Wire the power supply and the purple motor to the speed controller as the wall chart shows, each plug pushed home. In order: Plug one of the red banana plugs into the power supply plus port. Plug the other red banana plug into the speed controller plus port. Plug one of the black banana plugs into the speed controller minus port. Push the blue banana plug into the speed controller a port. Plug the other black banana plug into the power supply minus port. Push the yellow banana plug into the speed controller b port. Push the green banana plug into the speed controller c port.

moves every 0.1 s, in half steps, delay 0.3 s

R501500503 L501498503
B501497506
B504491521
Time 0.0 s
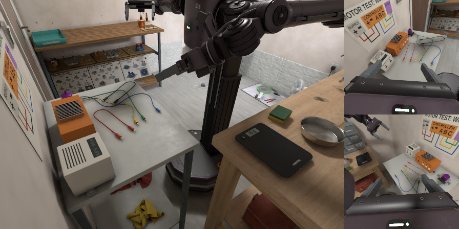C538 R459547495504555417400500496110e476549614 L493562380421556524545526586110e617520402

B509483539
R498500506 L498498506 B511479549
B511479548
B508483537
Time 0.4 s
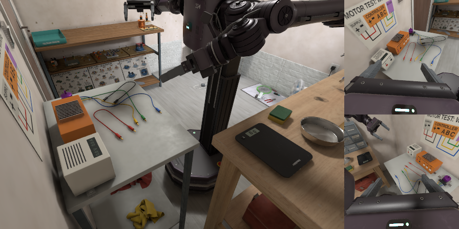C538 R458547493507556417400500491110e472549613 L497562379420556521541525588110e618520405

B504491520
hold
hold
hold
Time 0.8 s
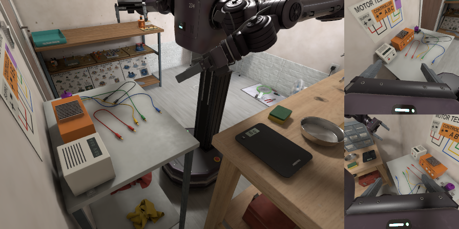C538 R451548487518555419402501478110e450549607 L505562379418557510529526592110e624520421

hold
hold
hold
hold
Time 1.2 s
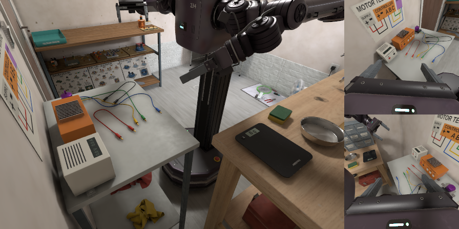C538 R453547486518555419402500478110e449549606 L507562378418556510529526592110e624520423

hold
hold
hold
B500502506
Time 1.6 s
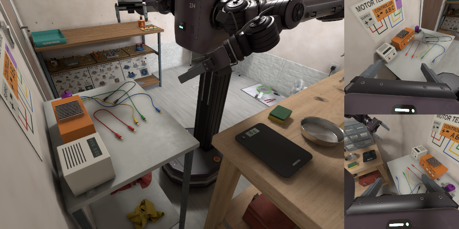C538 R453547486518555419402500478110e449549606 L506562379418556510529526592110e624520422

B500507520
B499512536
B498517550
B498520559
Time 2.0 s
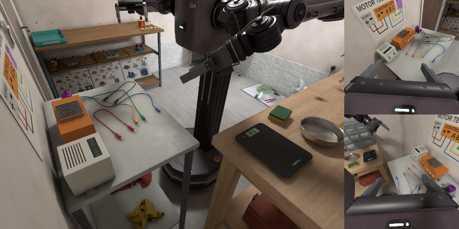C538 R453547485520555419403500477110e448549605 L508562378418556509528526593110e625520423

B498522563
B497521563
B498519557
B499515546
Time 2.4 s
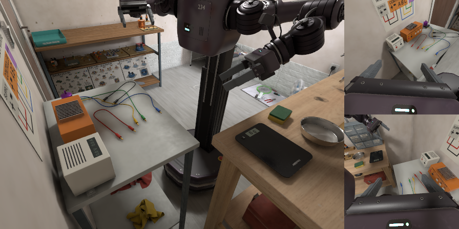C538 R464547465532555423408500461110e440549586 L536562368417556496513526596110e642520430

B499510531
B499505514
hold
hold
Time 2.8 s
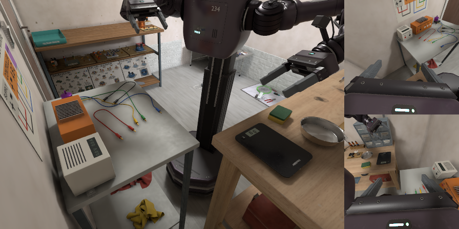C538 R479547446544556430415500447110e435549560 L566562363419556483497525597110e660520443

hold
hold
hold
hold
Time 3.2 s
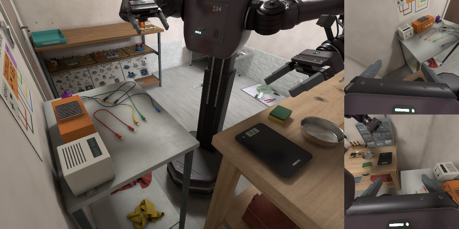C538 R479547446545555430416500446110e435550557 L567562363419556482496526597110e663520444

hold
hold
hold
hold
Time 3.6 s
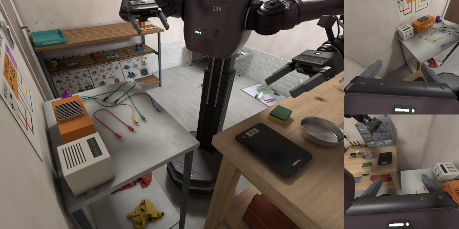C538 R480547446545555430416500446110e435549557 L567562363419556482496525597110e663520444

R500498500
R498498497499500498500
R492498493498500497500e498506494
R490496490498498494500e496512488
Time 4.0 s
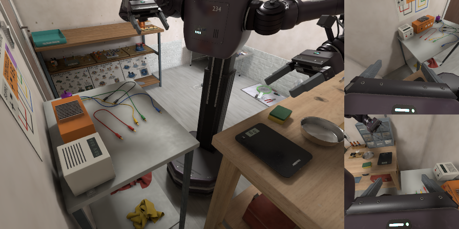C538 R480547446545555430416500446110e435549557 L567562363419556482496526597110e663520444

R489496486497498492500e494508487
R486498483497498492500e494510487
R485500478497498492500e494508487
R483504475497498492500e493506485
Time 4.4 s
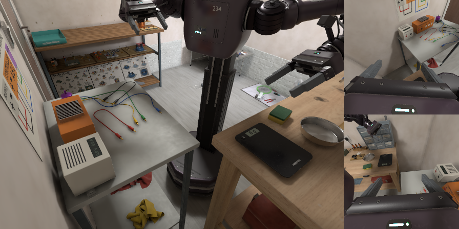C538 R478547443548553430416503445110e434550556 L567562363419556482496526597110e663519444

R481508472497498492500e492508481
R480510468497498492500
R478514466497498492500
R479522463498498494500e491508476
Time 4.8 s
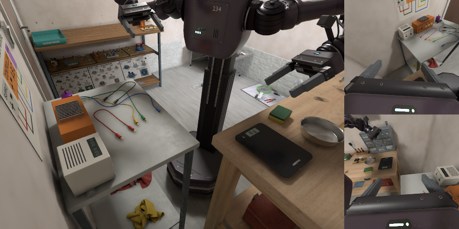C538 R474548437552548429418506444110e433552552 L567562363419556482496526597110e663520444

R480528462499500496500e490502475
R479534461500500497500e489502470
R479542461503498498500e489500470
R479546461e488498466
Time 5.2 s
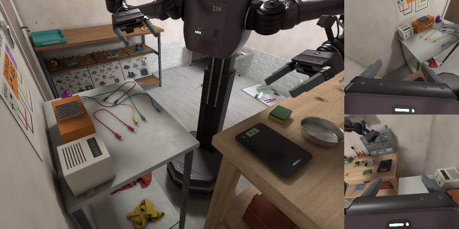C538 R470552429556544430419510442110e431553547 L567562363419556482496526597110e663520444

R477552462504500502500e490496467
R477558465505500503500e490492467
R477560467505500506500e491492469
R476564473507500509500e492490471
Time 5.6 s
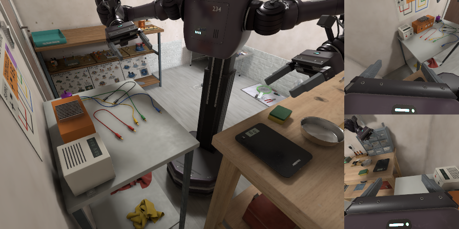C538 R465562419557545431420512441110e429553540 L567562363419556482496526597110e663520445

R474564477509500511500e492484471
R471562480507500512500e492484471
R470562485507502512500e492486471
R467560490508502514500e495484478
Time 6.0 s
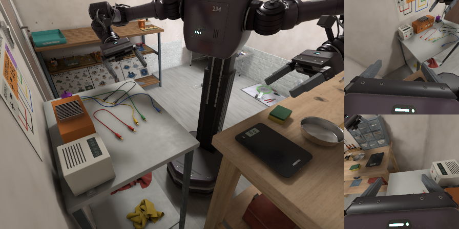C538 R459576411555551434420511441110e427551533 L567562363419556482496526597110e663520445

R468554495508500514500e495484474
R468548498507500512500e495484478
R467542500507502512500e496484482
R468536502507502512500e499486486
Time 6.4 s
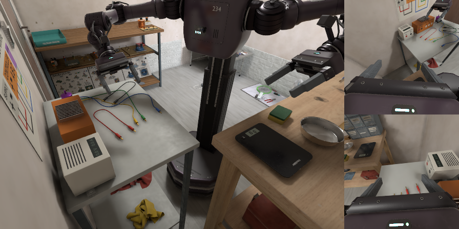C538 R452590408549560438419507442110e425548528 L567562363419556482496526597110e663519445

R472530504506500511500e500490487
R478522505503500508500e499494488
R485516504502502506500e498494491
R492510503e499494496
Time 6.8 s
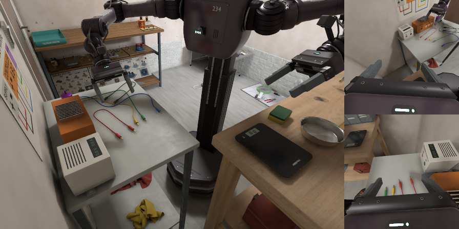C538 R445599407543568441418502443110e424544524 L567562363419556482496526597110e663520445

R497502502501500502500e499498493
hold
hold
hold
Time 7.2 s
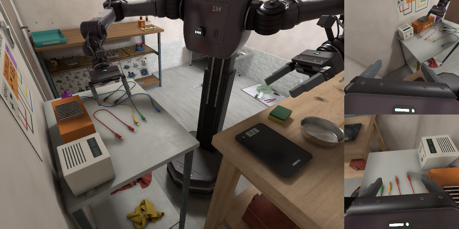C538 R442603407541570442418500443110e424543523 L567562363419556482496525597110e663519445

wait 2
R501498504
hold
R501498504
hold
R500498503
hold
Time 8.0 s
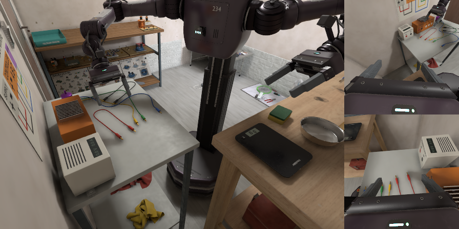C538 R442602408541571442418500443110e424543523 L567562363419556482496526597110e663519445

R500498503498500501460 L495502504500500500460
R500498503498500501460 L476510509504504499460
R501498502500500500460 L454520513508506497460
R501500502 L433532515511508494500
R499506498500500500460 L416540520515510493500
R498528491500500500460 L409542521515512493460
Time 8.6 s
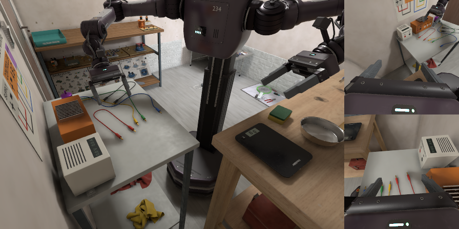C538 R442602408540571442418500443108e424543523 L564563364419557485498523597110e663520443

R498550481500500500460 L408542522515512493460
R496570472500500500465 L411540522515512493460
R497582467 L418538522513512494466
R497582467 L434530519511508494500
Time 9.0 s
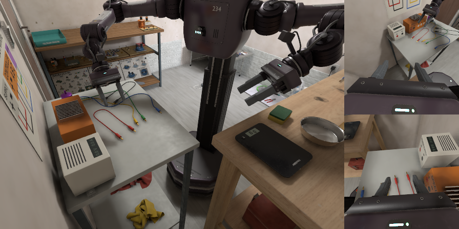C538 R442607406540571442418500443053e424544521 L545573367422562498507512599066e658525424

R498574471 L451520516508506497500
R500562480 L471510512504504499500
R502550483 L488504507502502499500
R506536488
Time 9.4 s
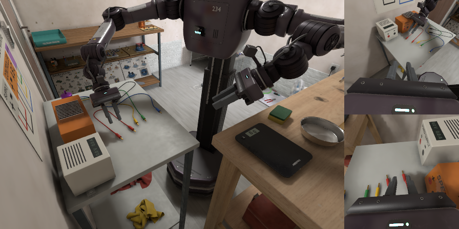C538 R441625398541571442418501443025e426551511 L527581371425565510515502599025e647537404

R505524493 L500500503
R503514498
R502506499 L500498503
hold
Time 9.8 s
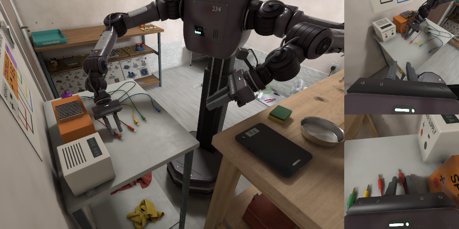C538 R442635394541571442418500443025e428556504 L525582372425565513517500599025e643541401

hold
hold
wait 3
L501498504
hold
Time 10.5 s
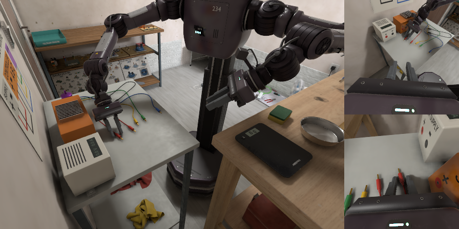C538 R442636394540571442418500443025e429557503 L524582372425565512517500599025e643541400

hold
R501502502500500500475
hold
hold
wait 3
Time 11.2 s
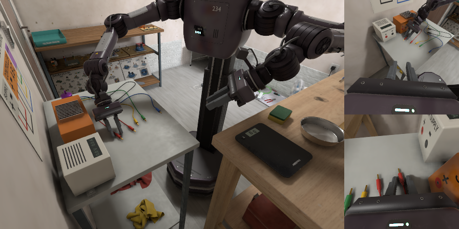C538 R442636394540571442418500443025e429557503 L525582372425565512517500599025e643541401

hold
R504486499500504500500
R506466495500512500500
R507452487500522500500
R512450483500528500500
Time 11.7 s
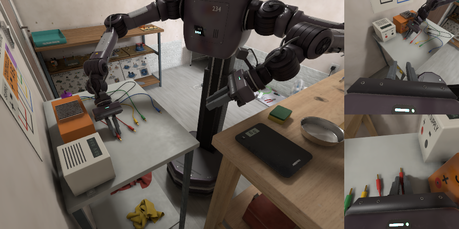C538 R442636394540571442418500443011e429557503 L525582372425565512517500599025e643541401

R514460479498532501500
R513472477498534501500
R514482476499534498500
R515488478499534498500
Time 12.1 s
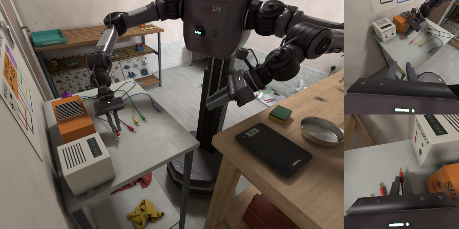C538 R444628391531571437410500456011e428556507 L525582372425565512517500599025e643541401

R514490479500534500500
R515492480500534500500
R517494479500534500500
R515496478498534501500
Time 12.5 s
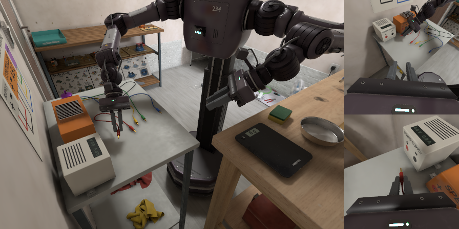C538 R447624385514570430402500481011e428557507 L525582372425565513517500599025e643541401

R515496480498534501500e515508458
R515496480500534500500
R514496479500534500500
R514498482500534500500
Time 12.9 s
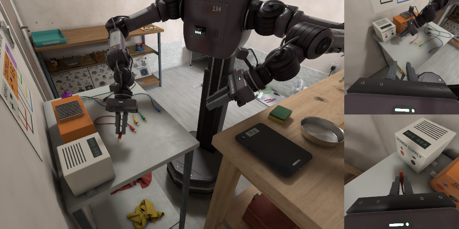C538 R450622380495570429400500508011e430560501 L525582372425565512517500599025e643541401

R515496483500534500500
R516496482500534500500
R514496482501534502500
R515498483501534502500
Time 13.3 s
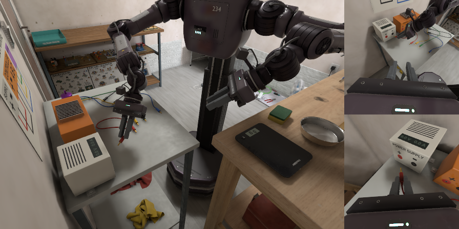C538 R453622375476570433406500534011e435563491 L525582372425565512517500599025e643541401

R515498483500534500500
R514498482500534500500
R511500481500534500500
R511502481500534500500
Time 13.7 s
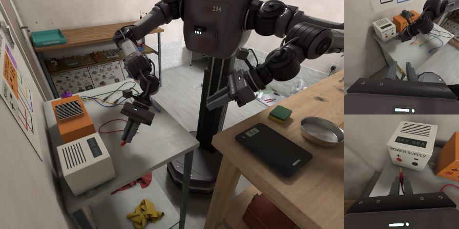C538 R457622370459571442418500557011e444568480 L525582372425565512517500599025e643541401

R502508480498530501500
R491516479498522501500
R481518482500512500500
R479514486500504500500
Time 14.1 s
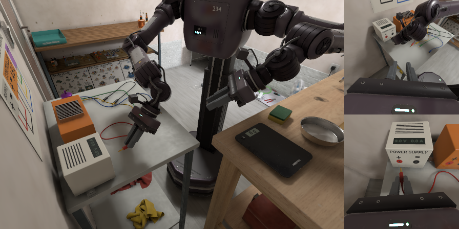C538 R459622365446571455436500577011e457572469 L525582372425565512517500599025e643541401

R483508491
R490502497
R496498501
hold
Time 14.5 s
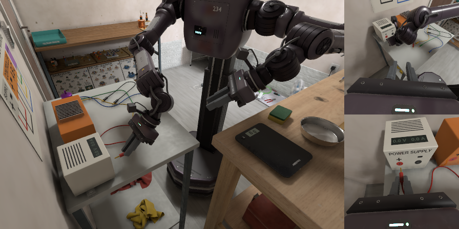C538 R456626360441571461445499583011e463570463 L525582372425565512517500599025e643541401

hold
hold
L500498503
hold
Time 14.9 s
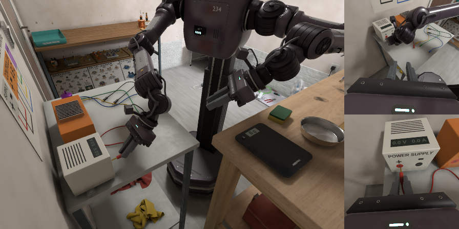C538 R455627359441570461445500583011e463569463 L525582372425565512517500599025e643541401

hold
R500498500498504501500
R500498497
R495496497
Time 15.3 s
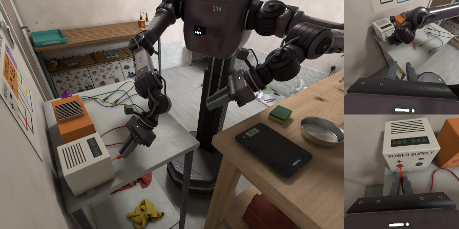C538 R455627359441571461445500583011e463569463 L525582372425565513517500599025e643541401

R489496496500502500500
R485498494
R484498492
R482496494
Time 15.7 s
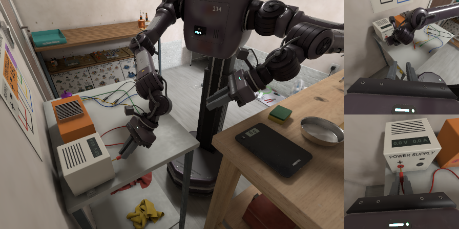C538 R454627358440570462446500584011e465568462 L525582372425565513517500599025e643541401

R478494492
R480492490
R477492490
R477492490
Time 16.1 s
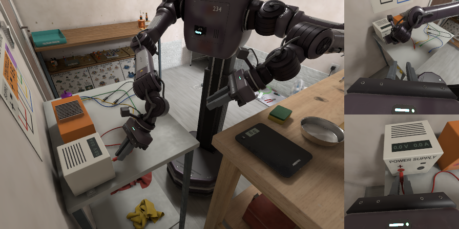C538 R452627356440570462447500585011e466567460 L525582372425565512517500599025e643541401

R477492490
hold
hold
hold
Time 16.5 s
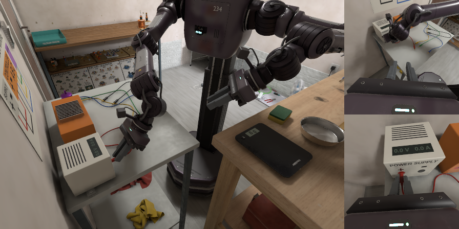C538 R450626355441572463446499584011e467565459 L525582372425565512517500599025e642541400

R489496499
R494498502
R497500505
R499500506
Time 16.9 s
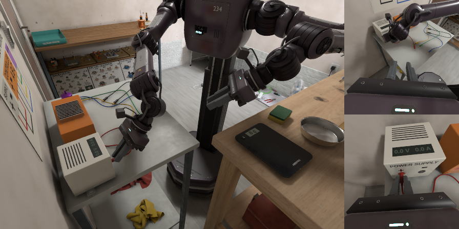C538 R450626355441572463446499584010e468565458 L525582372425565512517500599025e642541400

R499500506498500501500
hold
hold
hold
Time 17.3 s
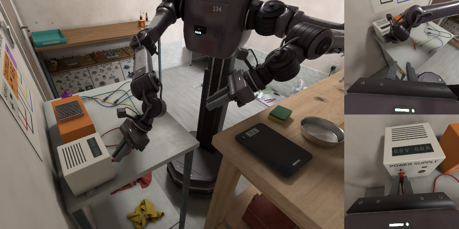C538 R450627355440570462447500585010e466566459 L524582371425565513517500599025e642541400

R498500504500500500514
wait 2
R499498506502502499500
R501496504
hold
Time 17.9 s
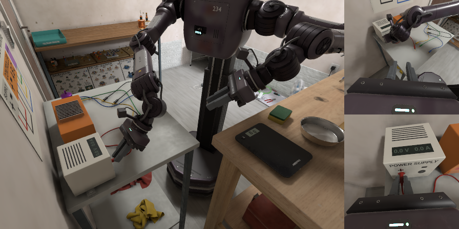C538 R450627355440570461446500584011e466566460 L525582372425565512517500599025e643541401

hold
hold
hold
hold
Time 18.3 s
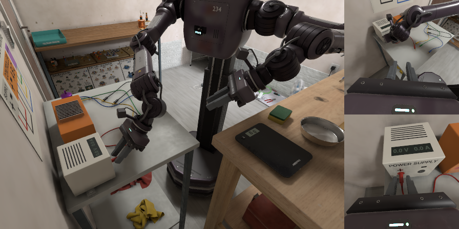C538 R450627355440570462447500585024e466566460 L525582372425565513517500599025e643541401

Re509484488
Re511472481
Re515466478
Re518468478
Re521468478
Re525468477
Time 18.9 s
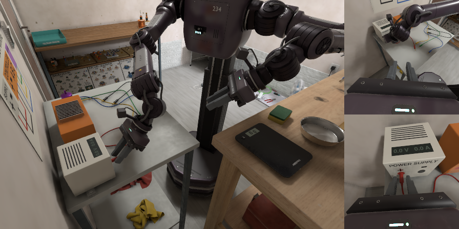C538 R450627355440570462447500585024e467563458 L525582372425565512517500599025e643541401

Re527470479
Re526474482
Re528476483
Re529482485
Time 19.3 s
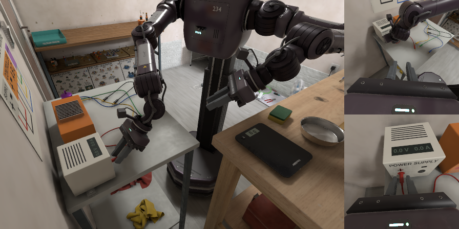C538 R450627355440570462447500585024e470556454 L525582372425565512517500599025e643541401

Re527484486
Re530482486
R505484506
R511464511
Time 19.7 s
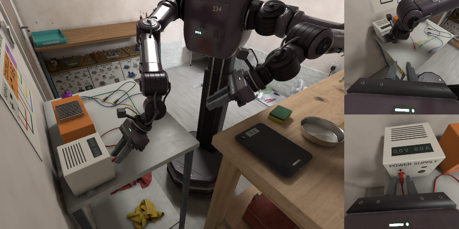C538 R450627355440570462447500585024e474550451 L525582372425565512517500599025e643541401

R519456524505496496500
R521454537511490489500
R519464546518486481500
R514480547521484478500
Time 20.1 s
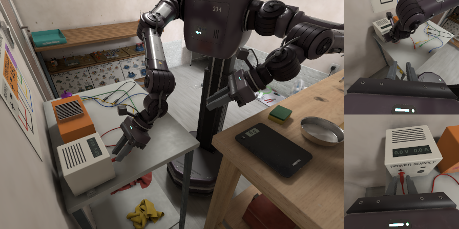C538 R451623356440570462447500585024e475545449 L525582372425565513517500599025e643541401

R510492545523482477500
R509498544523482477500
R509498544523484477500
R508498545523484477500
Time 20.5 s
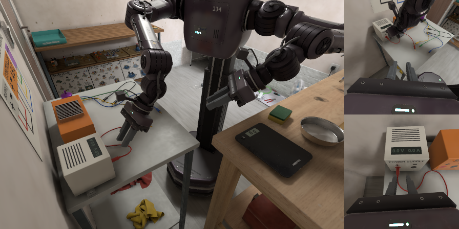C538 R455616364452581466438497579024e463535454 L525582372425565513517500599025e643541401

R508498545523482477500
R508498545523482477500e492490506
R506498543521482478500e500482500
R506498543521484478500e503480500
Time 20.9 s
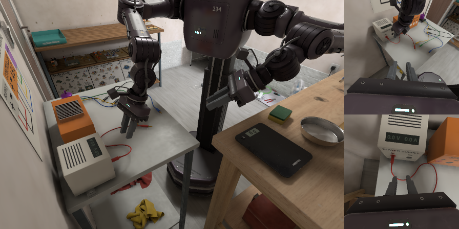C538 R457616373471593476428495569024e456533459 L525582372425565513517500599025e643541401

R506498543521484478500e509482495
R505498539521484481500e515488490
R505498529514474486500e517484489
R502498516506456495500e513480494
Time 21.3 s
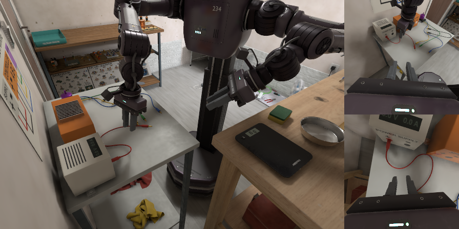C538 R459616383489599490419497558024e454529461 L525582372425565513517500599025e643541401

R501498507502436499500
R501498504500418500500
R500498503500408500500
R498500504500406500500
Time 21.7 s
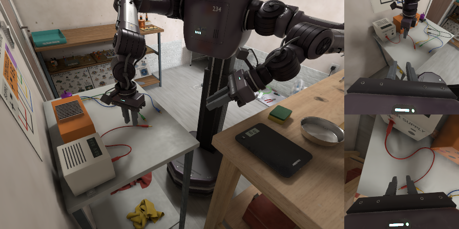C538 R459615388500600500407500538024e455524460 L525582372425565512517500599025e643541401

R500498503498404501500
R501498504500404500500e509494495
R501498504500412500500
R498500504499426498500e503506495
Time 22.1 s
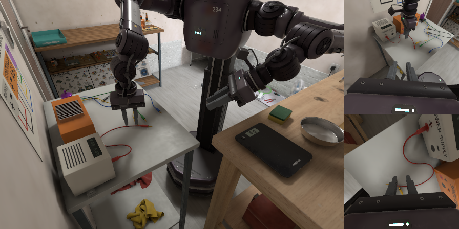C538 R459615388500600500404500471024e458520460 L525582372425565512517500599025e643541401

R499500508498448494500
R498504517496472488500
R497506522492484481500
R497508528492486473500
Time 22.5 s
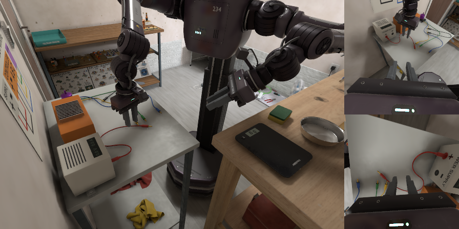C538 R460615388500600500443500418024e458518460 L525582372425565512517500599025e643541401

R498510532490484472500e451522538
R496508531490484472500e456526538
R496508531490484472500
R498508532490484472500
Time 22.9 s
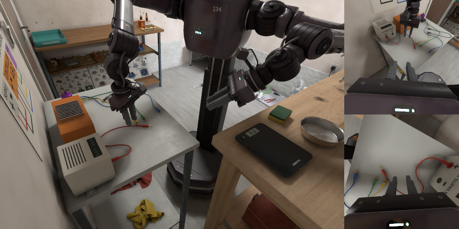C538 R459617392514599497458503409024e450519466 L525582372425565513517500599025e643541401

R498506532493484472500
R498508532493484472500
R496508531491484472500
R495506532491484472500
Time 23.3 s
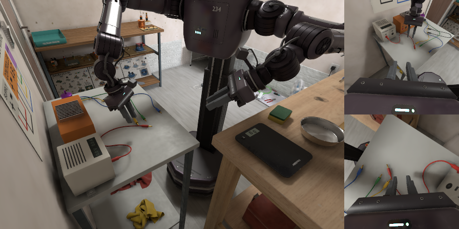C538 R458619399536593493471504404024e440523476 L525582372425565513517500599025e643541401

R495506532492484473500
R497504528494486477500
R499502521495490481500
R500500516496494488500
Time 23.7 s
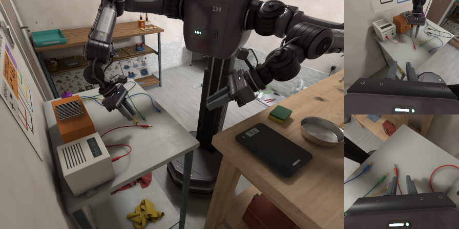C538 R457621405556583493485503401024e436528480 L525582372425565512517500599025e643541401

R499500511498496494500
R499500506
hold
hold
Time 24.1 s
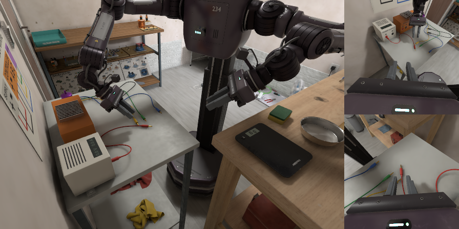C538 R457622409568574495493500400024e435531482 L525582372425565513517500599025e643541401

hold
R520518502
R538538500
R543546499
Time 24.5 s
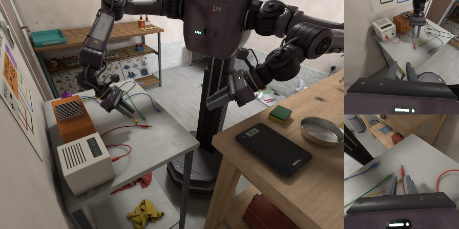C538 R457622410568573496494500400024e435531481 L525582372425565512517500599025e643541401

R537546499
R528540500
R517530502
R510518503
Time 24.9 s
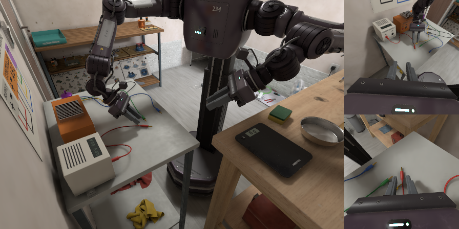C538 R464630409568573496494500400024e435536480 L525582372425565512517500599025e643541401

R505508503
R500502503
hold
hold
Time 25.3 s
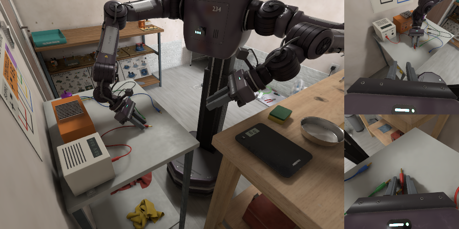C538 R468637409568573496494500400024e437540479 L525582372425565512517500599025e643541401

R500500503500502500475
hold
R500500503500500500500
hold
hold
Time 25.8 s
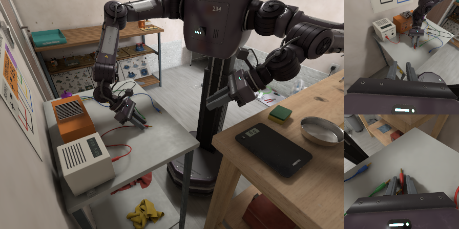C538 R468637409568573495493500400024e436541479 L525582372425565513517500599025e643541401

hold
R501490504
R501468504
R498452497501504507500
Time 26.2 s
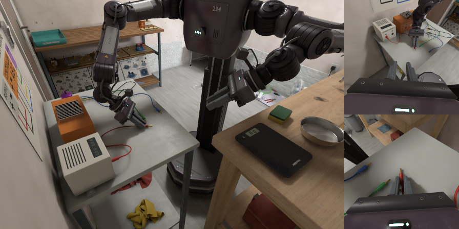C538 R468637409568573496493500400011e437541479 L525582372425565513517500599025e643541401

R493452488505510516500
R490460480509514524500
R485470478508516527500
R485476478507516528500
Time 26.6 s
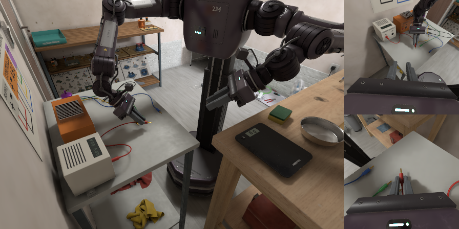C538 R467630408565576494491501400011e435537481 L525582372425565513517500599025e643541401

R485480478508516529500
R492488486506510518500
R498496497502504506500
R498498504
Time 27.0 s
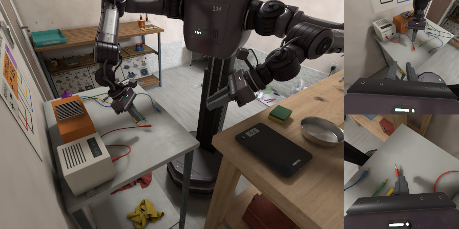C538 R464623403547588493478504403000e436529479 L525582372425565513517500599025e643541401

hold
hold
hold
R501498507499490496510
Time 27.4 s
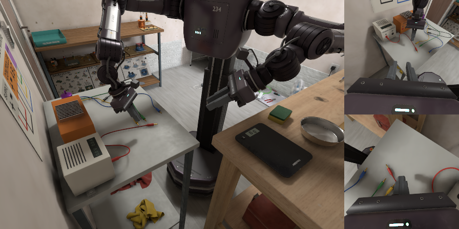C538 R463622401542590493474504403000e438526477 L525582372425565513517500599025e643541401

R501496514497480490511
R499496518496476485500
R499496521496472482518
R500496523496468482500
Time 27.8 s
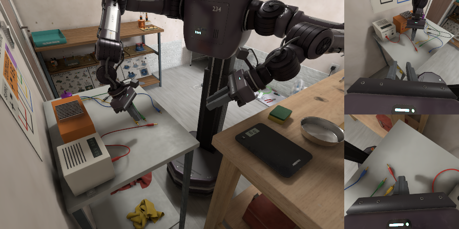C538 R463622402545589495480504402000e438526477 L525582372425565513517500599025e643541401

R500496523496470485512
R500496520496472485500
R499496518497476487500
R500498513498484491500
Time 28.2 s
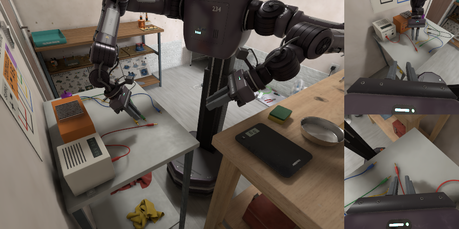C538 R463622406556583504502503400023e440526475 L525582372425565512517500599025e643541401

R499498508499490496500
hold
R501498504
hold
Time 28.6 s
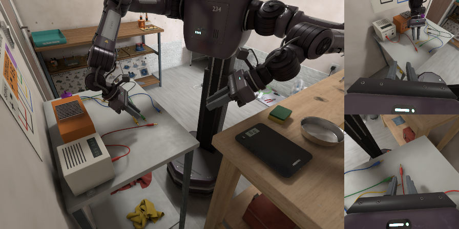C538 R463621409561578511518500402024e443526472 L525582372425565512517500599025e643541401

hold
hold
R518520506
R533542510
R539552510
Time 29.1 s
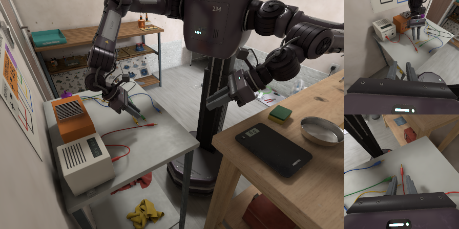C538 R463621409561578512519500402024e443526471 L525582372425565512517500599025e643541401

R536552510499500498500
R527542509
R518530506
R509518505
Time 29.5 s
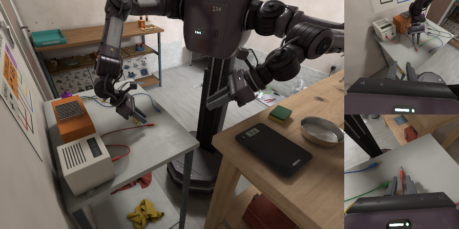C538 R470630410561578512519500402024e443531471 L525582372425565512517500599025e643541401

R504510505
hold
R500502503
hold
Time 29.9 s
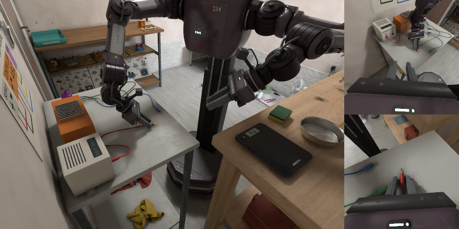C538 R474637411562578512519500402024e443536470 L525582372425565512517500599025e643541401

hold
R500502503500500500476
hold
hold
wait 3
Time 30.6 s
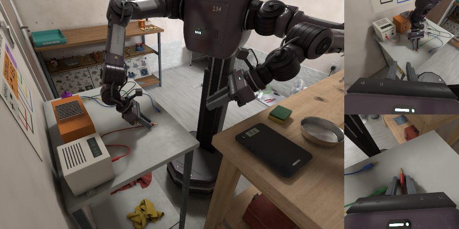C538 R474637411562577512519500402023e444536470 L525582372425565512517500599025e643541401

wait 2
R501490504
R501466502500500503500
R497450492499504508500
R491448479500512520500
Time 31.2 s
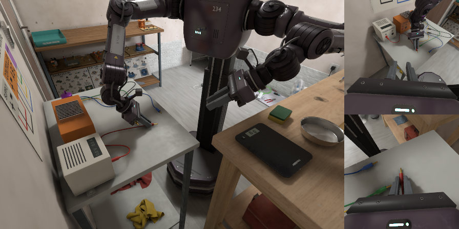C538 R473637411562577512519500402011e444536470 L525582372425565512517500599025e643541401

R487456467501518527500
R484468464502518529500
R484476464501518530500
R484480464501518530500
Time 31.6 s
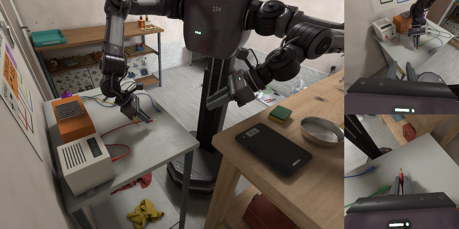C538 R473628408556582509515501401011e443529471 L525582372425565512517500599025e643541401

R484480464501520530500
R484480464499520531500
R484478467499518531500
R484480467501518530500
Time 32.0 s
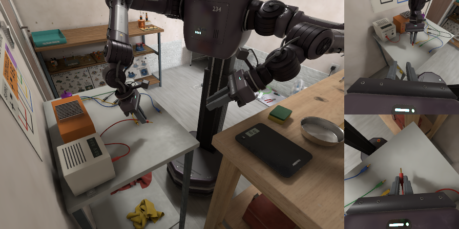C538 R469622400537593504500504400011e447522468 L525582372425565513517500599025e643541401

R484480467502518529500
R485482471501516527500
R490486480500526520500
R495494494500544510500
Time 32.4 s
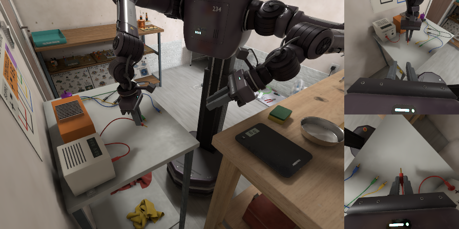C538 R466618391515599500484502401011e455518463 L525582372425565512517500599025e643541401

R498498504501562502500
R499498506500578500500
R501500504499586498500
R500500503500588500500
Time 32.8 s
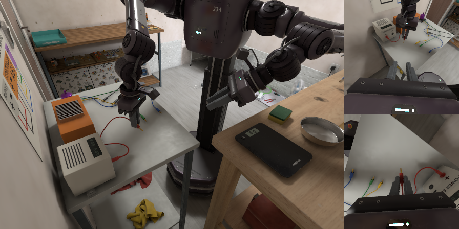C538 R464615386500600500462500408011e462518458 L525582372425565512517500599025e643541401

R499500506500590500500
R501498504500590500500
R501498504500588500500e503516495
R501500504500588500500e505506496
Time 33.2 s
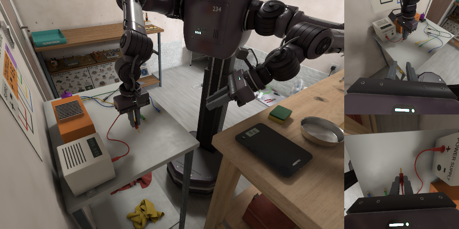C538 R463615386500600500414500449011e459523458 L524582372425565512517500599025e643541401

R500498503500582500500
R498498504500570500500
R493502508497550502500
R483506514492530509500
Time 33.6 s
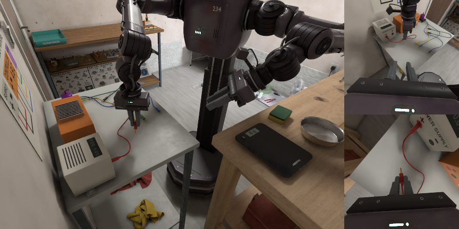C538 R464615386500600500401500516011e458525458 L525582372425565512517500599025e643541401

R474506518486518514500
R468506520481516518500
R466508522479516519500
R465510520478516520500
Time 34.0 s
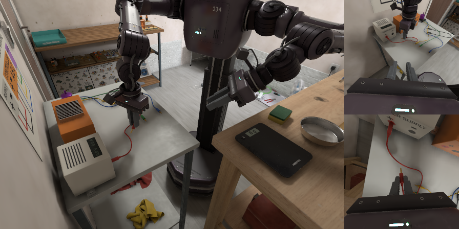C538 R462616387497600498416499554011e455527460 L525582372425565513517500599025e643541401

R463510521479518519500
R463508521481518520500
R463508521481518520500
R462508523479518519500
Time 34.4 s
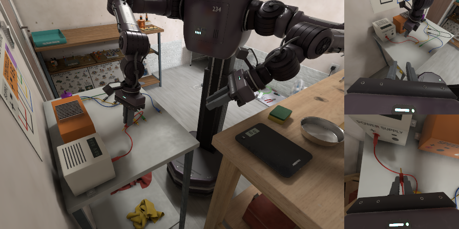C538 R454618391481597483423496564011e445527469 L525582372425565513517500599025e643541401

R461510521479518519500
R458512521479518522500
R456516515482516519500
R455522505487512513500
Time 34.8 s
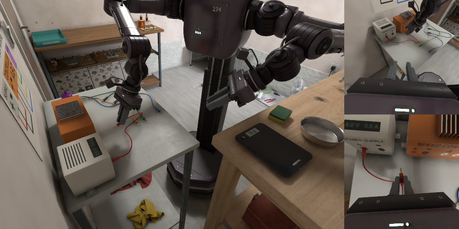C538 R446620395464589472434497575011e440528475 L525582372425565513517500599025e643541401

R461520495491506507500e501512494
R471516490495502504500
R481508489
R489504496
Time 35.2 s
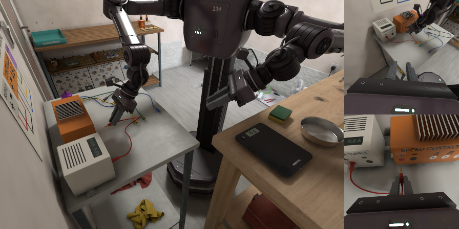C538 R436624397449579466444499583011e438531476 L525582372425565512517500599025e643541401

hold
hold
R500498503
hold
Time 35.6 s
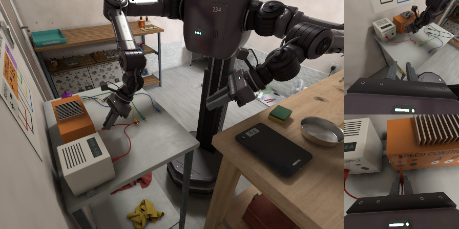C538 R431627394448578465445500583011e439532476 L525582372425565513517500599025e643541401

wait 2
R497498500
R495496497500502500500
R493496495
R491498495
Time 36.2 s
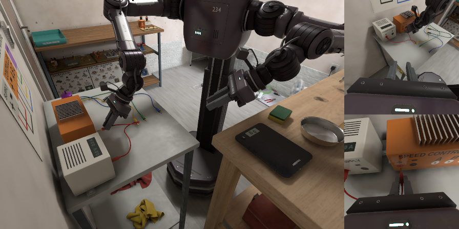C538 R431627394448578465445500583011e439532476 L525582372425565513517500599025e643541401

R488500494
R484498492
R481496492
R477496487
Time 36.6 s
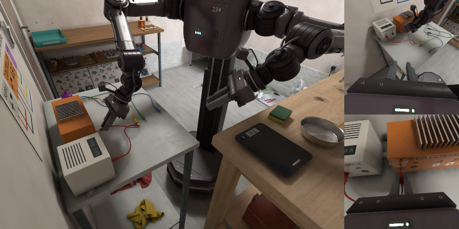C538 R429627393447578466445500584011e439533475 L525582372425565512517500599025e643541401

R479494489
R477492487497500502500
R474492487
R470492485
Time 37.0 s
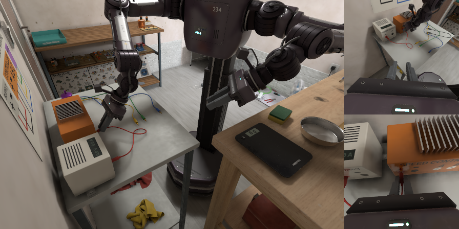C538 R427627391448579466445500584011e440533475 L525582372425565512517500599025e643541401

hold
hold
hold
hold
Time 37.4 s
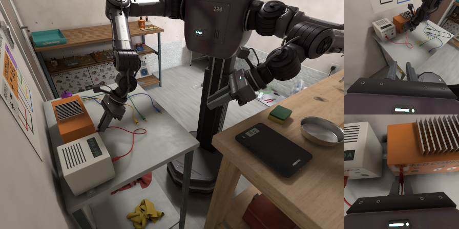C538 R427627391449579467445499583011e440533474 L525582372425565512517500599025e642542400

R476492489
R474492487
hold
hold
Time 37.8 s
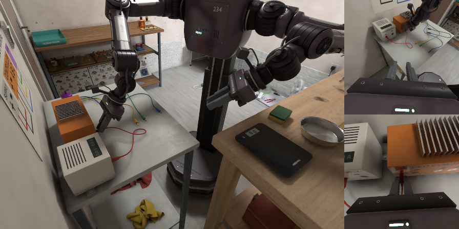C538 R426627390449580467445499583011e440533474 L525582372425565512517500599025e642542400

R485494494
R494496499
R497498502
R500498503
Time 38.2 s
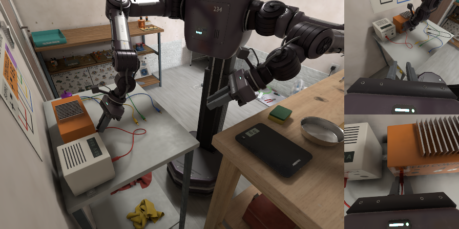C538 R426627390449580467445499583011e440533474 L525582372425565512517500599025e642542400

hold
hold
hold
hold
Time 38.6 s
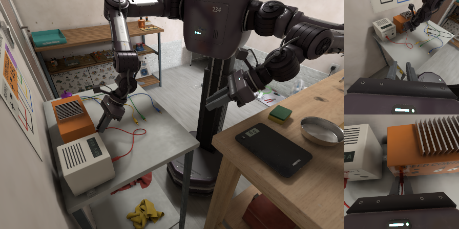C538 R426627390448578466445500584011e439533475 L524582371425565513517500599025e642541400

R500498503498500501514
hold
R500498503500500500500
hold
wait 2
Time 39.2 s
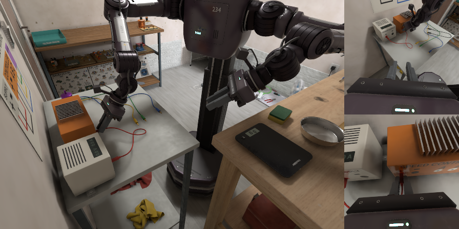C538 R426627390447578465445500584011e439533475 L525582372425565513517500599025e643541401

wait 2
R507480509
R515460516
R517450535498496501500
R517454558498490501500e474460548
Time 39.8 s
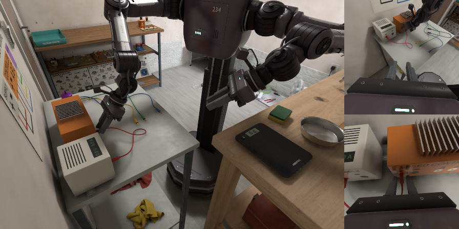C538 R426627390447578465445500584025e439533475 L525582372425565512517500599025e643541401

R511470578500484500500
R505490590498480501500
R502506596498478501500
R500510594498478501500e464518623
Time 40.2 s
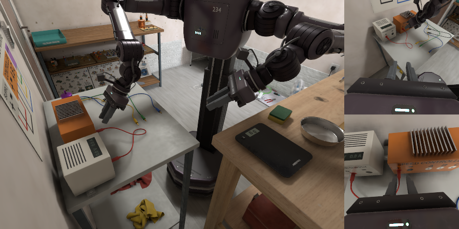C538 R430617398448577463442500581025e435526482 L525582372425565513517500599025e643541401

R500510594498478501500e472538642
R502510596498478501500e487548655
R502508596498478501500e509548663
R500508594498478501500e530548664
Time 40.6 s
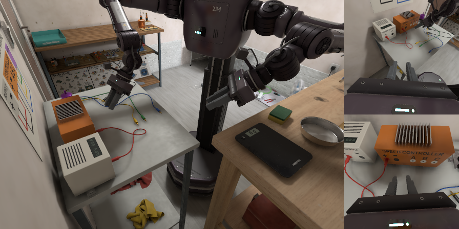C538 R430617418454576454429500571025e426525506 L524582372425565513517500599025e643541401

R500508594498476501500
R500508594497476502500
R501506591497478502500
R501506588498480501500
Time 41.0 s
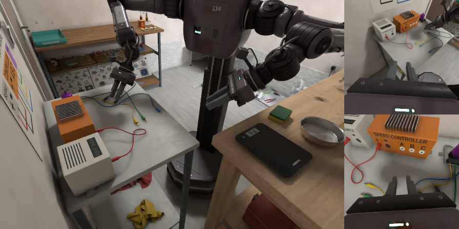C538 R431619439462575446418501558025e427536542 L524582372425565512517500599025e643541401

R501506573498482501500
R501504556498486501500
R502504534498492501500
R499502518500496500500
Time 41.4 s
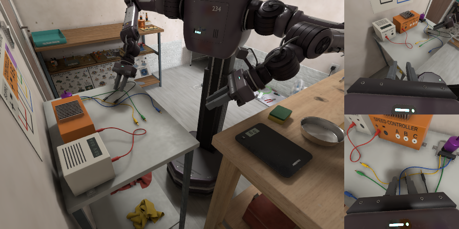C538 R430621459471574439410500543025e445540572 L524582372425565512517500599025e642541400

R499500508
R501500504
hold
hold
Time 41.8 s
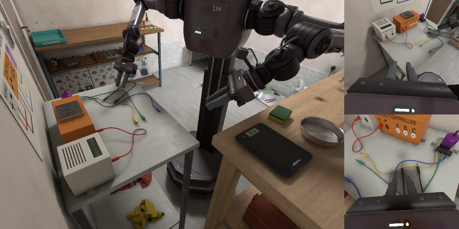C538 R430622467475573437407500537025e454539580 L524582372425565512517500599025e642541400

hold
R493518485
R486538466
R482548461e428498435
R484548464e437500433
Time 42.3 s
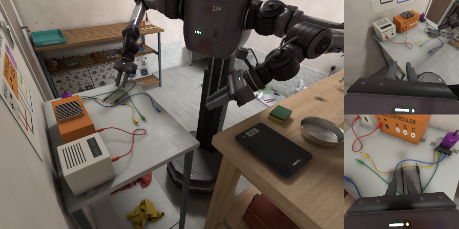C538 R430622468475573437407500537025e455539581 L524582372425565512517500599025e642541400

R490540475e456504448
R496528485
R499516496
R500508500
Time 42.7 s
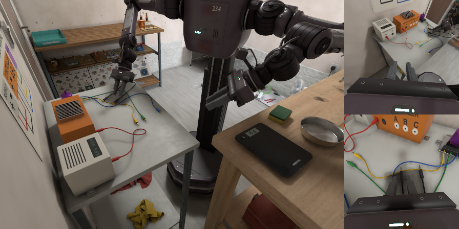C538 R427632459476574437407500537025e441539568 L524582372425565512517500599025e642541400

R500504500
hold
hold
R503502500500498500475
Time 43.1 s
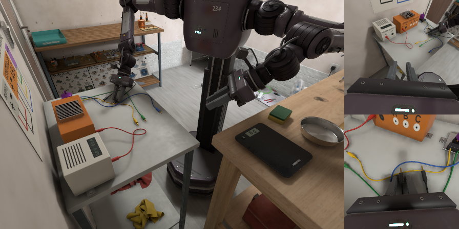C538 R426636457475573437407500537025e437540563 L525582372425565512517500599025e643541400

hold
hold
hold
R503502500500500500500
hold
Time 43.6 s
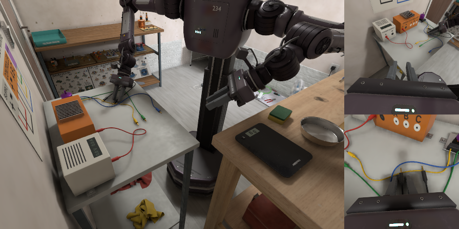C538 R426636457475573436407500536025e437540562 L524582372425565512517500599025e642541400

R502490496
R504472492500504500500
R504450479500510500500
R506434462500514500500
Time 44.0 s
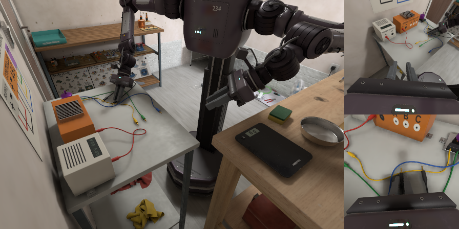C538 R426636457475573437407500536011e437540563 L524582372425565512517500599025e642541400

R509440444500522500500
R512460424500528500500
R513478410500532500500
R515488406501534502500e445512340
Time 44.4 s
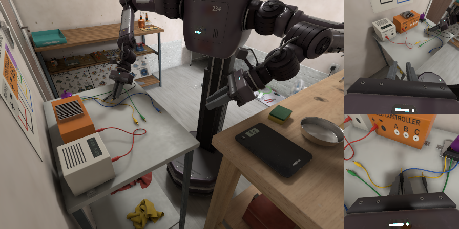C538 R427627452471573438409500542011e437539562 L524582372425565512517500599025e643541400

R515492406501534502500
R517492408500534500500
R515494412500532500500
R510502416500530500500
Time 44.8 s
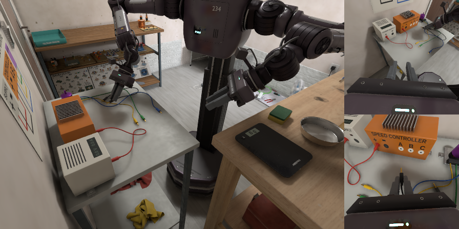C538 R429621433458573447422500562011e426540536 L524582372425565512516500599025e642541400

R500512429500526500500
R487524452500516500500
R479528473499506498500
R476522486
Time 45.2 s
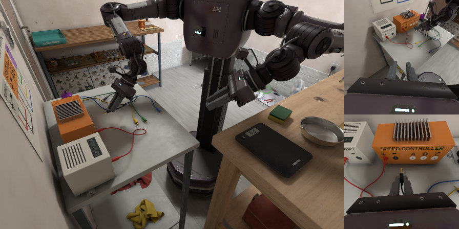C538 R432620412446573458439500579011e427546501 L525582372425565512517500599025e643541401

R479512493
R489506499
R496502498
hold
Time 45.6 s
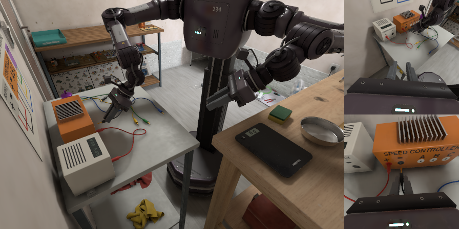C538 R428626404443573462445500583011e431549492 L525582372425565512517500599025e643541401

hold
hold
hold
hold
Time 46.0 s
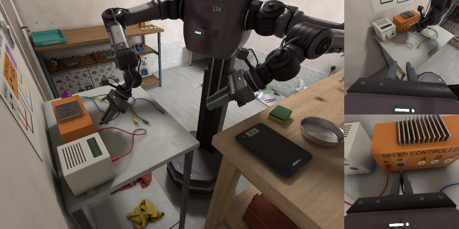C538 R427627403444573462445500583011e430549492 L525582372425565512517500599025e643541401

hold
hold
hold
hold
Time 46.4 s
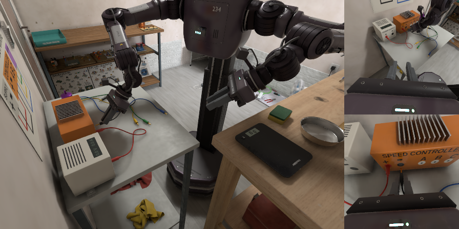C538 R427627403444573462445500583011e430549492 L525582372425565512517500599025e643541401

R496496501500498500500
R490496497
R486498496
R488498494e499490493
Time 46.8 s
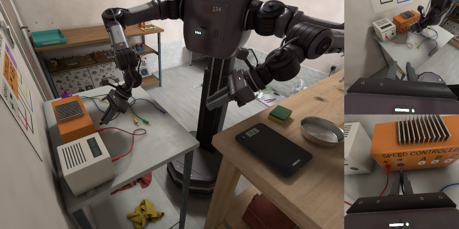C538 R427627403444573462444500583011e430549492 L525582372425565513517500599025e643541401

R487498493498498501500
R484498492
R481496492
R479494489
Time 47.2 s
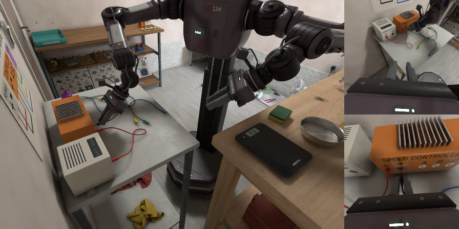C538 R424626401444573462444500583011e430547492 L525582372425565512517500599025e643541401

R480494490
R479492489
R476492489
R479492489
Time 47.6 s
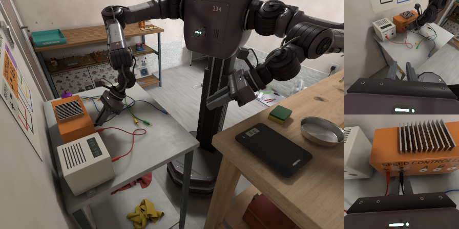C538 R422626400445574462443500582011e430547492 L525582372425565512517500599025e643541401

R480492490
hold
hold
hold
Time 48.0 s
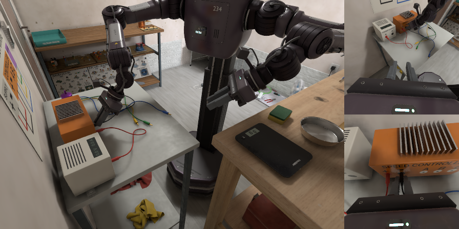C538 R421626399445575462443500582011e431546491 L525582372425565512517500599025e642541400

hold
hold
hold
hold
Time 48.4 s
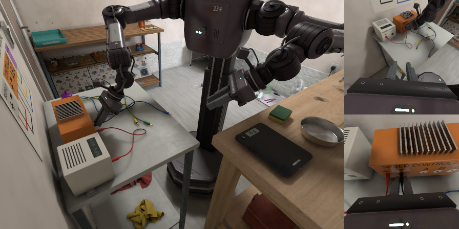C538 R421626399446575462443500582011e431546491 L525582372425565512517500599025e642541400

hold
hold
hold
hold
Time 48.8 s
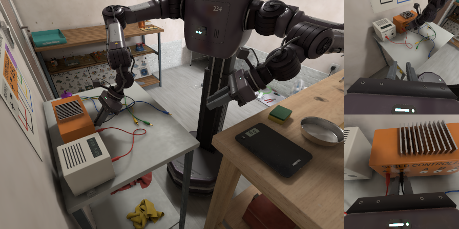C538 R421626399446575462443500582011e431546491 L525582372425565512517500599025e642541400

hold
hold
hold
hold
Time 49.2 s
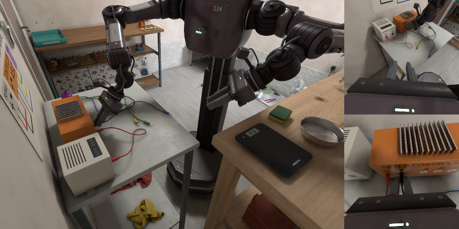C538 R421626399446575462443500582011e431546491 L525582372425565512517500599025e642541400

hold
hold
hold
hold
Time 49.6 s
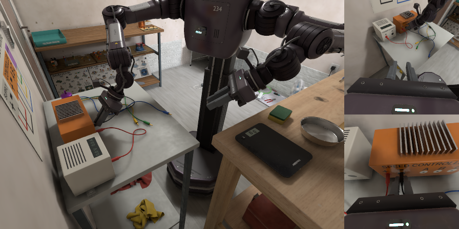C538 R421626399446575462443500582011e431546491 L525582372425565512517500599025e642541400

hold
hold
hold
hold
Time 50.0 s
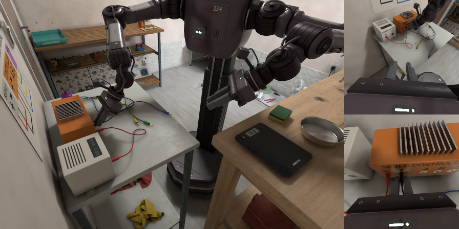C538 R421626399446575462443500582011e431546491 L525582372425565512517500599025e642541400

hold
R488494494
R494498499
R498498501
R500498503
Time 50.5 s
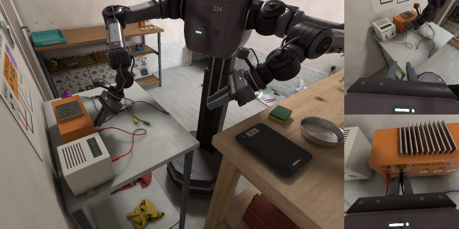C538 R421626399446575462443500582011e431546491 L525582372425565512517500599025e642541400

R500498503
hold
hold
hold
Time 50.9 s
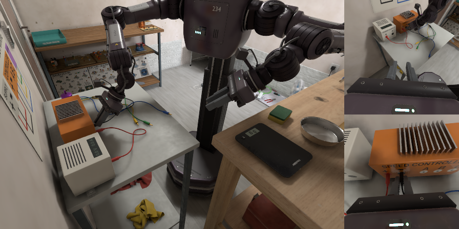C538 R421627399444573461443500582011e430547491 L524582371425565513517500599025e642541400

R500498503500500500514
hold
hold
hold
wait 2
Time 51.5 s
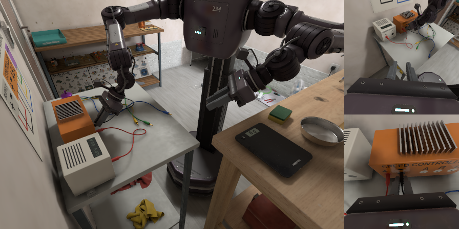C538 R421627399444573461443500582011e430547492 L525582372425565512517500599025e643541401

hold
hold
R507480509
R517460515500498500500
R529452520500490500500
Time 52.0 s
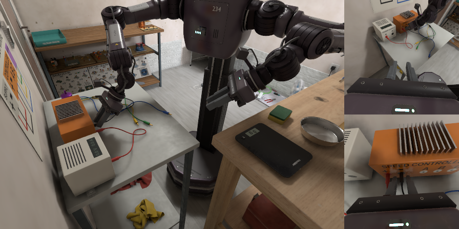C538 R421626399444573461443500582025e430547492 L525582372425565512517500599025e643541401

R538458526500478500500
R538472526500470500500
R536488523500466500500
R535496521500466500500
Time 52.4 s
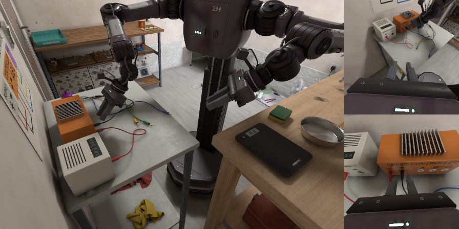C538 R426619402446573458438500579025e429544495 L525582372425565513517500599025e643541401

R535498521500466500500
R535500521500464500500
R536502523499464498500
R535504521499466498500
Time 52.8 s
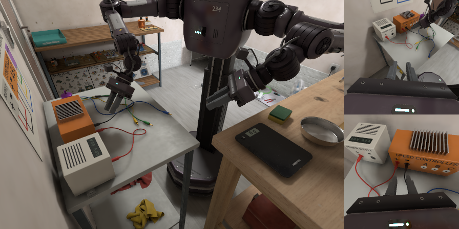C538 R434616407458573446420500561025e425541506 L525582372425565513517500599025e643541401

R535504521500466500500
R535504521500464500500
R535502521500464500500e499492537
R534502524500466500500
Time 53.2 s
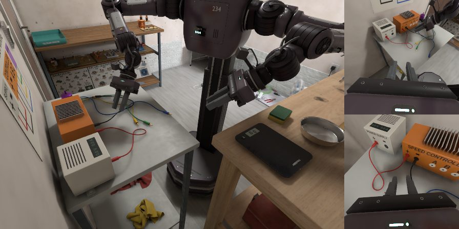C538 R442617412475573437407500537025e424540519 L525582372425565513517500599025e643541401

R534502524499466498500
R535504526499464498500
R534504524500464500500
R534504524500466500500
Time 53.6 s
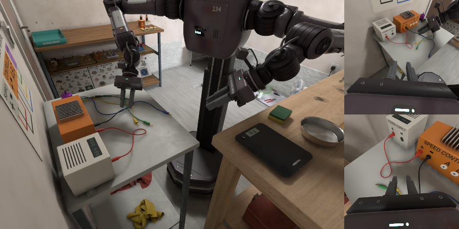C538 R449617416492573432401499511025e424539527 L525582372425565513517500599025e643541401

R535502526500466500500
R535504526500466500500
R535504526500466500500
R534504527502464499500
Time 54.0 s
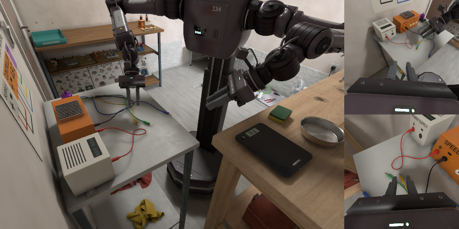C538 R457619421511573433401500484025e425539534 L524582372425565512517500599025e643541400

R534502527502464499500
R534504527500466500500
R535504526500466500500
R534504527500466500500e496494485
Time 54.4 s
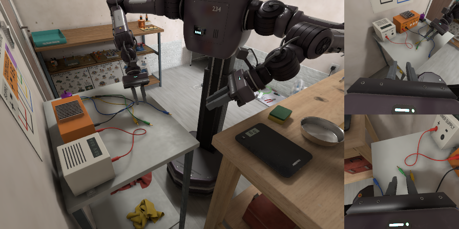C538 R465619427529574439410500457025e426539537 L524582372425565512517500599025e643541400

R534502527500464500500e494490482
R534502527500464500500
R532502528500466500500
R528502526500470500500
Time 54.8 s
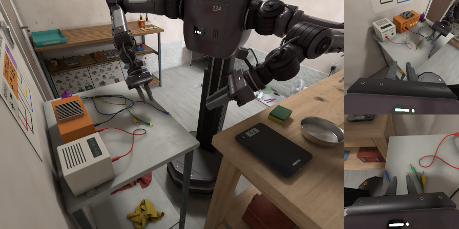C538 R472620433544574448424500435025e426538536 L524582372425565512517500599025e643541400

R525504521502474499500
R518502516502482499500
R511500511500488500500
hold
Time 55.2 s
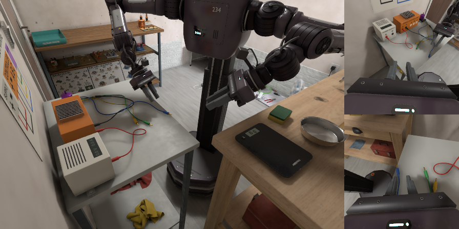C538 R479621438555574461442500418025e425537533 L524582372425565512517500599025e643542400

hold
hold
R518518494500498500500
R534538486500496500500
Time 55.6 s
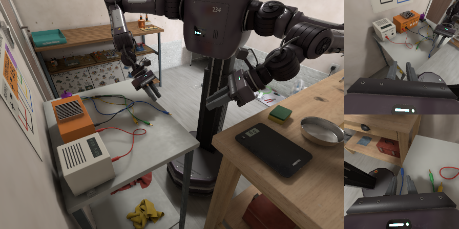C538 R481622440558574466449500414025e425537531 L524582372425565512517500599025e643542400

R539548482
R535548483500498500500
R524540489
R515530496
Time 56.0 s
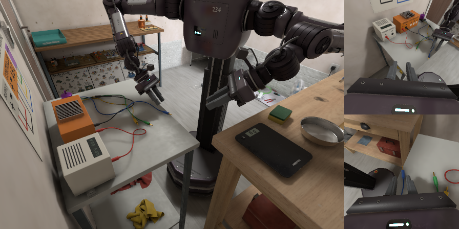C538 R486627438559574467451500413025e424539526 L524582372425565512517500599025e643542400

R507518499
R503508500
R501504502
hold
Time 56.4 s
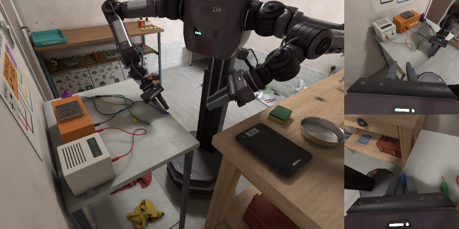C538 R491636435559574467451501413025e424544518 L525582372425565512517500599025e643542400

R501500502
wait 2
R499500498
R496500495500500500475
R496500495
R498500497
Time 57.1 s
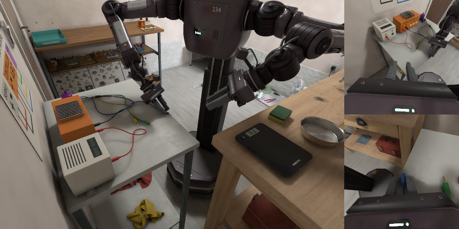C538 R491637435559574467451500413024e424544517 L524582372425565512517500599025e643542400

hold
hold
hold
R501496504
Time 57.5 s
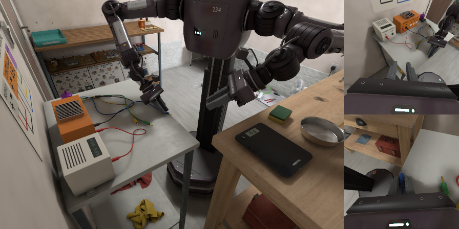C538 R490637434559574467451500413011e424544516 L525582372425565512517500599025e643542400

R496480501500506500500
R486458496500516500500
R475448494500526500500
R468448492500532500500e501480543
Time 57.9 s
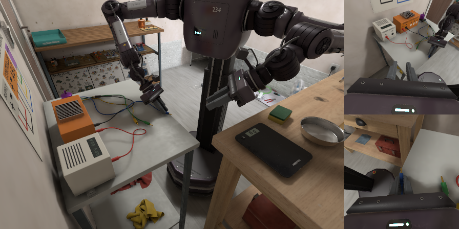C538 R490636434559574467451500413011e424544516 L525582372425565512517500599025e643542401

R465460492500534500500e502484542
R464474490497536500500e504496538
R461484490497536500500e505502532
R460488491500534500500e503496523
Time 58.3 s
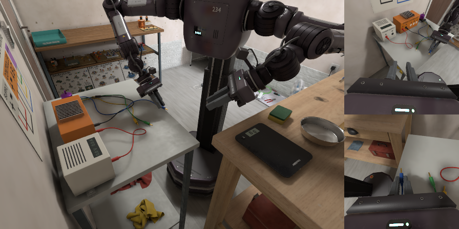C538 R485626432552574457436501423011e424541525 L525582372425565513517500599025e643541401

R461492493500534500500
R463492491500536500500
R461494493500536500500
R459496494500534500500
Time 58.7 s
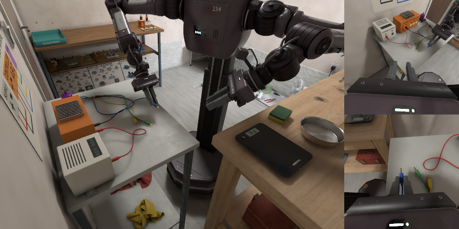C538 R477622430539573444418500443011e425540533 L525582372425565512517500599025e643541400

R459498494500534500500
R461498493500536500500
R461498493500536500500
R461498495501534502500
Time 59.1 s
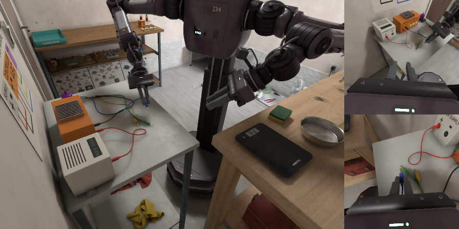C538 R468621427522573436405501468011e426540537 L524582372425565512517500599025e643541400

R461496495501534502500
R461496495498536501500
R461498495498536501500
R461498495500534500500
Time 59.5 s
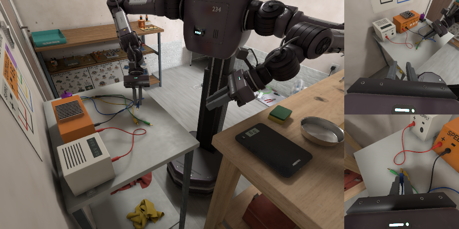C538 R458621425504574433400501494011e426541537 L524582372425565512517500599025e643541400

R459498497500534500500
R461496495500536500500e494496467
R460498498501536502500e493494459
R460498498501534502500
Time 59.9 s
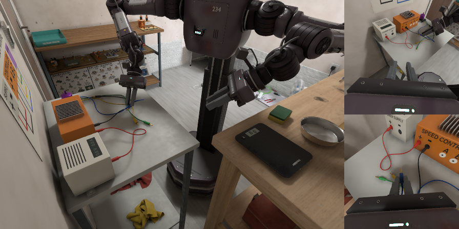C538 R449620424486574434402500522011e425541534 L524582372425565512517500599025e643541400

R460498498500534500500
R460498498502536499500
R459500497500536500500
R459500497500536500500
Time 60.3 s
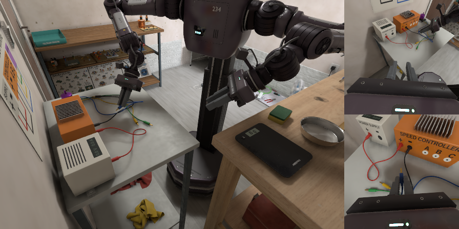C538 R440620423468574440412500547010e424541527 L525582372425565512517500599025e643541400

R458504498501536502500
R456508496501534502500
R456516489500526500500
R459524487500518500500
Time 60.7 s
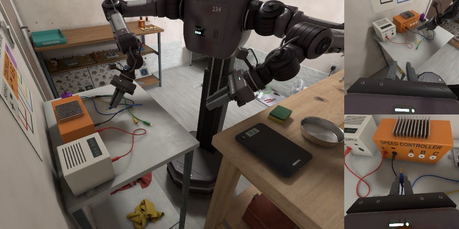C538 R431620421454574451428501569010e424542518 L524582372425565512517500599025e643541401

R467524488500510500500
R477518490
R487510493
R493502498
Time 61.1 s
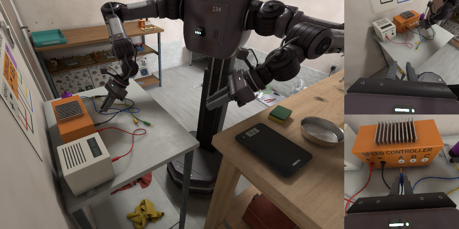C538 R421624419444574462444500583010e425545509 L525582372425565512517500599025e643541401

R497498500
hold
hold
hold
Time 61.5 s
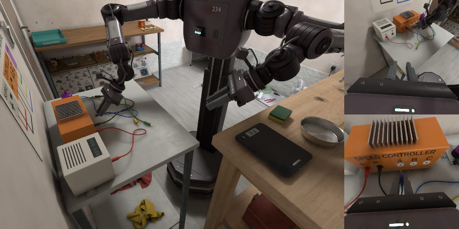C538 R418627416444574463445500583010e426546507 L525582372425565512517500599025e643541401

R497498500
R492496496498498501500
R488496494
R488498494
R488498494
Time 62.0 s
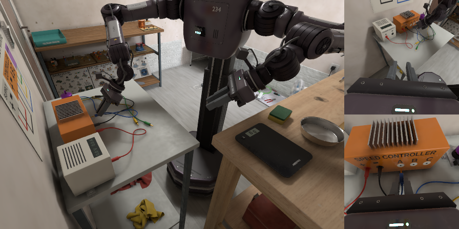C538 R417627416444574463445500583010e426546507 L525582372425565512517500599025e643541401

R484498492
R483496491
R480494488e501494489
R480494488e501494489
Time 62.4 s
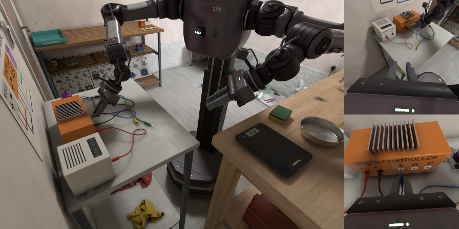C538 R414627414444574462444500583010e426546507 L525582372425565512517500599025e643541401

R477492487e501494492
R476492486
R473492485
R477492487
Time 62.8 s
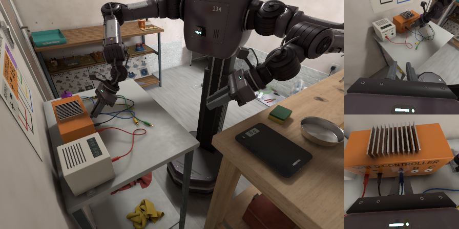C538 R413626413445575463444500583011e426545506 L525582372425565512517500599025e643541400

hold
hold
R477490487
R476490486
hold
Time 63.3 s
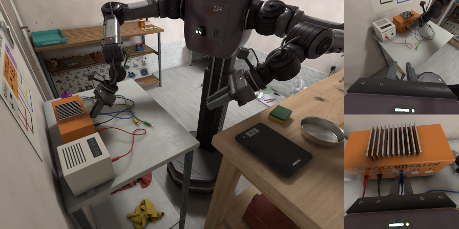C538 R412627412445575463444499583011e426545505 L525582372425565512517500599025e642541400

hold
R487494493
R494496499
R498498501
R500498503
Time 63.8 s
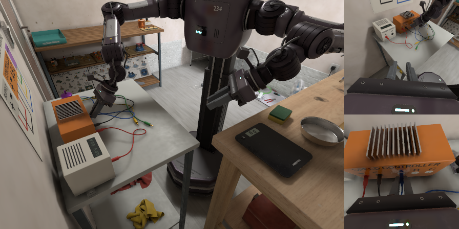C538 R412627412446576464444499583011e426545505 L525582372425565512517500599025e642541400

hold
hold
hold
hold
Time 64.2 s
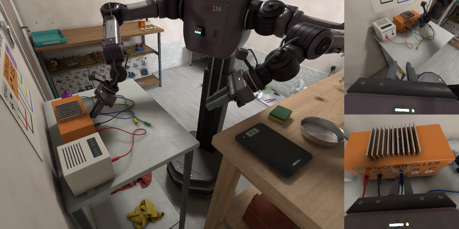C538 R412627412444574462444500583011e426545506 L524582371425565512516500599025e642541400

R501496502498500501514
hold
hold
hold
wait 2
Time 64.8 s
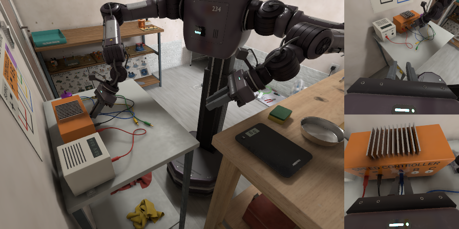C538 R412627412444574462444500583011e426545506 L524582372425565512517500599025e643541401

R500500503
hold
hold
hold
R508482507
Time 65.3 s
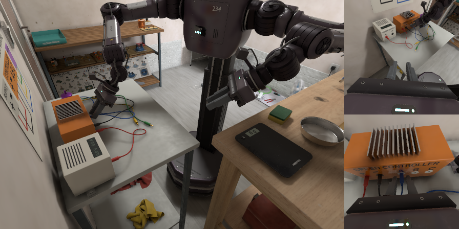C538 R412626412444573462444500583025e426545506 L525582372425565512517500599025e643541401

R514464514500502500500
R517452535500506500500
R516454556500510500500
R508472578500516500500
R498494591501522502500
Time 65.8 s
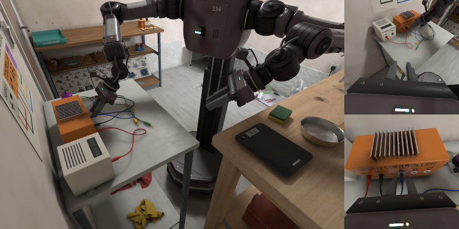C538 R413623414444573462444500583025e425544507 L524582372425565513517500599025e643541401

R493508597501524502500
R493514597501524502500e499502537
R493516597501524502500e499500537
R493514597498524501500e502502542
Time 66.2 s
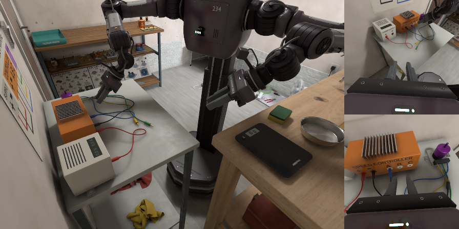C538 R415616429439573469454500589025e424543516 L525582372425565513517500599025e643541401

R493514597498524501500e504500540
R493512592501522502500e503498533
R494508573501518502500e502490522
R497506554501514502500e500488510
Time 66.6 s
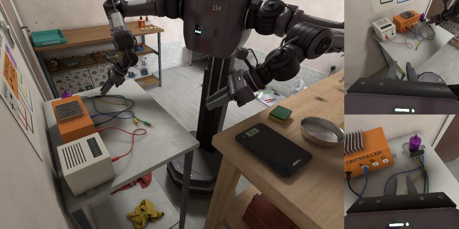C538 R413620451434572480471501596025e424543526 L524582372425565512517500599025e643541401

R499504534e501488504
R500504520500504500500e500488500
R500500510e500498500
hold
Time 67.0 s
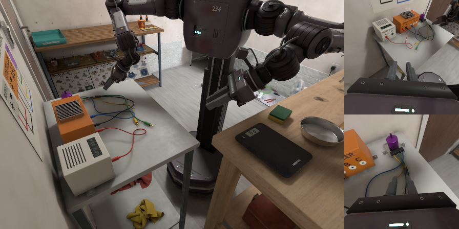C538 R411622467431572489485500599025e425541532 L524582372425565512517500599025e643541400

hold
hold
hold
hold
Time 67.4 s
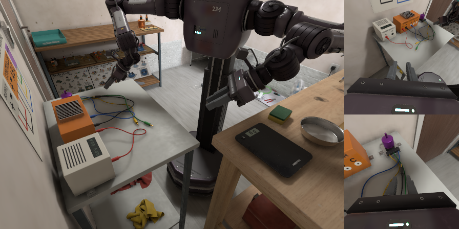C538 R411622469431572490487500599025e425540533 L524582372425565512517500599025e643541400

hold
R500500500
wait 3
R496516495
R493534488
R493542488
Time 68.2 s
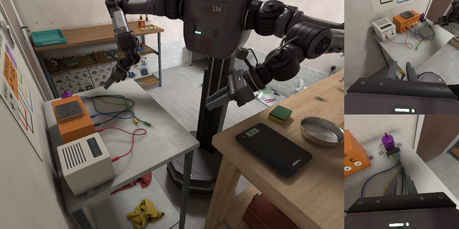C538 R411622469431572490487500599025e425540533 L524582372425565512517500599025e643541400

R493540488500500500500
R495532494
R499524498
R501516502
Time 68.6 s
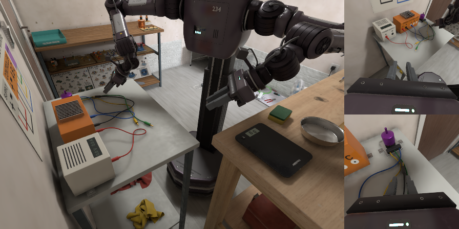C538 R410629467431572491487500599025e425542530 L524582372425565512517500599025e643541400

R501508502
hold
hold
R500502503
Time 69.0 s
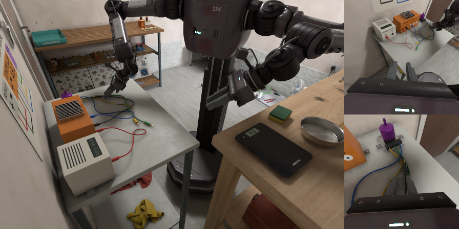C538 R409635466431572491487500599025e425544529 L524582372425565512517500599025e643541401

R499506506
R499506511
R498508514
R495508517
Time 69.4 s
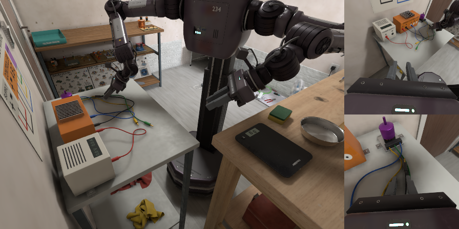C538 R409635466431572491487500599025e425544529 L524582372425565512517500599025e643541400

R495508519
R492508519
R491508517
R493508513
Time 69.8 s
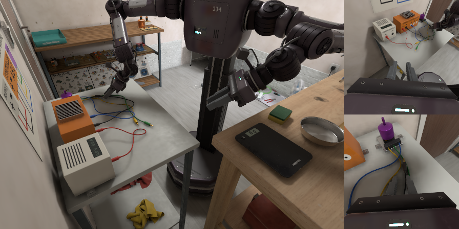C538 R408636467430571490487501599024e425544531 L525582372425565512517500599025e643541400

hold
R496508508
hold
R498506507
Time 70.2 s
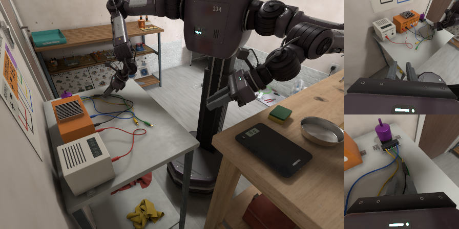C538 R407636469430571490486501599024e426543534 L525582372425565513517500599025e643541400

R499500506
R501494504
hold
R501496502
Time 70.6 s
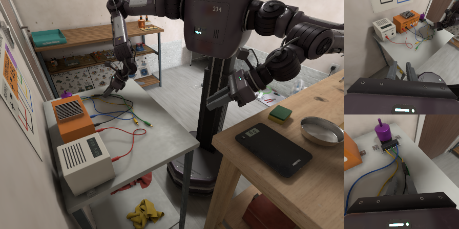C538 R407636469430571490487500599024e426543534 L525582372425565513517500599025e642541400

hold
hold
hold
hold
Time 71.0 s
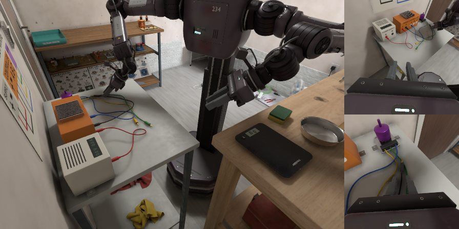C538 R407635469431572491487500599025e426543535 L524582372425565512517500599025e642541400

R503500490
R505500481
R504504486
R502508496
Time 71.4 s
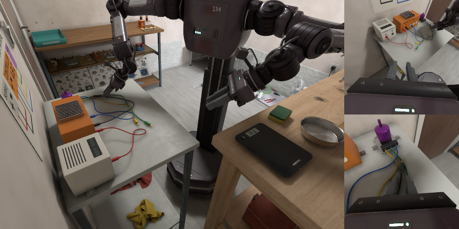C538 R407635469431572491487500599025e426543534 L524582372425565512517500599025e643541400

R500506503e500496490
R497502505500502500500
R491500512500506500500
R489500519500512500500
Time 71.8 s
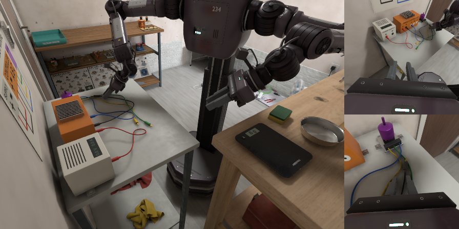C538 R408636466431572491487500599025e425544530 L524582372425565512517500599025e643541400

R485500522500514500500
R482500519500514500500
R486500514
hold
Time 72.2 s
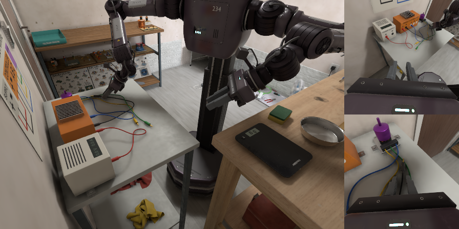C538 R406636468430572494492500600024e425544529 L525582372425565512517500599025e643541401

hold
hold
hold
hold
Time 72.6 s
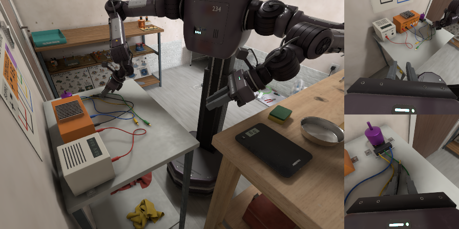C538 R403636471430572499498500600024e425544530 L524582372425565512517500599025e643541400

R499500496500512500492
R494500489500522500500
R487500493500516500500
R479500499
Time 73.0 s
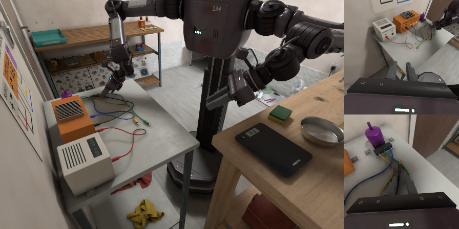C538 R403636471430572499498500600024e425544530 L525582372425565512517500599025e643541400

R474500503
R474500505
R479500506
R485502504
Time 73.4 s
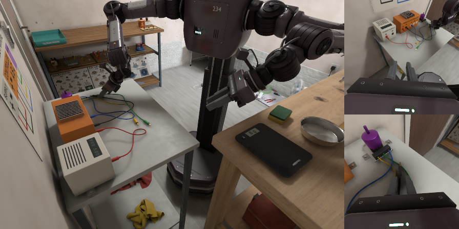C538 R401636469430572506509500600016e425546523 L525582371425565513517500599025e643541400

hold
R496502501
hold
hold
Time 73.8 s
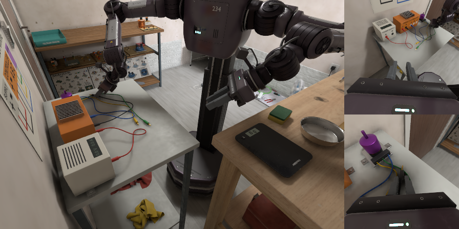C538 R396636470431572506508500600016e425545525 L525582372425565512517500599025e643541400

hold
R497502502500512500500
R494502502500524500500
R491502502500524500500e500502449
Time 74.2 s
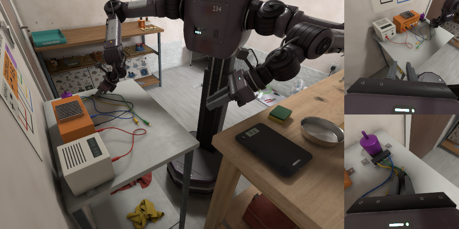C538 R396636469430572506508500600016e425545526 L525582372425565512517500599025e643541400

R491502502500520500500e500492454
R491502502e500494472
hold
hold
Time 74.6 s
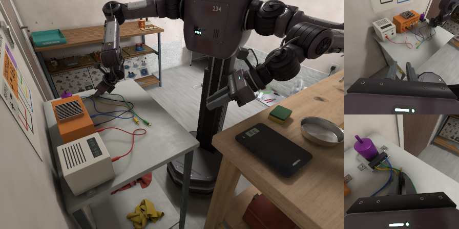C538 R395636469432572516523500597016e425546518 L525582372425565512517500599025e642541400

hold
hold
R498500504500500500484
hold
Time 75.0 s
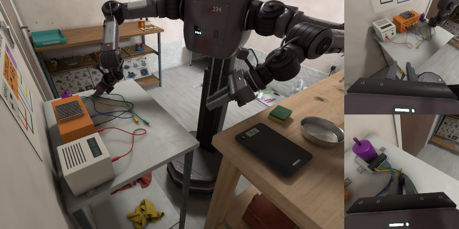C538 R394636469433572518526500597016e425545515 L525582372425565512517500599025e643541400

hold
hold
hold
hold
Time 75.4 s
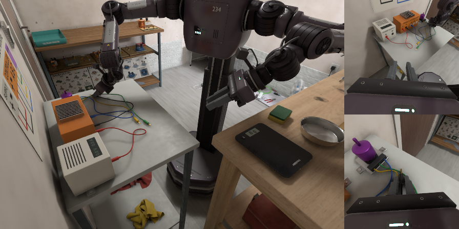C538 R394636469433572518526500597016e425545516 L524582372425565512517500599025e643541400

R501498502
R507482492500498500500e500488487
R513462477500494500500e500464472
R525444460500488500500e498436453
R537434443500484500500e509424440
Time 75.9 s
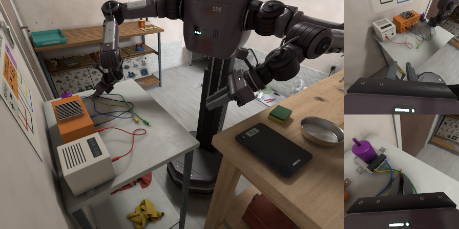C538 R394636469433572518526500597011e425545516 L524582372425565512517500599025e643541401

R545448428501480502500e515442429
R554470417501478502500e520468423
R559486410500476500500e528472416
R559494410499476498500e534476417
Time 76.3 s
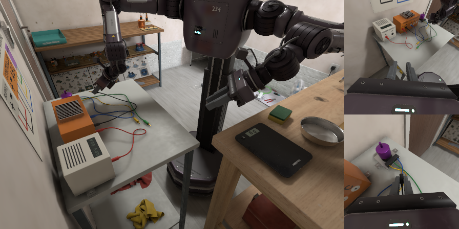C538 R400624459431572511515500599011e425532507 L524582372425565512517500599025e643541401

R559496410499476498500e541474419
R559496410500476500500e541484427
R559494410498476501500e539498436
R559496410499478498500
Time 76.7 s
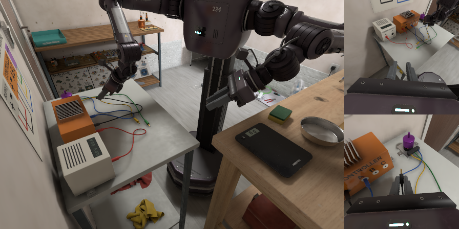C538 R414621438430572498497500600010e431525490 L524582372425565513517500599025e643541401

R557496411499476498500
R557496411500476500500
R559496410498476501500
R560496412497476500500
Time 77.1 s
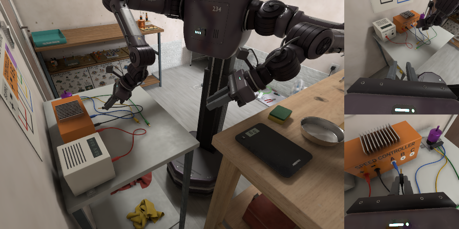C538 R427620418432572486479500598010e441523475 L525582372425565512517500599025e643541401

R560496412499476498500
R557494411500476500500
R553498412498476501500
R547506414497478500500
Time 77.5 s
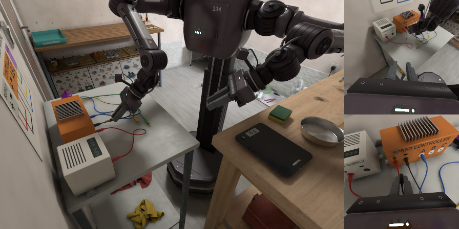C538 R441620397436572473462500592010e449526465 L525582372425565512517500599025e643541401

R524518433499484498500
R497526454499490498500
R482526474
R477520487
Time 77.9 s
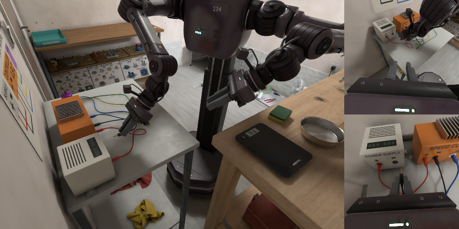C538 R452621377441572463447500585010e460529457 L525582372425565512517500599025e643541401

R483510495
R490502497
hold
hold
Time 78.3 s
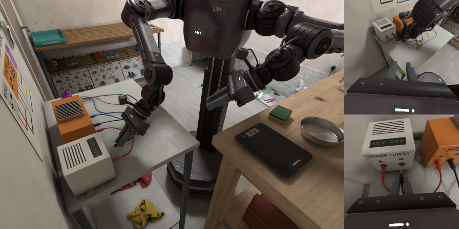C538 R448626371442572461444500583010e462534455 L524582372425565512517500599025e643541401

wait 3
R498498504
R498498507
hold
hold
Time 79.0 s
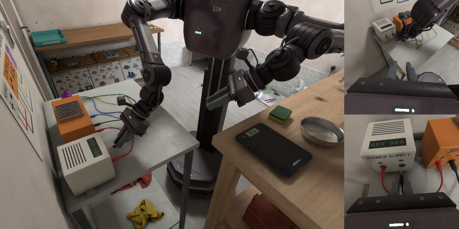C538 R448627371442572461444500583010e462534455 L525582372425565512517500599025e643541401

hold
R491498502
R484498500
R484498500
R488498497
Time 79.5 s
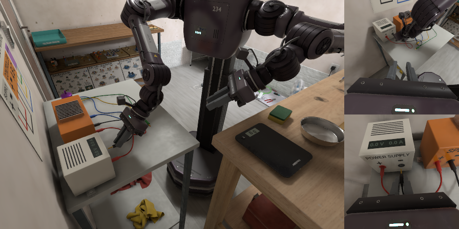C538 R447627371442572461444500583010e462534455 L525582372425565513517500599025e643541401

R485498494e499516498
R484498492e497520502
R479496493498502501500
R475494491
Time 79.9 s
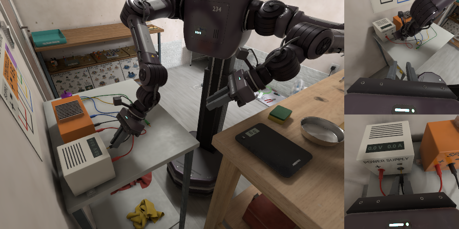C538 R444627370442572461444500583010e461535455 L525582372425565512517500599025e643541401

R478494492
R477492490
R474492490
R475492491
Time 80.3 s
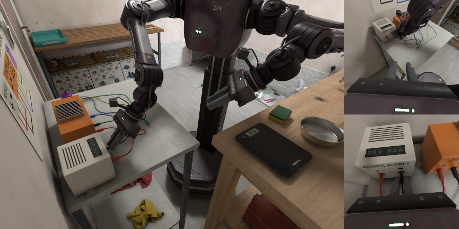C538 R442627368443572462445500583010e461537456 L525582372425565512517500599025e643540401

hold
hold
hold
R486494498
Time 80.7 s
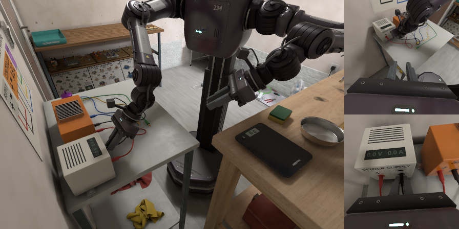C538 R441627367443573462445500583010e461537455 L525582372425565512517500599025e642540400

R494496502
R497498505
R499498506
hold
hold
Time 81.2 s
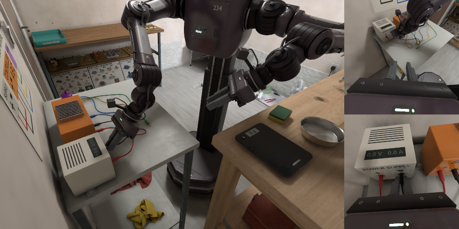C538 R441627367443572462445500583010e461537456 L525582372425565513517500599025e642540400

hold
hold
R497498505500500500514
hold
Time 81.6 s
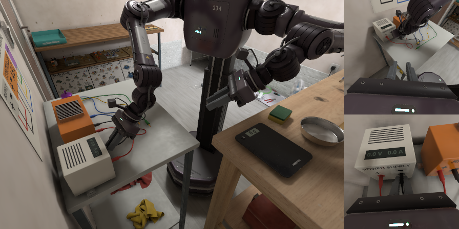C538 R441627367442572461445501583010e461537456 L525582372425565512517500599025e643540401

hold
R499498506
hold
hold
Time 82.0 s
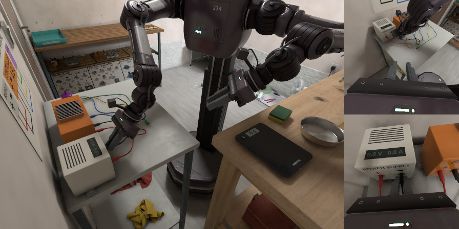C538 R441627367442572461444501583011e460537456 L525582372425565512517500599025e643540401

hold
hold
hold
hold
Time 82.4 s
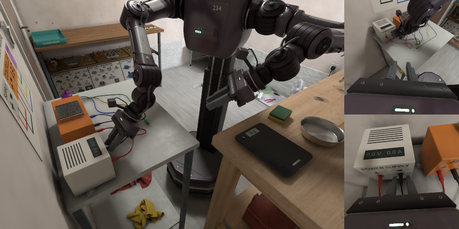C538 R441627368442572461445501583024e460537456 L525582372425565513517500599025e643540401

R506478508
R515458516
R518448532500490500500
R516450549501478502500
R509462557502472499500
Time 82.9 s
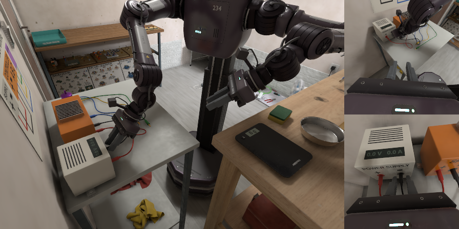C538 R441625368442572461445500583024e460536456 L525582372425565513517500599025e643540401

R503480559502468499500
R499490560502464499500
R500494558502464499500
R501496560502466499500e443498589
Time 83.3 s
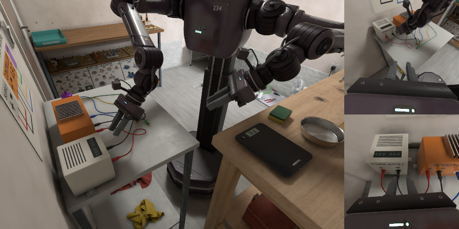C538 R445615377448572454434500575024e449525465 L525582372425565513517500599025e643540401

R501496560502466499500e440520601
R500496558500464497500e446526606
R500496558500464497500e456532609
R499496560502466499500e467534607
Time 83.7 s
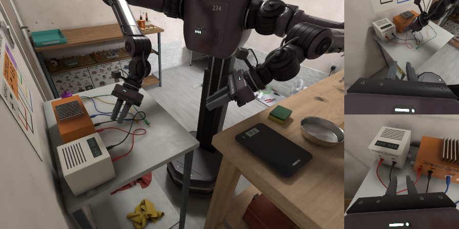C538 R445613390462573442416499554024e436519483 L525582372425565513517500599025e643541401

R500498558500464500500e479526603
R503504559500464500500e489524596
R503508559500464500497e495532588
R503512559500464500500e502528583
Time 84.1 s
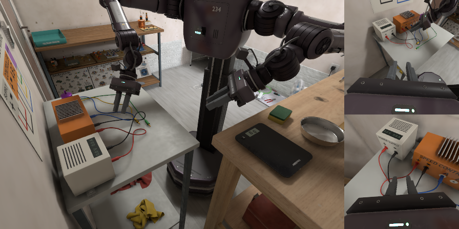C538 R445613403480574435405500530024e426526507 L524582372425565513517500599025e643541401

R504518560500466500495e507524573
R507524561500466500500e510524564
R507530561502464499500e511524555
R506534559500464500496e511518543
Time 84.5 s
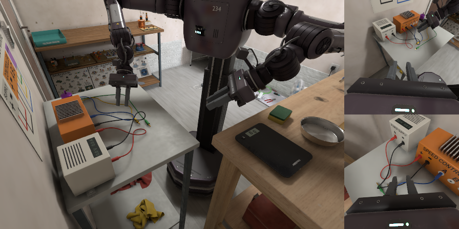C538 R445614415498574432400500503024e425531528 L525582372425565512517500599025e643541401

R507538561500466500494e509512534
R508536552500470500500e509514521
R505530542500476500500e506514513
R505518529500484500500e503508508
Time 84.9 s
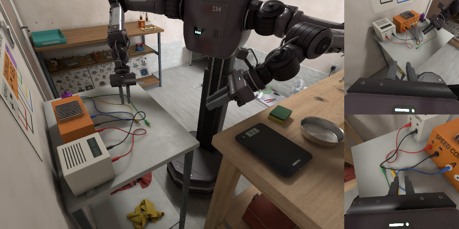C538 R447621429516574434403500476015e427536542 L524582372425565512517500599025e643541400

R502508516500492500500
R501504507
hold
hold
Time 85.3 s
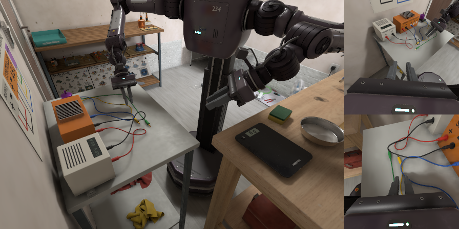C538 R448628438528574438409500458013e429539547 L524582372425565512517500599025e643541400

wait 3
R503498500
hold
R503498500
hold
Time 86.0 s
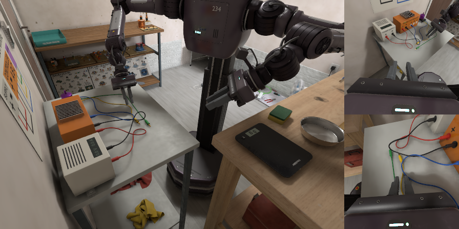C538 R448628439529574439410500457013e429539547 L524582372425565512517500599025e643541400

hold
R505514496
R507528489500502500500
R507532489500504500500
R507528492500506500500
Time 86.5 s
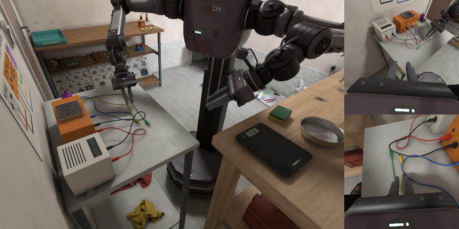C538 R448628438529574439410500457013e429539547 L524582372425565512517500599025e643541400

R505520496
R503512500500500500529
R500504500
R500502500500496500500
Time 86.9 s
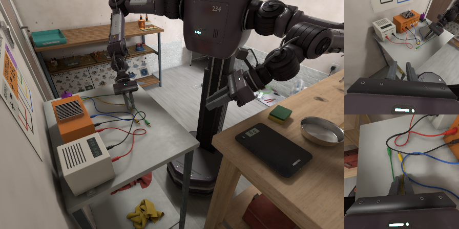C538 R449635436527574438408500460013e427541542 L524582372425565512517500599025e643541400

R499500496500492500500
R495500491500488500500
R492500483498484501500
R495500481500482500500
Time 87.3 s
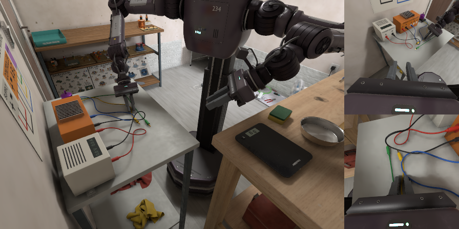C538 R450637436528574439409501459014e427541540 L524582372425565512517500599025e643541400

R505502473500486500500
R512500473500490500500
R501500502500500500500
R500498500
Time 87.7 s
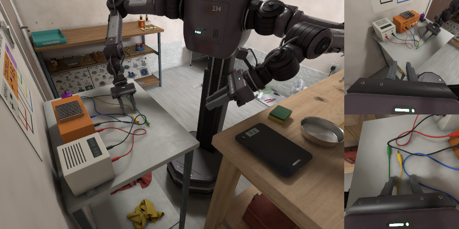C538 R448636433535574442414500449042e426541535 L524582372425565512517500599025e642541400

hold
hold
hold
R499492506
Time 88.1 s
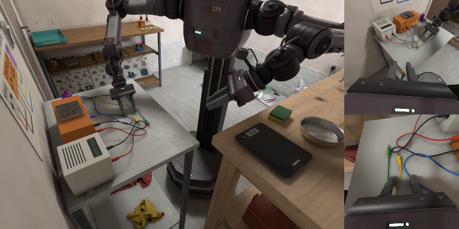C538 R448636431536574443415500447042e425541534 L525582372425565512516500599025e643541401

R499484506500500500475
R503476498
R510472487500498500500
R520478474500492500500
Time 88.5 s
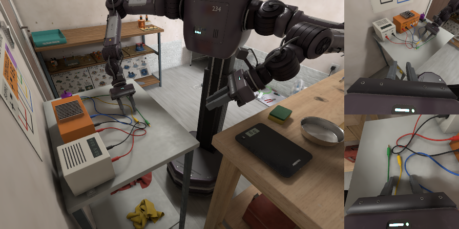C538 R448636431536574443415500447042e425541534 L524582372425565512517500599025e643541401

R527488463500486500500
R524496466500486500500
R519498475500488500500
R512500486498492501500
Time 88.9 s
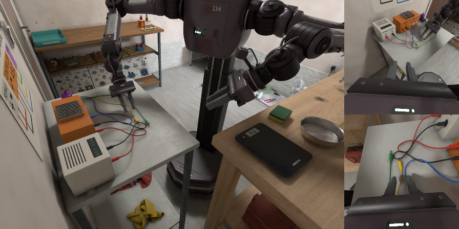C538 R450631429537574444416500445021e425540533 L524582372425565512517500599025e643541401

R507498492498496501500
R504498499500498500500
hold
hold
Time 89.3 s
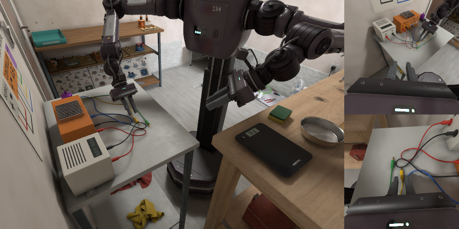C538 R454631422542574447422500438017e424540525 L524582372425565512517500599025e643541401

R511510491
R519520482
R516522485
R507520492
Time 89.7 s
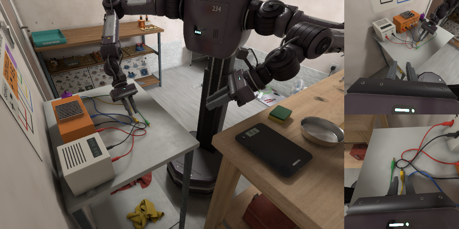C538 R455631422542574448422500437017e424540524 L524582372425565512517500599025e643541401

R503514500
R500508503
R500504503
hold
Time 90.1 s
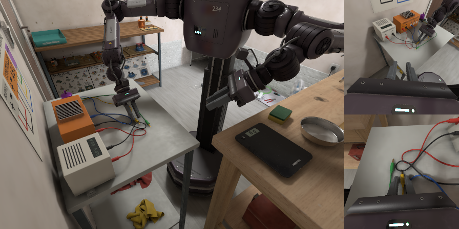C538 R458636418542574448422500437017e424542519 L524582372425565512517500599025e643541401

hold
R498502504
R495502507500500500482
hold
hold
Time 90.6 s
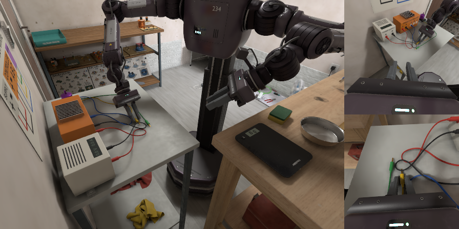C538 R458637418542574448422500437017e424543519 L525582372425565512517500599025e643541401

hold
hold
R498502504
R497500505
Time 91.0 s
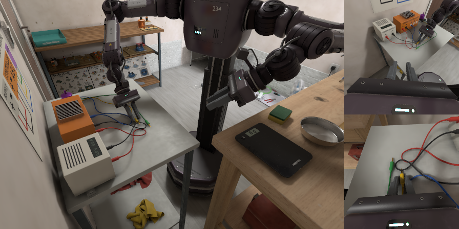C538 R457637419543574447422500437012e424543519 L525582372425565512517500599025e643541401

R490496516
R480488526501502502500
R473466524500514500500
R471450518500526500500
R473452511500532500500
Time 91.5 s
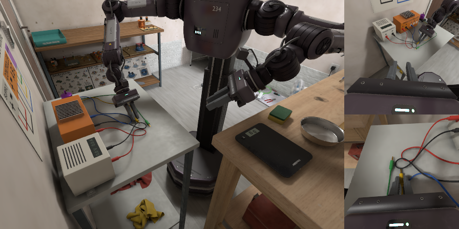C538 R456636420542574448422500437011e424543521 L525582372425565513517500599025e643541401

R477464506500532500500
R476474501500534500500e504494525
R476482501500534500500e502492516
R474488503498534501500
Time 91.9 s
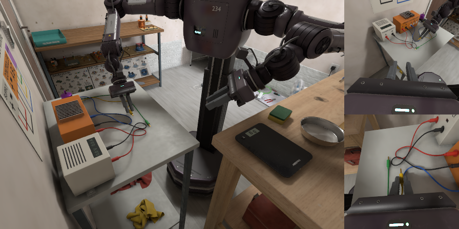C538 R450628424533574442413500451011e425540532 L524582372425565512517500599025e643541401

R475490504498534501500
R477492506499534498500
R475496504500536500500
R475498504500534500500
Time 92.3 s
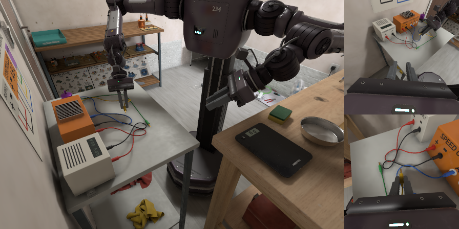C538 R444624424516574435403500476011e426538537 L524582372425565513517500599025e643541400

R475498504500534500500
R477498506500534500500
R478496507500534500500
R478496507498534501500
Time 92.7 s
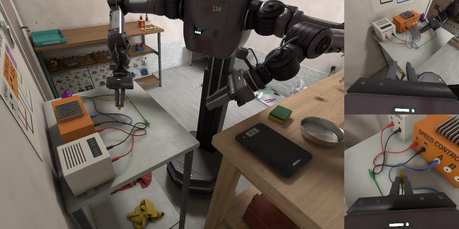C538 R438623425498574433400500502011e426539539 L524582372425565512517500599025e643541400

R477496506500534503500
R475498507501534502500
R476498509500534500500
R476498509500534500500e494498469
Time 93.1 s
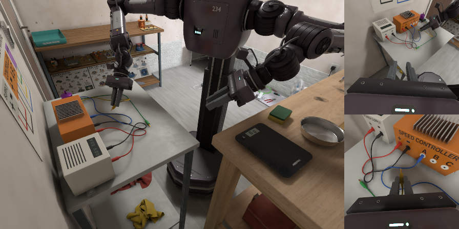C538 R433622426481574435404500529011e426540538 L524582372425565512517500599025e643541400

R476498509500536500500e493498462
R476498509500536500500e492502461
R476500509502534499500e494504457
R472500507500534500500e496502452
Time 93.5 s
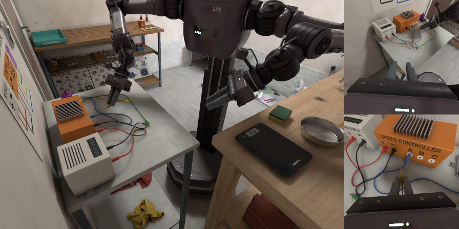C538 R427622427464574443415500553011e425540534 L524582372425565512517500599025e643541400

R471502505500534500500
R466512499501528502500
R464520493501520502500
R469518489500510500500
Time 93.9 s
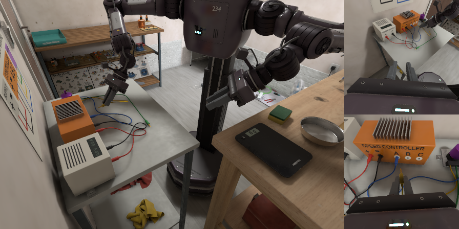C538 R421622428451574454432500574011e424540525 L524582372425565512517500599025e643541401

R476514489
R487506493
R493500498
hold
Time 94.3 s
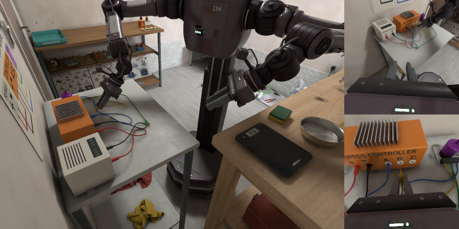C538 R414626426444574463445500583011e424542518 L524582372425565512517500599025e643541401

R498498501
hold
hold
hold
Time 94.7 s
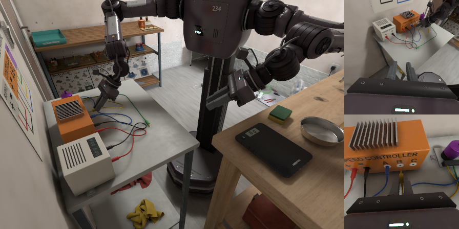C538 R412627425444574463445500583011e424543517 L525582372425565512517500599025e643541401

R498498497500504500500
R492498493498506501500
R491500492
R489500493500502500500
R488498494
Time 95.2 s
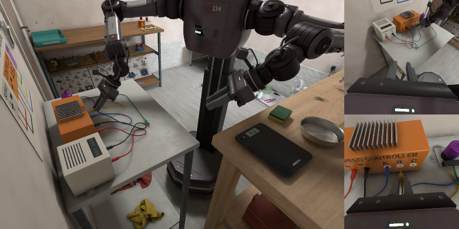C538 R411627424443574463446500584011e424543516 L524582372425565512517500599025e643541401

R484498492
R483496491
R479496489
R480494490
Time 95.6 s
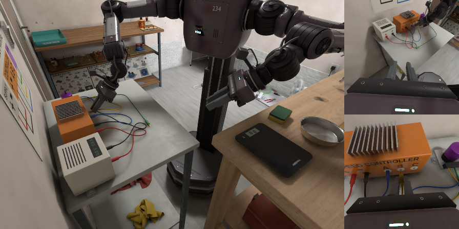C538 R409627422442574465447500585011e425543514 L524582372425565512517500599025e643541401

R477492487
R474492487
R480492491
hold
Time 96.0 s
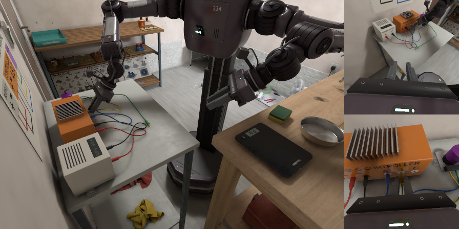C538 R407627421444575465447500585011e425543513 L525582372425565512517500599025e643541400

R479492489
hold
hold
R488496494
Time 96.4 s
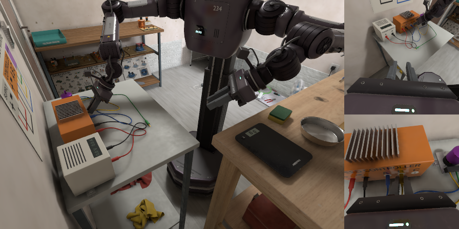C538 R406627421444575465447499585011e425543512 L525582372425565512517500599025e642541400

R496498501
R500498503
R500498503
R500498503
hold
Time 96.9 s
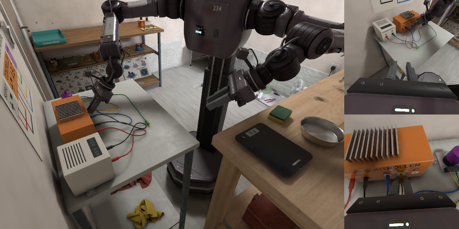C538 R406627421443575465447500585011e425543513 L524582372425565512517500599025e642541400

hold
hold
R500498503498500501514
hold
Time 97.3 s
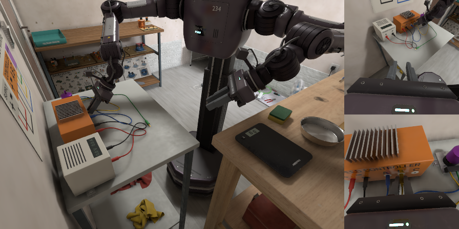C538 R406627421443574464447500585011e425543513 L525582372425565512516500599025e643541401

hold
hold
hold
hold
hold
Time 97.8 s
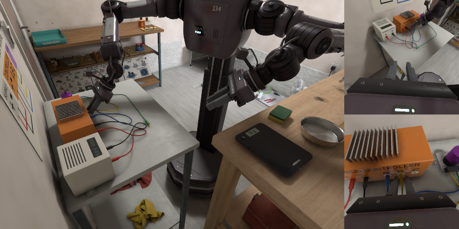C538 R406627421443574464447500585024e425543514 L524582372425565512517500599025e643541401

hold
R509480505
R519462511500498500500
R531454514500490500500
R543458512500478500500
R546472507500472500500
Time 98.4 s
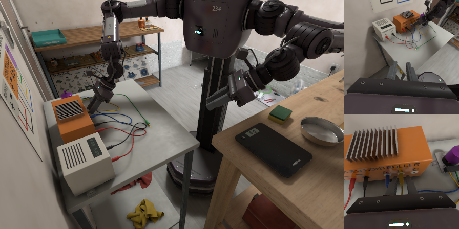C538 R407625421443573464447500585025e425543514 L524582372425565512517500599025e643541401

R542488502500468500500
R541498501502466499500
R541500501500466500500e502492532
R543500499500466500500
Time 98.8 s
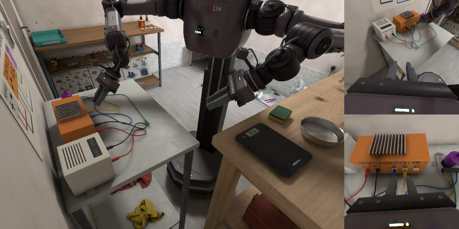C538 R415617423448573456435500576025e424540522 L525582372425565513517500599025e643541401

R544500501500464500500
R542502502499464498500
R540504502499466498500
R541506501500466500500
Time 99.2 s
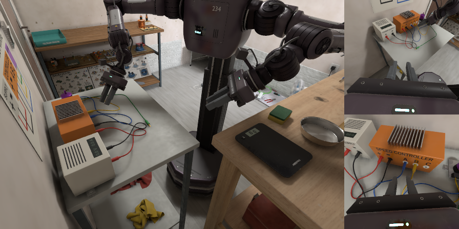C538 R424617423461574445418499557025e425538529 L524582372425565513517500599025e643541401

R542506502500466500500
R541504503500466500500
R541504503500466500500
R542504502499466498500
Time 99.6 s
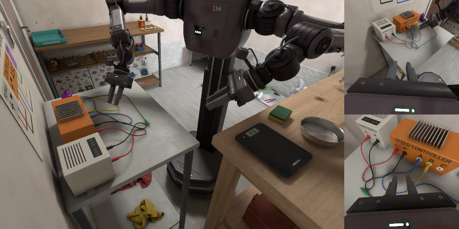C538 R434618423478574436406499533025e425539535 L524582372425565512517500599025e643541401

R544504504499466498500
R541504503500466500500
R541504503500466500500
R542504505500466500500
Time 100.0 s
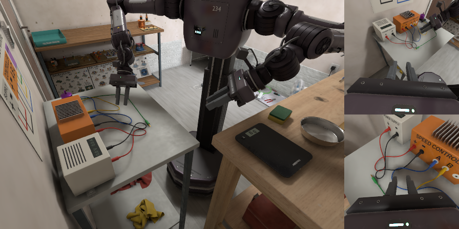C538 R443619423495574433400500507025e426539538 L524582372425565512517500599025e643541400

R542504505500466500500e496496485
R541504506500466500500e495492481
R539502505500468500500
R537504504500470500500
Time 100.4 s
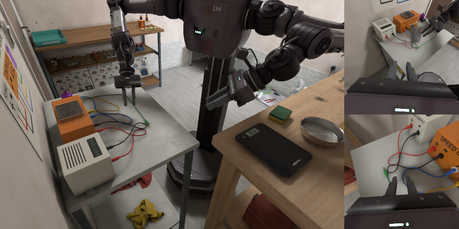C538 R452620424513574434402499480025e426540538 L524582372425565512517500599025e643541400

R532504505502474499500
R522502505502482499500
R512500503500488500500
R507500502
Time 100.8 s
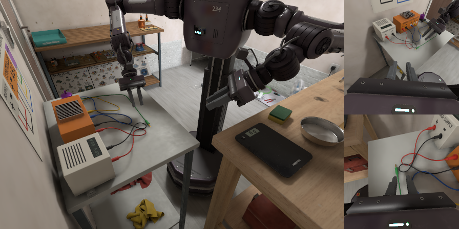C538 R461621424529574439410499457025e425539534 L524582372425565512517500599025e643541400

hold
R502498503
hold
hold
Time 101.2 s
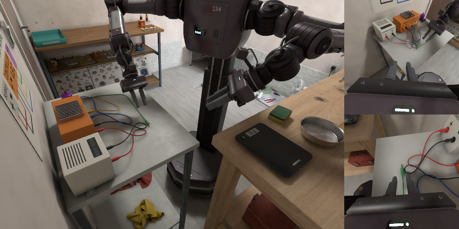C538 R464622425535574443415500448025e425538532 L524582372425565512517500599025e643541401

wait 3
R500500503
hold
hold
R500498503
hold
R503502500
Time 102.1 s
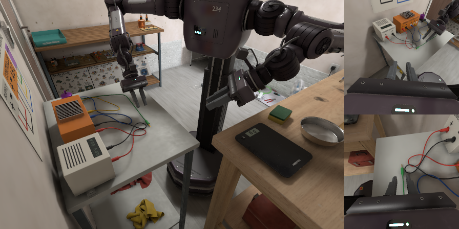C538 R464622425535574443415500448025e425539532 L524582372425565512517500599025e643541401

R508520491
R514538482
R514548479
R515550480
R511540489
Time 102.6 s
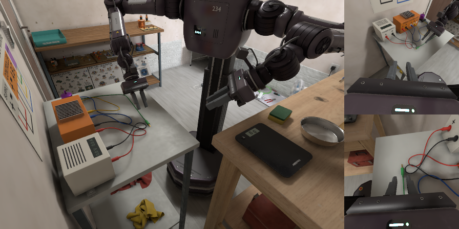C538 R466625424535574443415500448025e425539530 L525582372425565512517500599025e643541401

R506528495
R508514501
R515504506
R521500511500502500500
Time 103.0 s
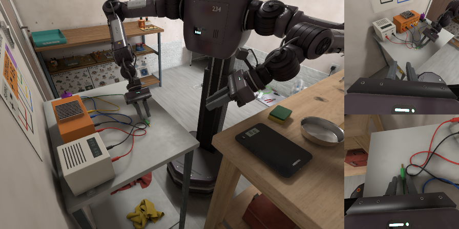C538 R468635419535574443415500448025e424544522 L524582372425565512517500599025e643541401

R524498511500504500500
R517498509500506500500
R509500505
R501500502500504500500
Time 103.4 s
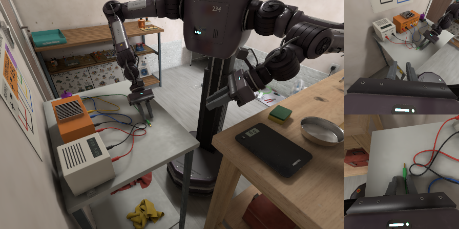C538 R472637421534574443414500449025e425545521 L524582372425565512517500599025e643541401

R496498498500504500500
hold
R497500500
hold
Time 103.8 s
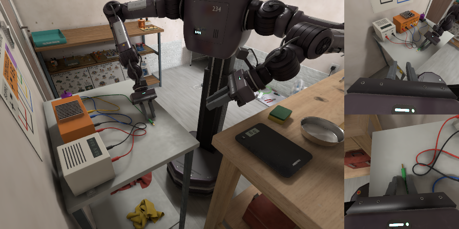C538 R473637421532574442412500452024e425546522 L525582372425565512517500599025e643541401

hold
hold
hold
R498498497500490500500
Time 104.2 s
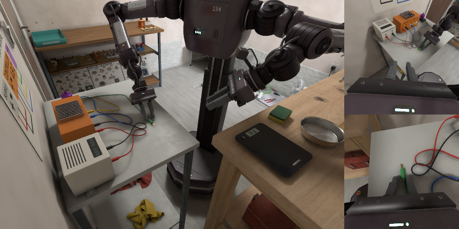C538 R473637421532574441412500452024e425546522 L525582372425565512517500599025e643541400

R495498494500480500500
R500500487500484500500e499492476
R507500487e500496474
R508500491
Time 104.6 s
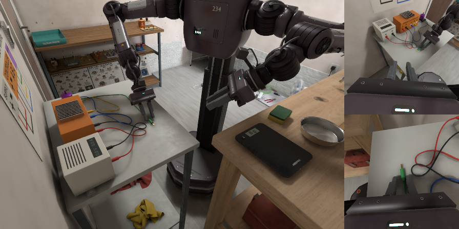C538 R472636420535574443415500448025e425546521 L525582372425565512517500599025e643541400

R505502493
hold
hold
hold
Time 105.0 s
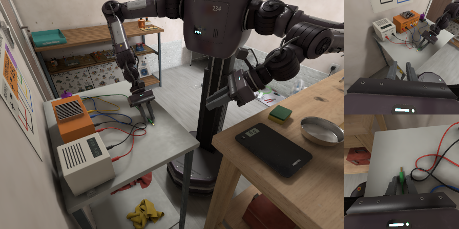C538 R473637418538575445417500444024e425545517 L524582372425565512517500599025e643541401

R503500500499500498475
hold
hold
hold
hold
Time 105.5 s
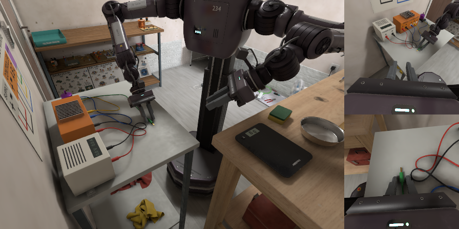C538 R473637418538574445417500444025e425545517 L524582372425565512517500599025e643541400

hold
hold
hold
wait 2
R497490502500502500500
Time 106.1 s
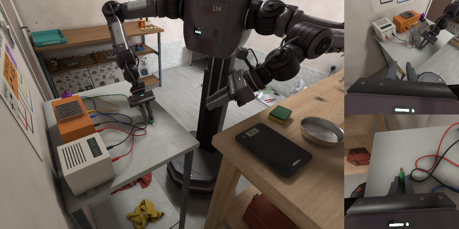C538 R473637417538574444417500444011e425545517 L524582372425565512517500599025e643541401

R491470505500510500500
R479450506498518501500
R470442511500526500500
R463450514500532500500
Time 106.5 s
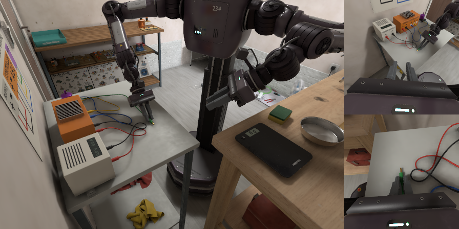C538 R473635417537574444416500445010e425545517 L525582372425565512517500599025e643541401

R457466513500534500500
R456480515500534500500
R456486515500534500500
R454490516500534500500
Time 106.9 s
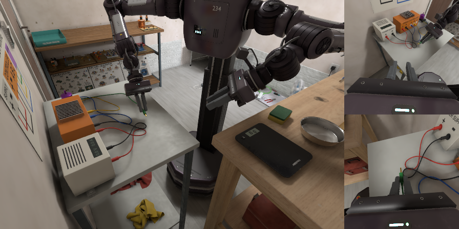C538 R465624420524574437407500464010e424541527 L525582372425565512517500599025e643541401

R455494518500534500500
R454496519500534500500
R455498518500534500500
R455498518500534500500
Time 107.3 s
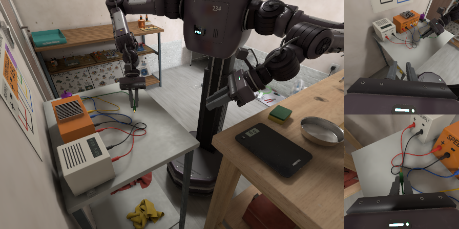C538 R455621422507574433400500490010e425541534 L524582372425565513517500599025e643541401

R454496519500536503500e500492503
R454496519500536503500e500496500
R456496519500534500500
R456498522500534500500
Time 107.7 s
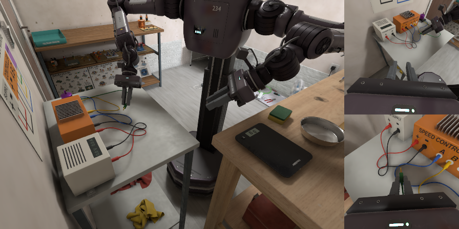C538 R445621426489574434401500517010e426541539 L524582372425565512517500599025e643541401

R455496520500534500500
R455496520500534500500
R455498520500536500500
R455498520500536500500
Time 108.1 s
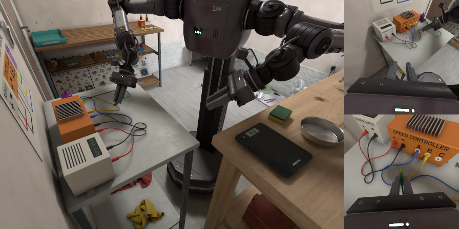C538 R434620430471574439410500543010e427540540 L524582372425565512517500599025e643541400

R455498520501534502500
R454502519501534502500e494496467
R451506518500534500500
R450512511500530500500
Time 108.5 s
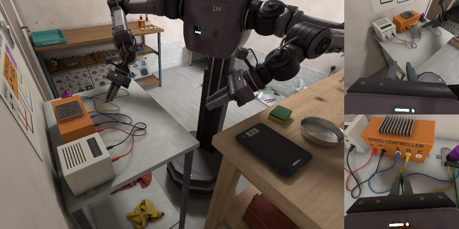C538 R424620434456574449424500565010e426540538 L524582372425565512517500599025e643541400

R453524502500522500500
R461526493500512500500
R473520491
R484512492
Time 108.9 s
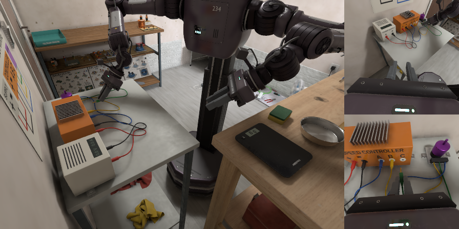C538 R413622437445574461442500581010e425540532 L524582372425565512517500599025e643541400

R491506495
R496502498500500500500
hold
hold
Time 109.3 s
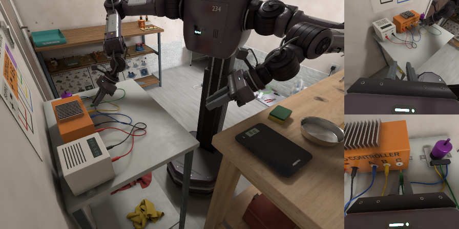C538 R407627434444574463445500583010e425542528 L524582372425565512517500599025e643541401

hold
R498498497498502501500
R493496491498504501500
R490498490
R489498493
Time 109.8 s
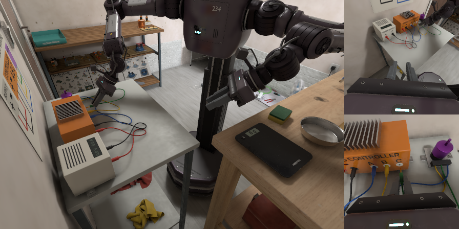C538 R406627434444574463445500584010e425542528 L524582372425565512517500599025e643541401

R487498493
R483496491
R481496489
R479496489
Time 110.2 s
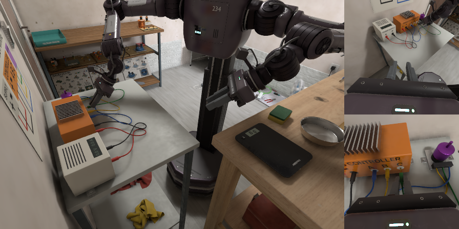C538 R404627432443574464446500584010e424542526 L524582372425565512517500599025e643541401

R480494490
R477492487
R474492487
R479492489
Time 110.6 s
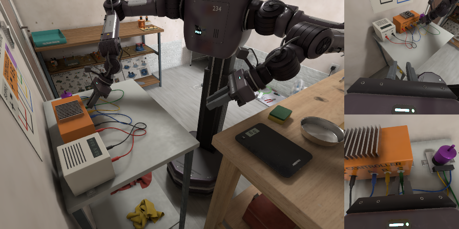C538 R402627430444575464446500584010e424542524 L525582372425565512517500599025e643541400

R479492489497502505500
hold
hold
R488496494
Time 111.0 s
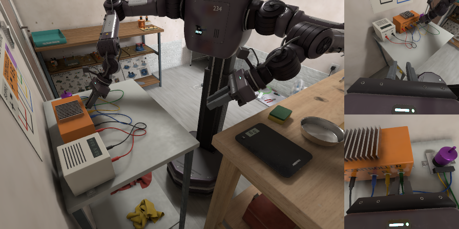C538 R401627429445576465446500584010e424543523 L525582372425565512517500599025e642541400

R496498501
R500498503
R500500503
R500500503
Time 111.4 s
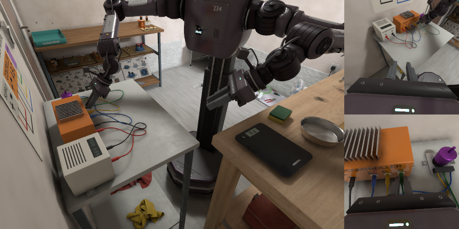C538 R401627429444575465446499584010e424543523 L525582372425565512517500599025e642541400

hold
hold
hold
R500498503500500500515
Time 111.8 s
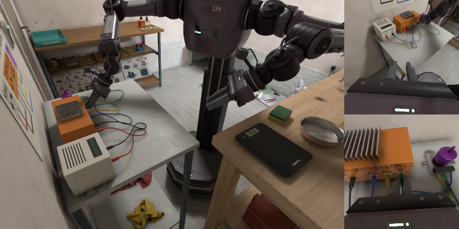C538 R401627429443574464446500584010e424543524 L525582372425565512516500599025e642541400

hold
hold
hold
hold
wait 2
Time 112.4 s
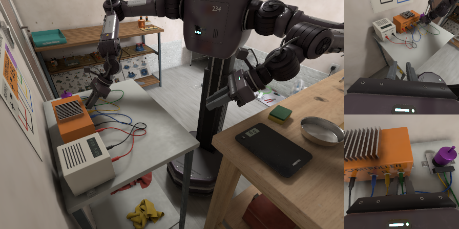C538 R401627430443574464446500584024e424543524 L524582372425565512517500599025e643541401

hold
R511480507
R520458515500500500505e500484510
R528438532e500474526
R537430550500500500516
R540436567
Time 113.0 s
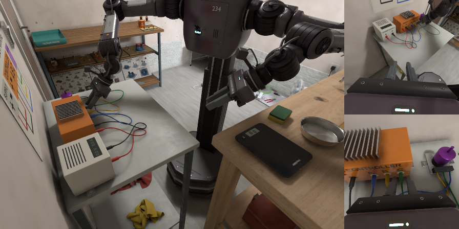C538 R402625430443574464446500584025e424542525 L524582372425565512517500599025e643541401

R540448580500502500520
R539454584
R537458583500500500506
R532464569
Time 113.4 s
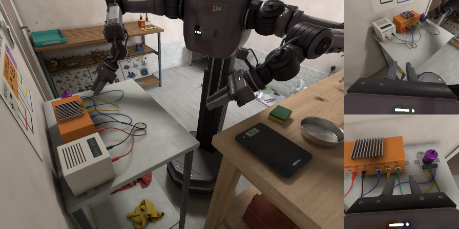C538 R409611440443574464446500584041e426537535 L525582372425565513517500599025e643541401

R524474553
R513484533
R506492518
R503496508
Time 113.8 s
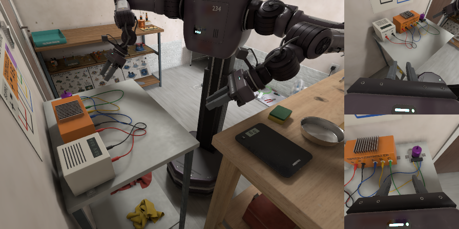C538 R417602458443573463446500584058e431536553 L524582372425565513517500599025e643541400

R502498503500500500503
hold
hold
hold
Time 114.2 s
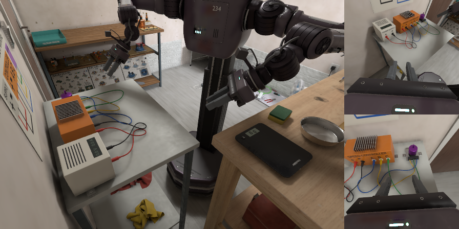C538 R419600462443574464446500584058e434536557 L524582372425565512517500599025e642541400

hold
hold
hold
hold
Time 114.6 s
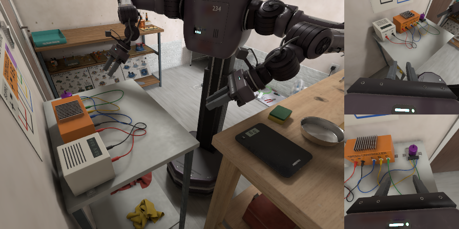C538 R419600462443574464446500584061e434536557 L524582372425565512517500599025e643541400

hold
hold
hold
hold
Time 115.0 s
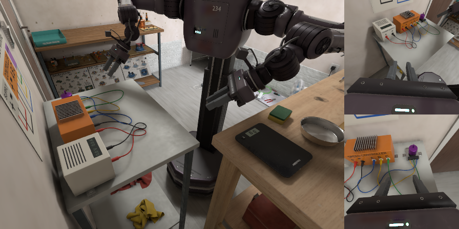C538 R419600462443574464446500584061e434536557 L524582372425565512517500599025e643541400

hold
hold
hold
hold
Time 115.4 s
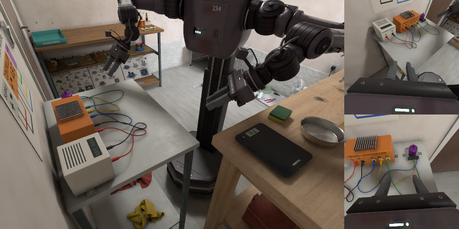C538 R419600462443574464446500584061e434536557 L524582372425565512517500599025e643541400

done
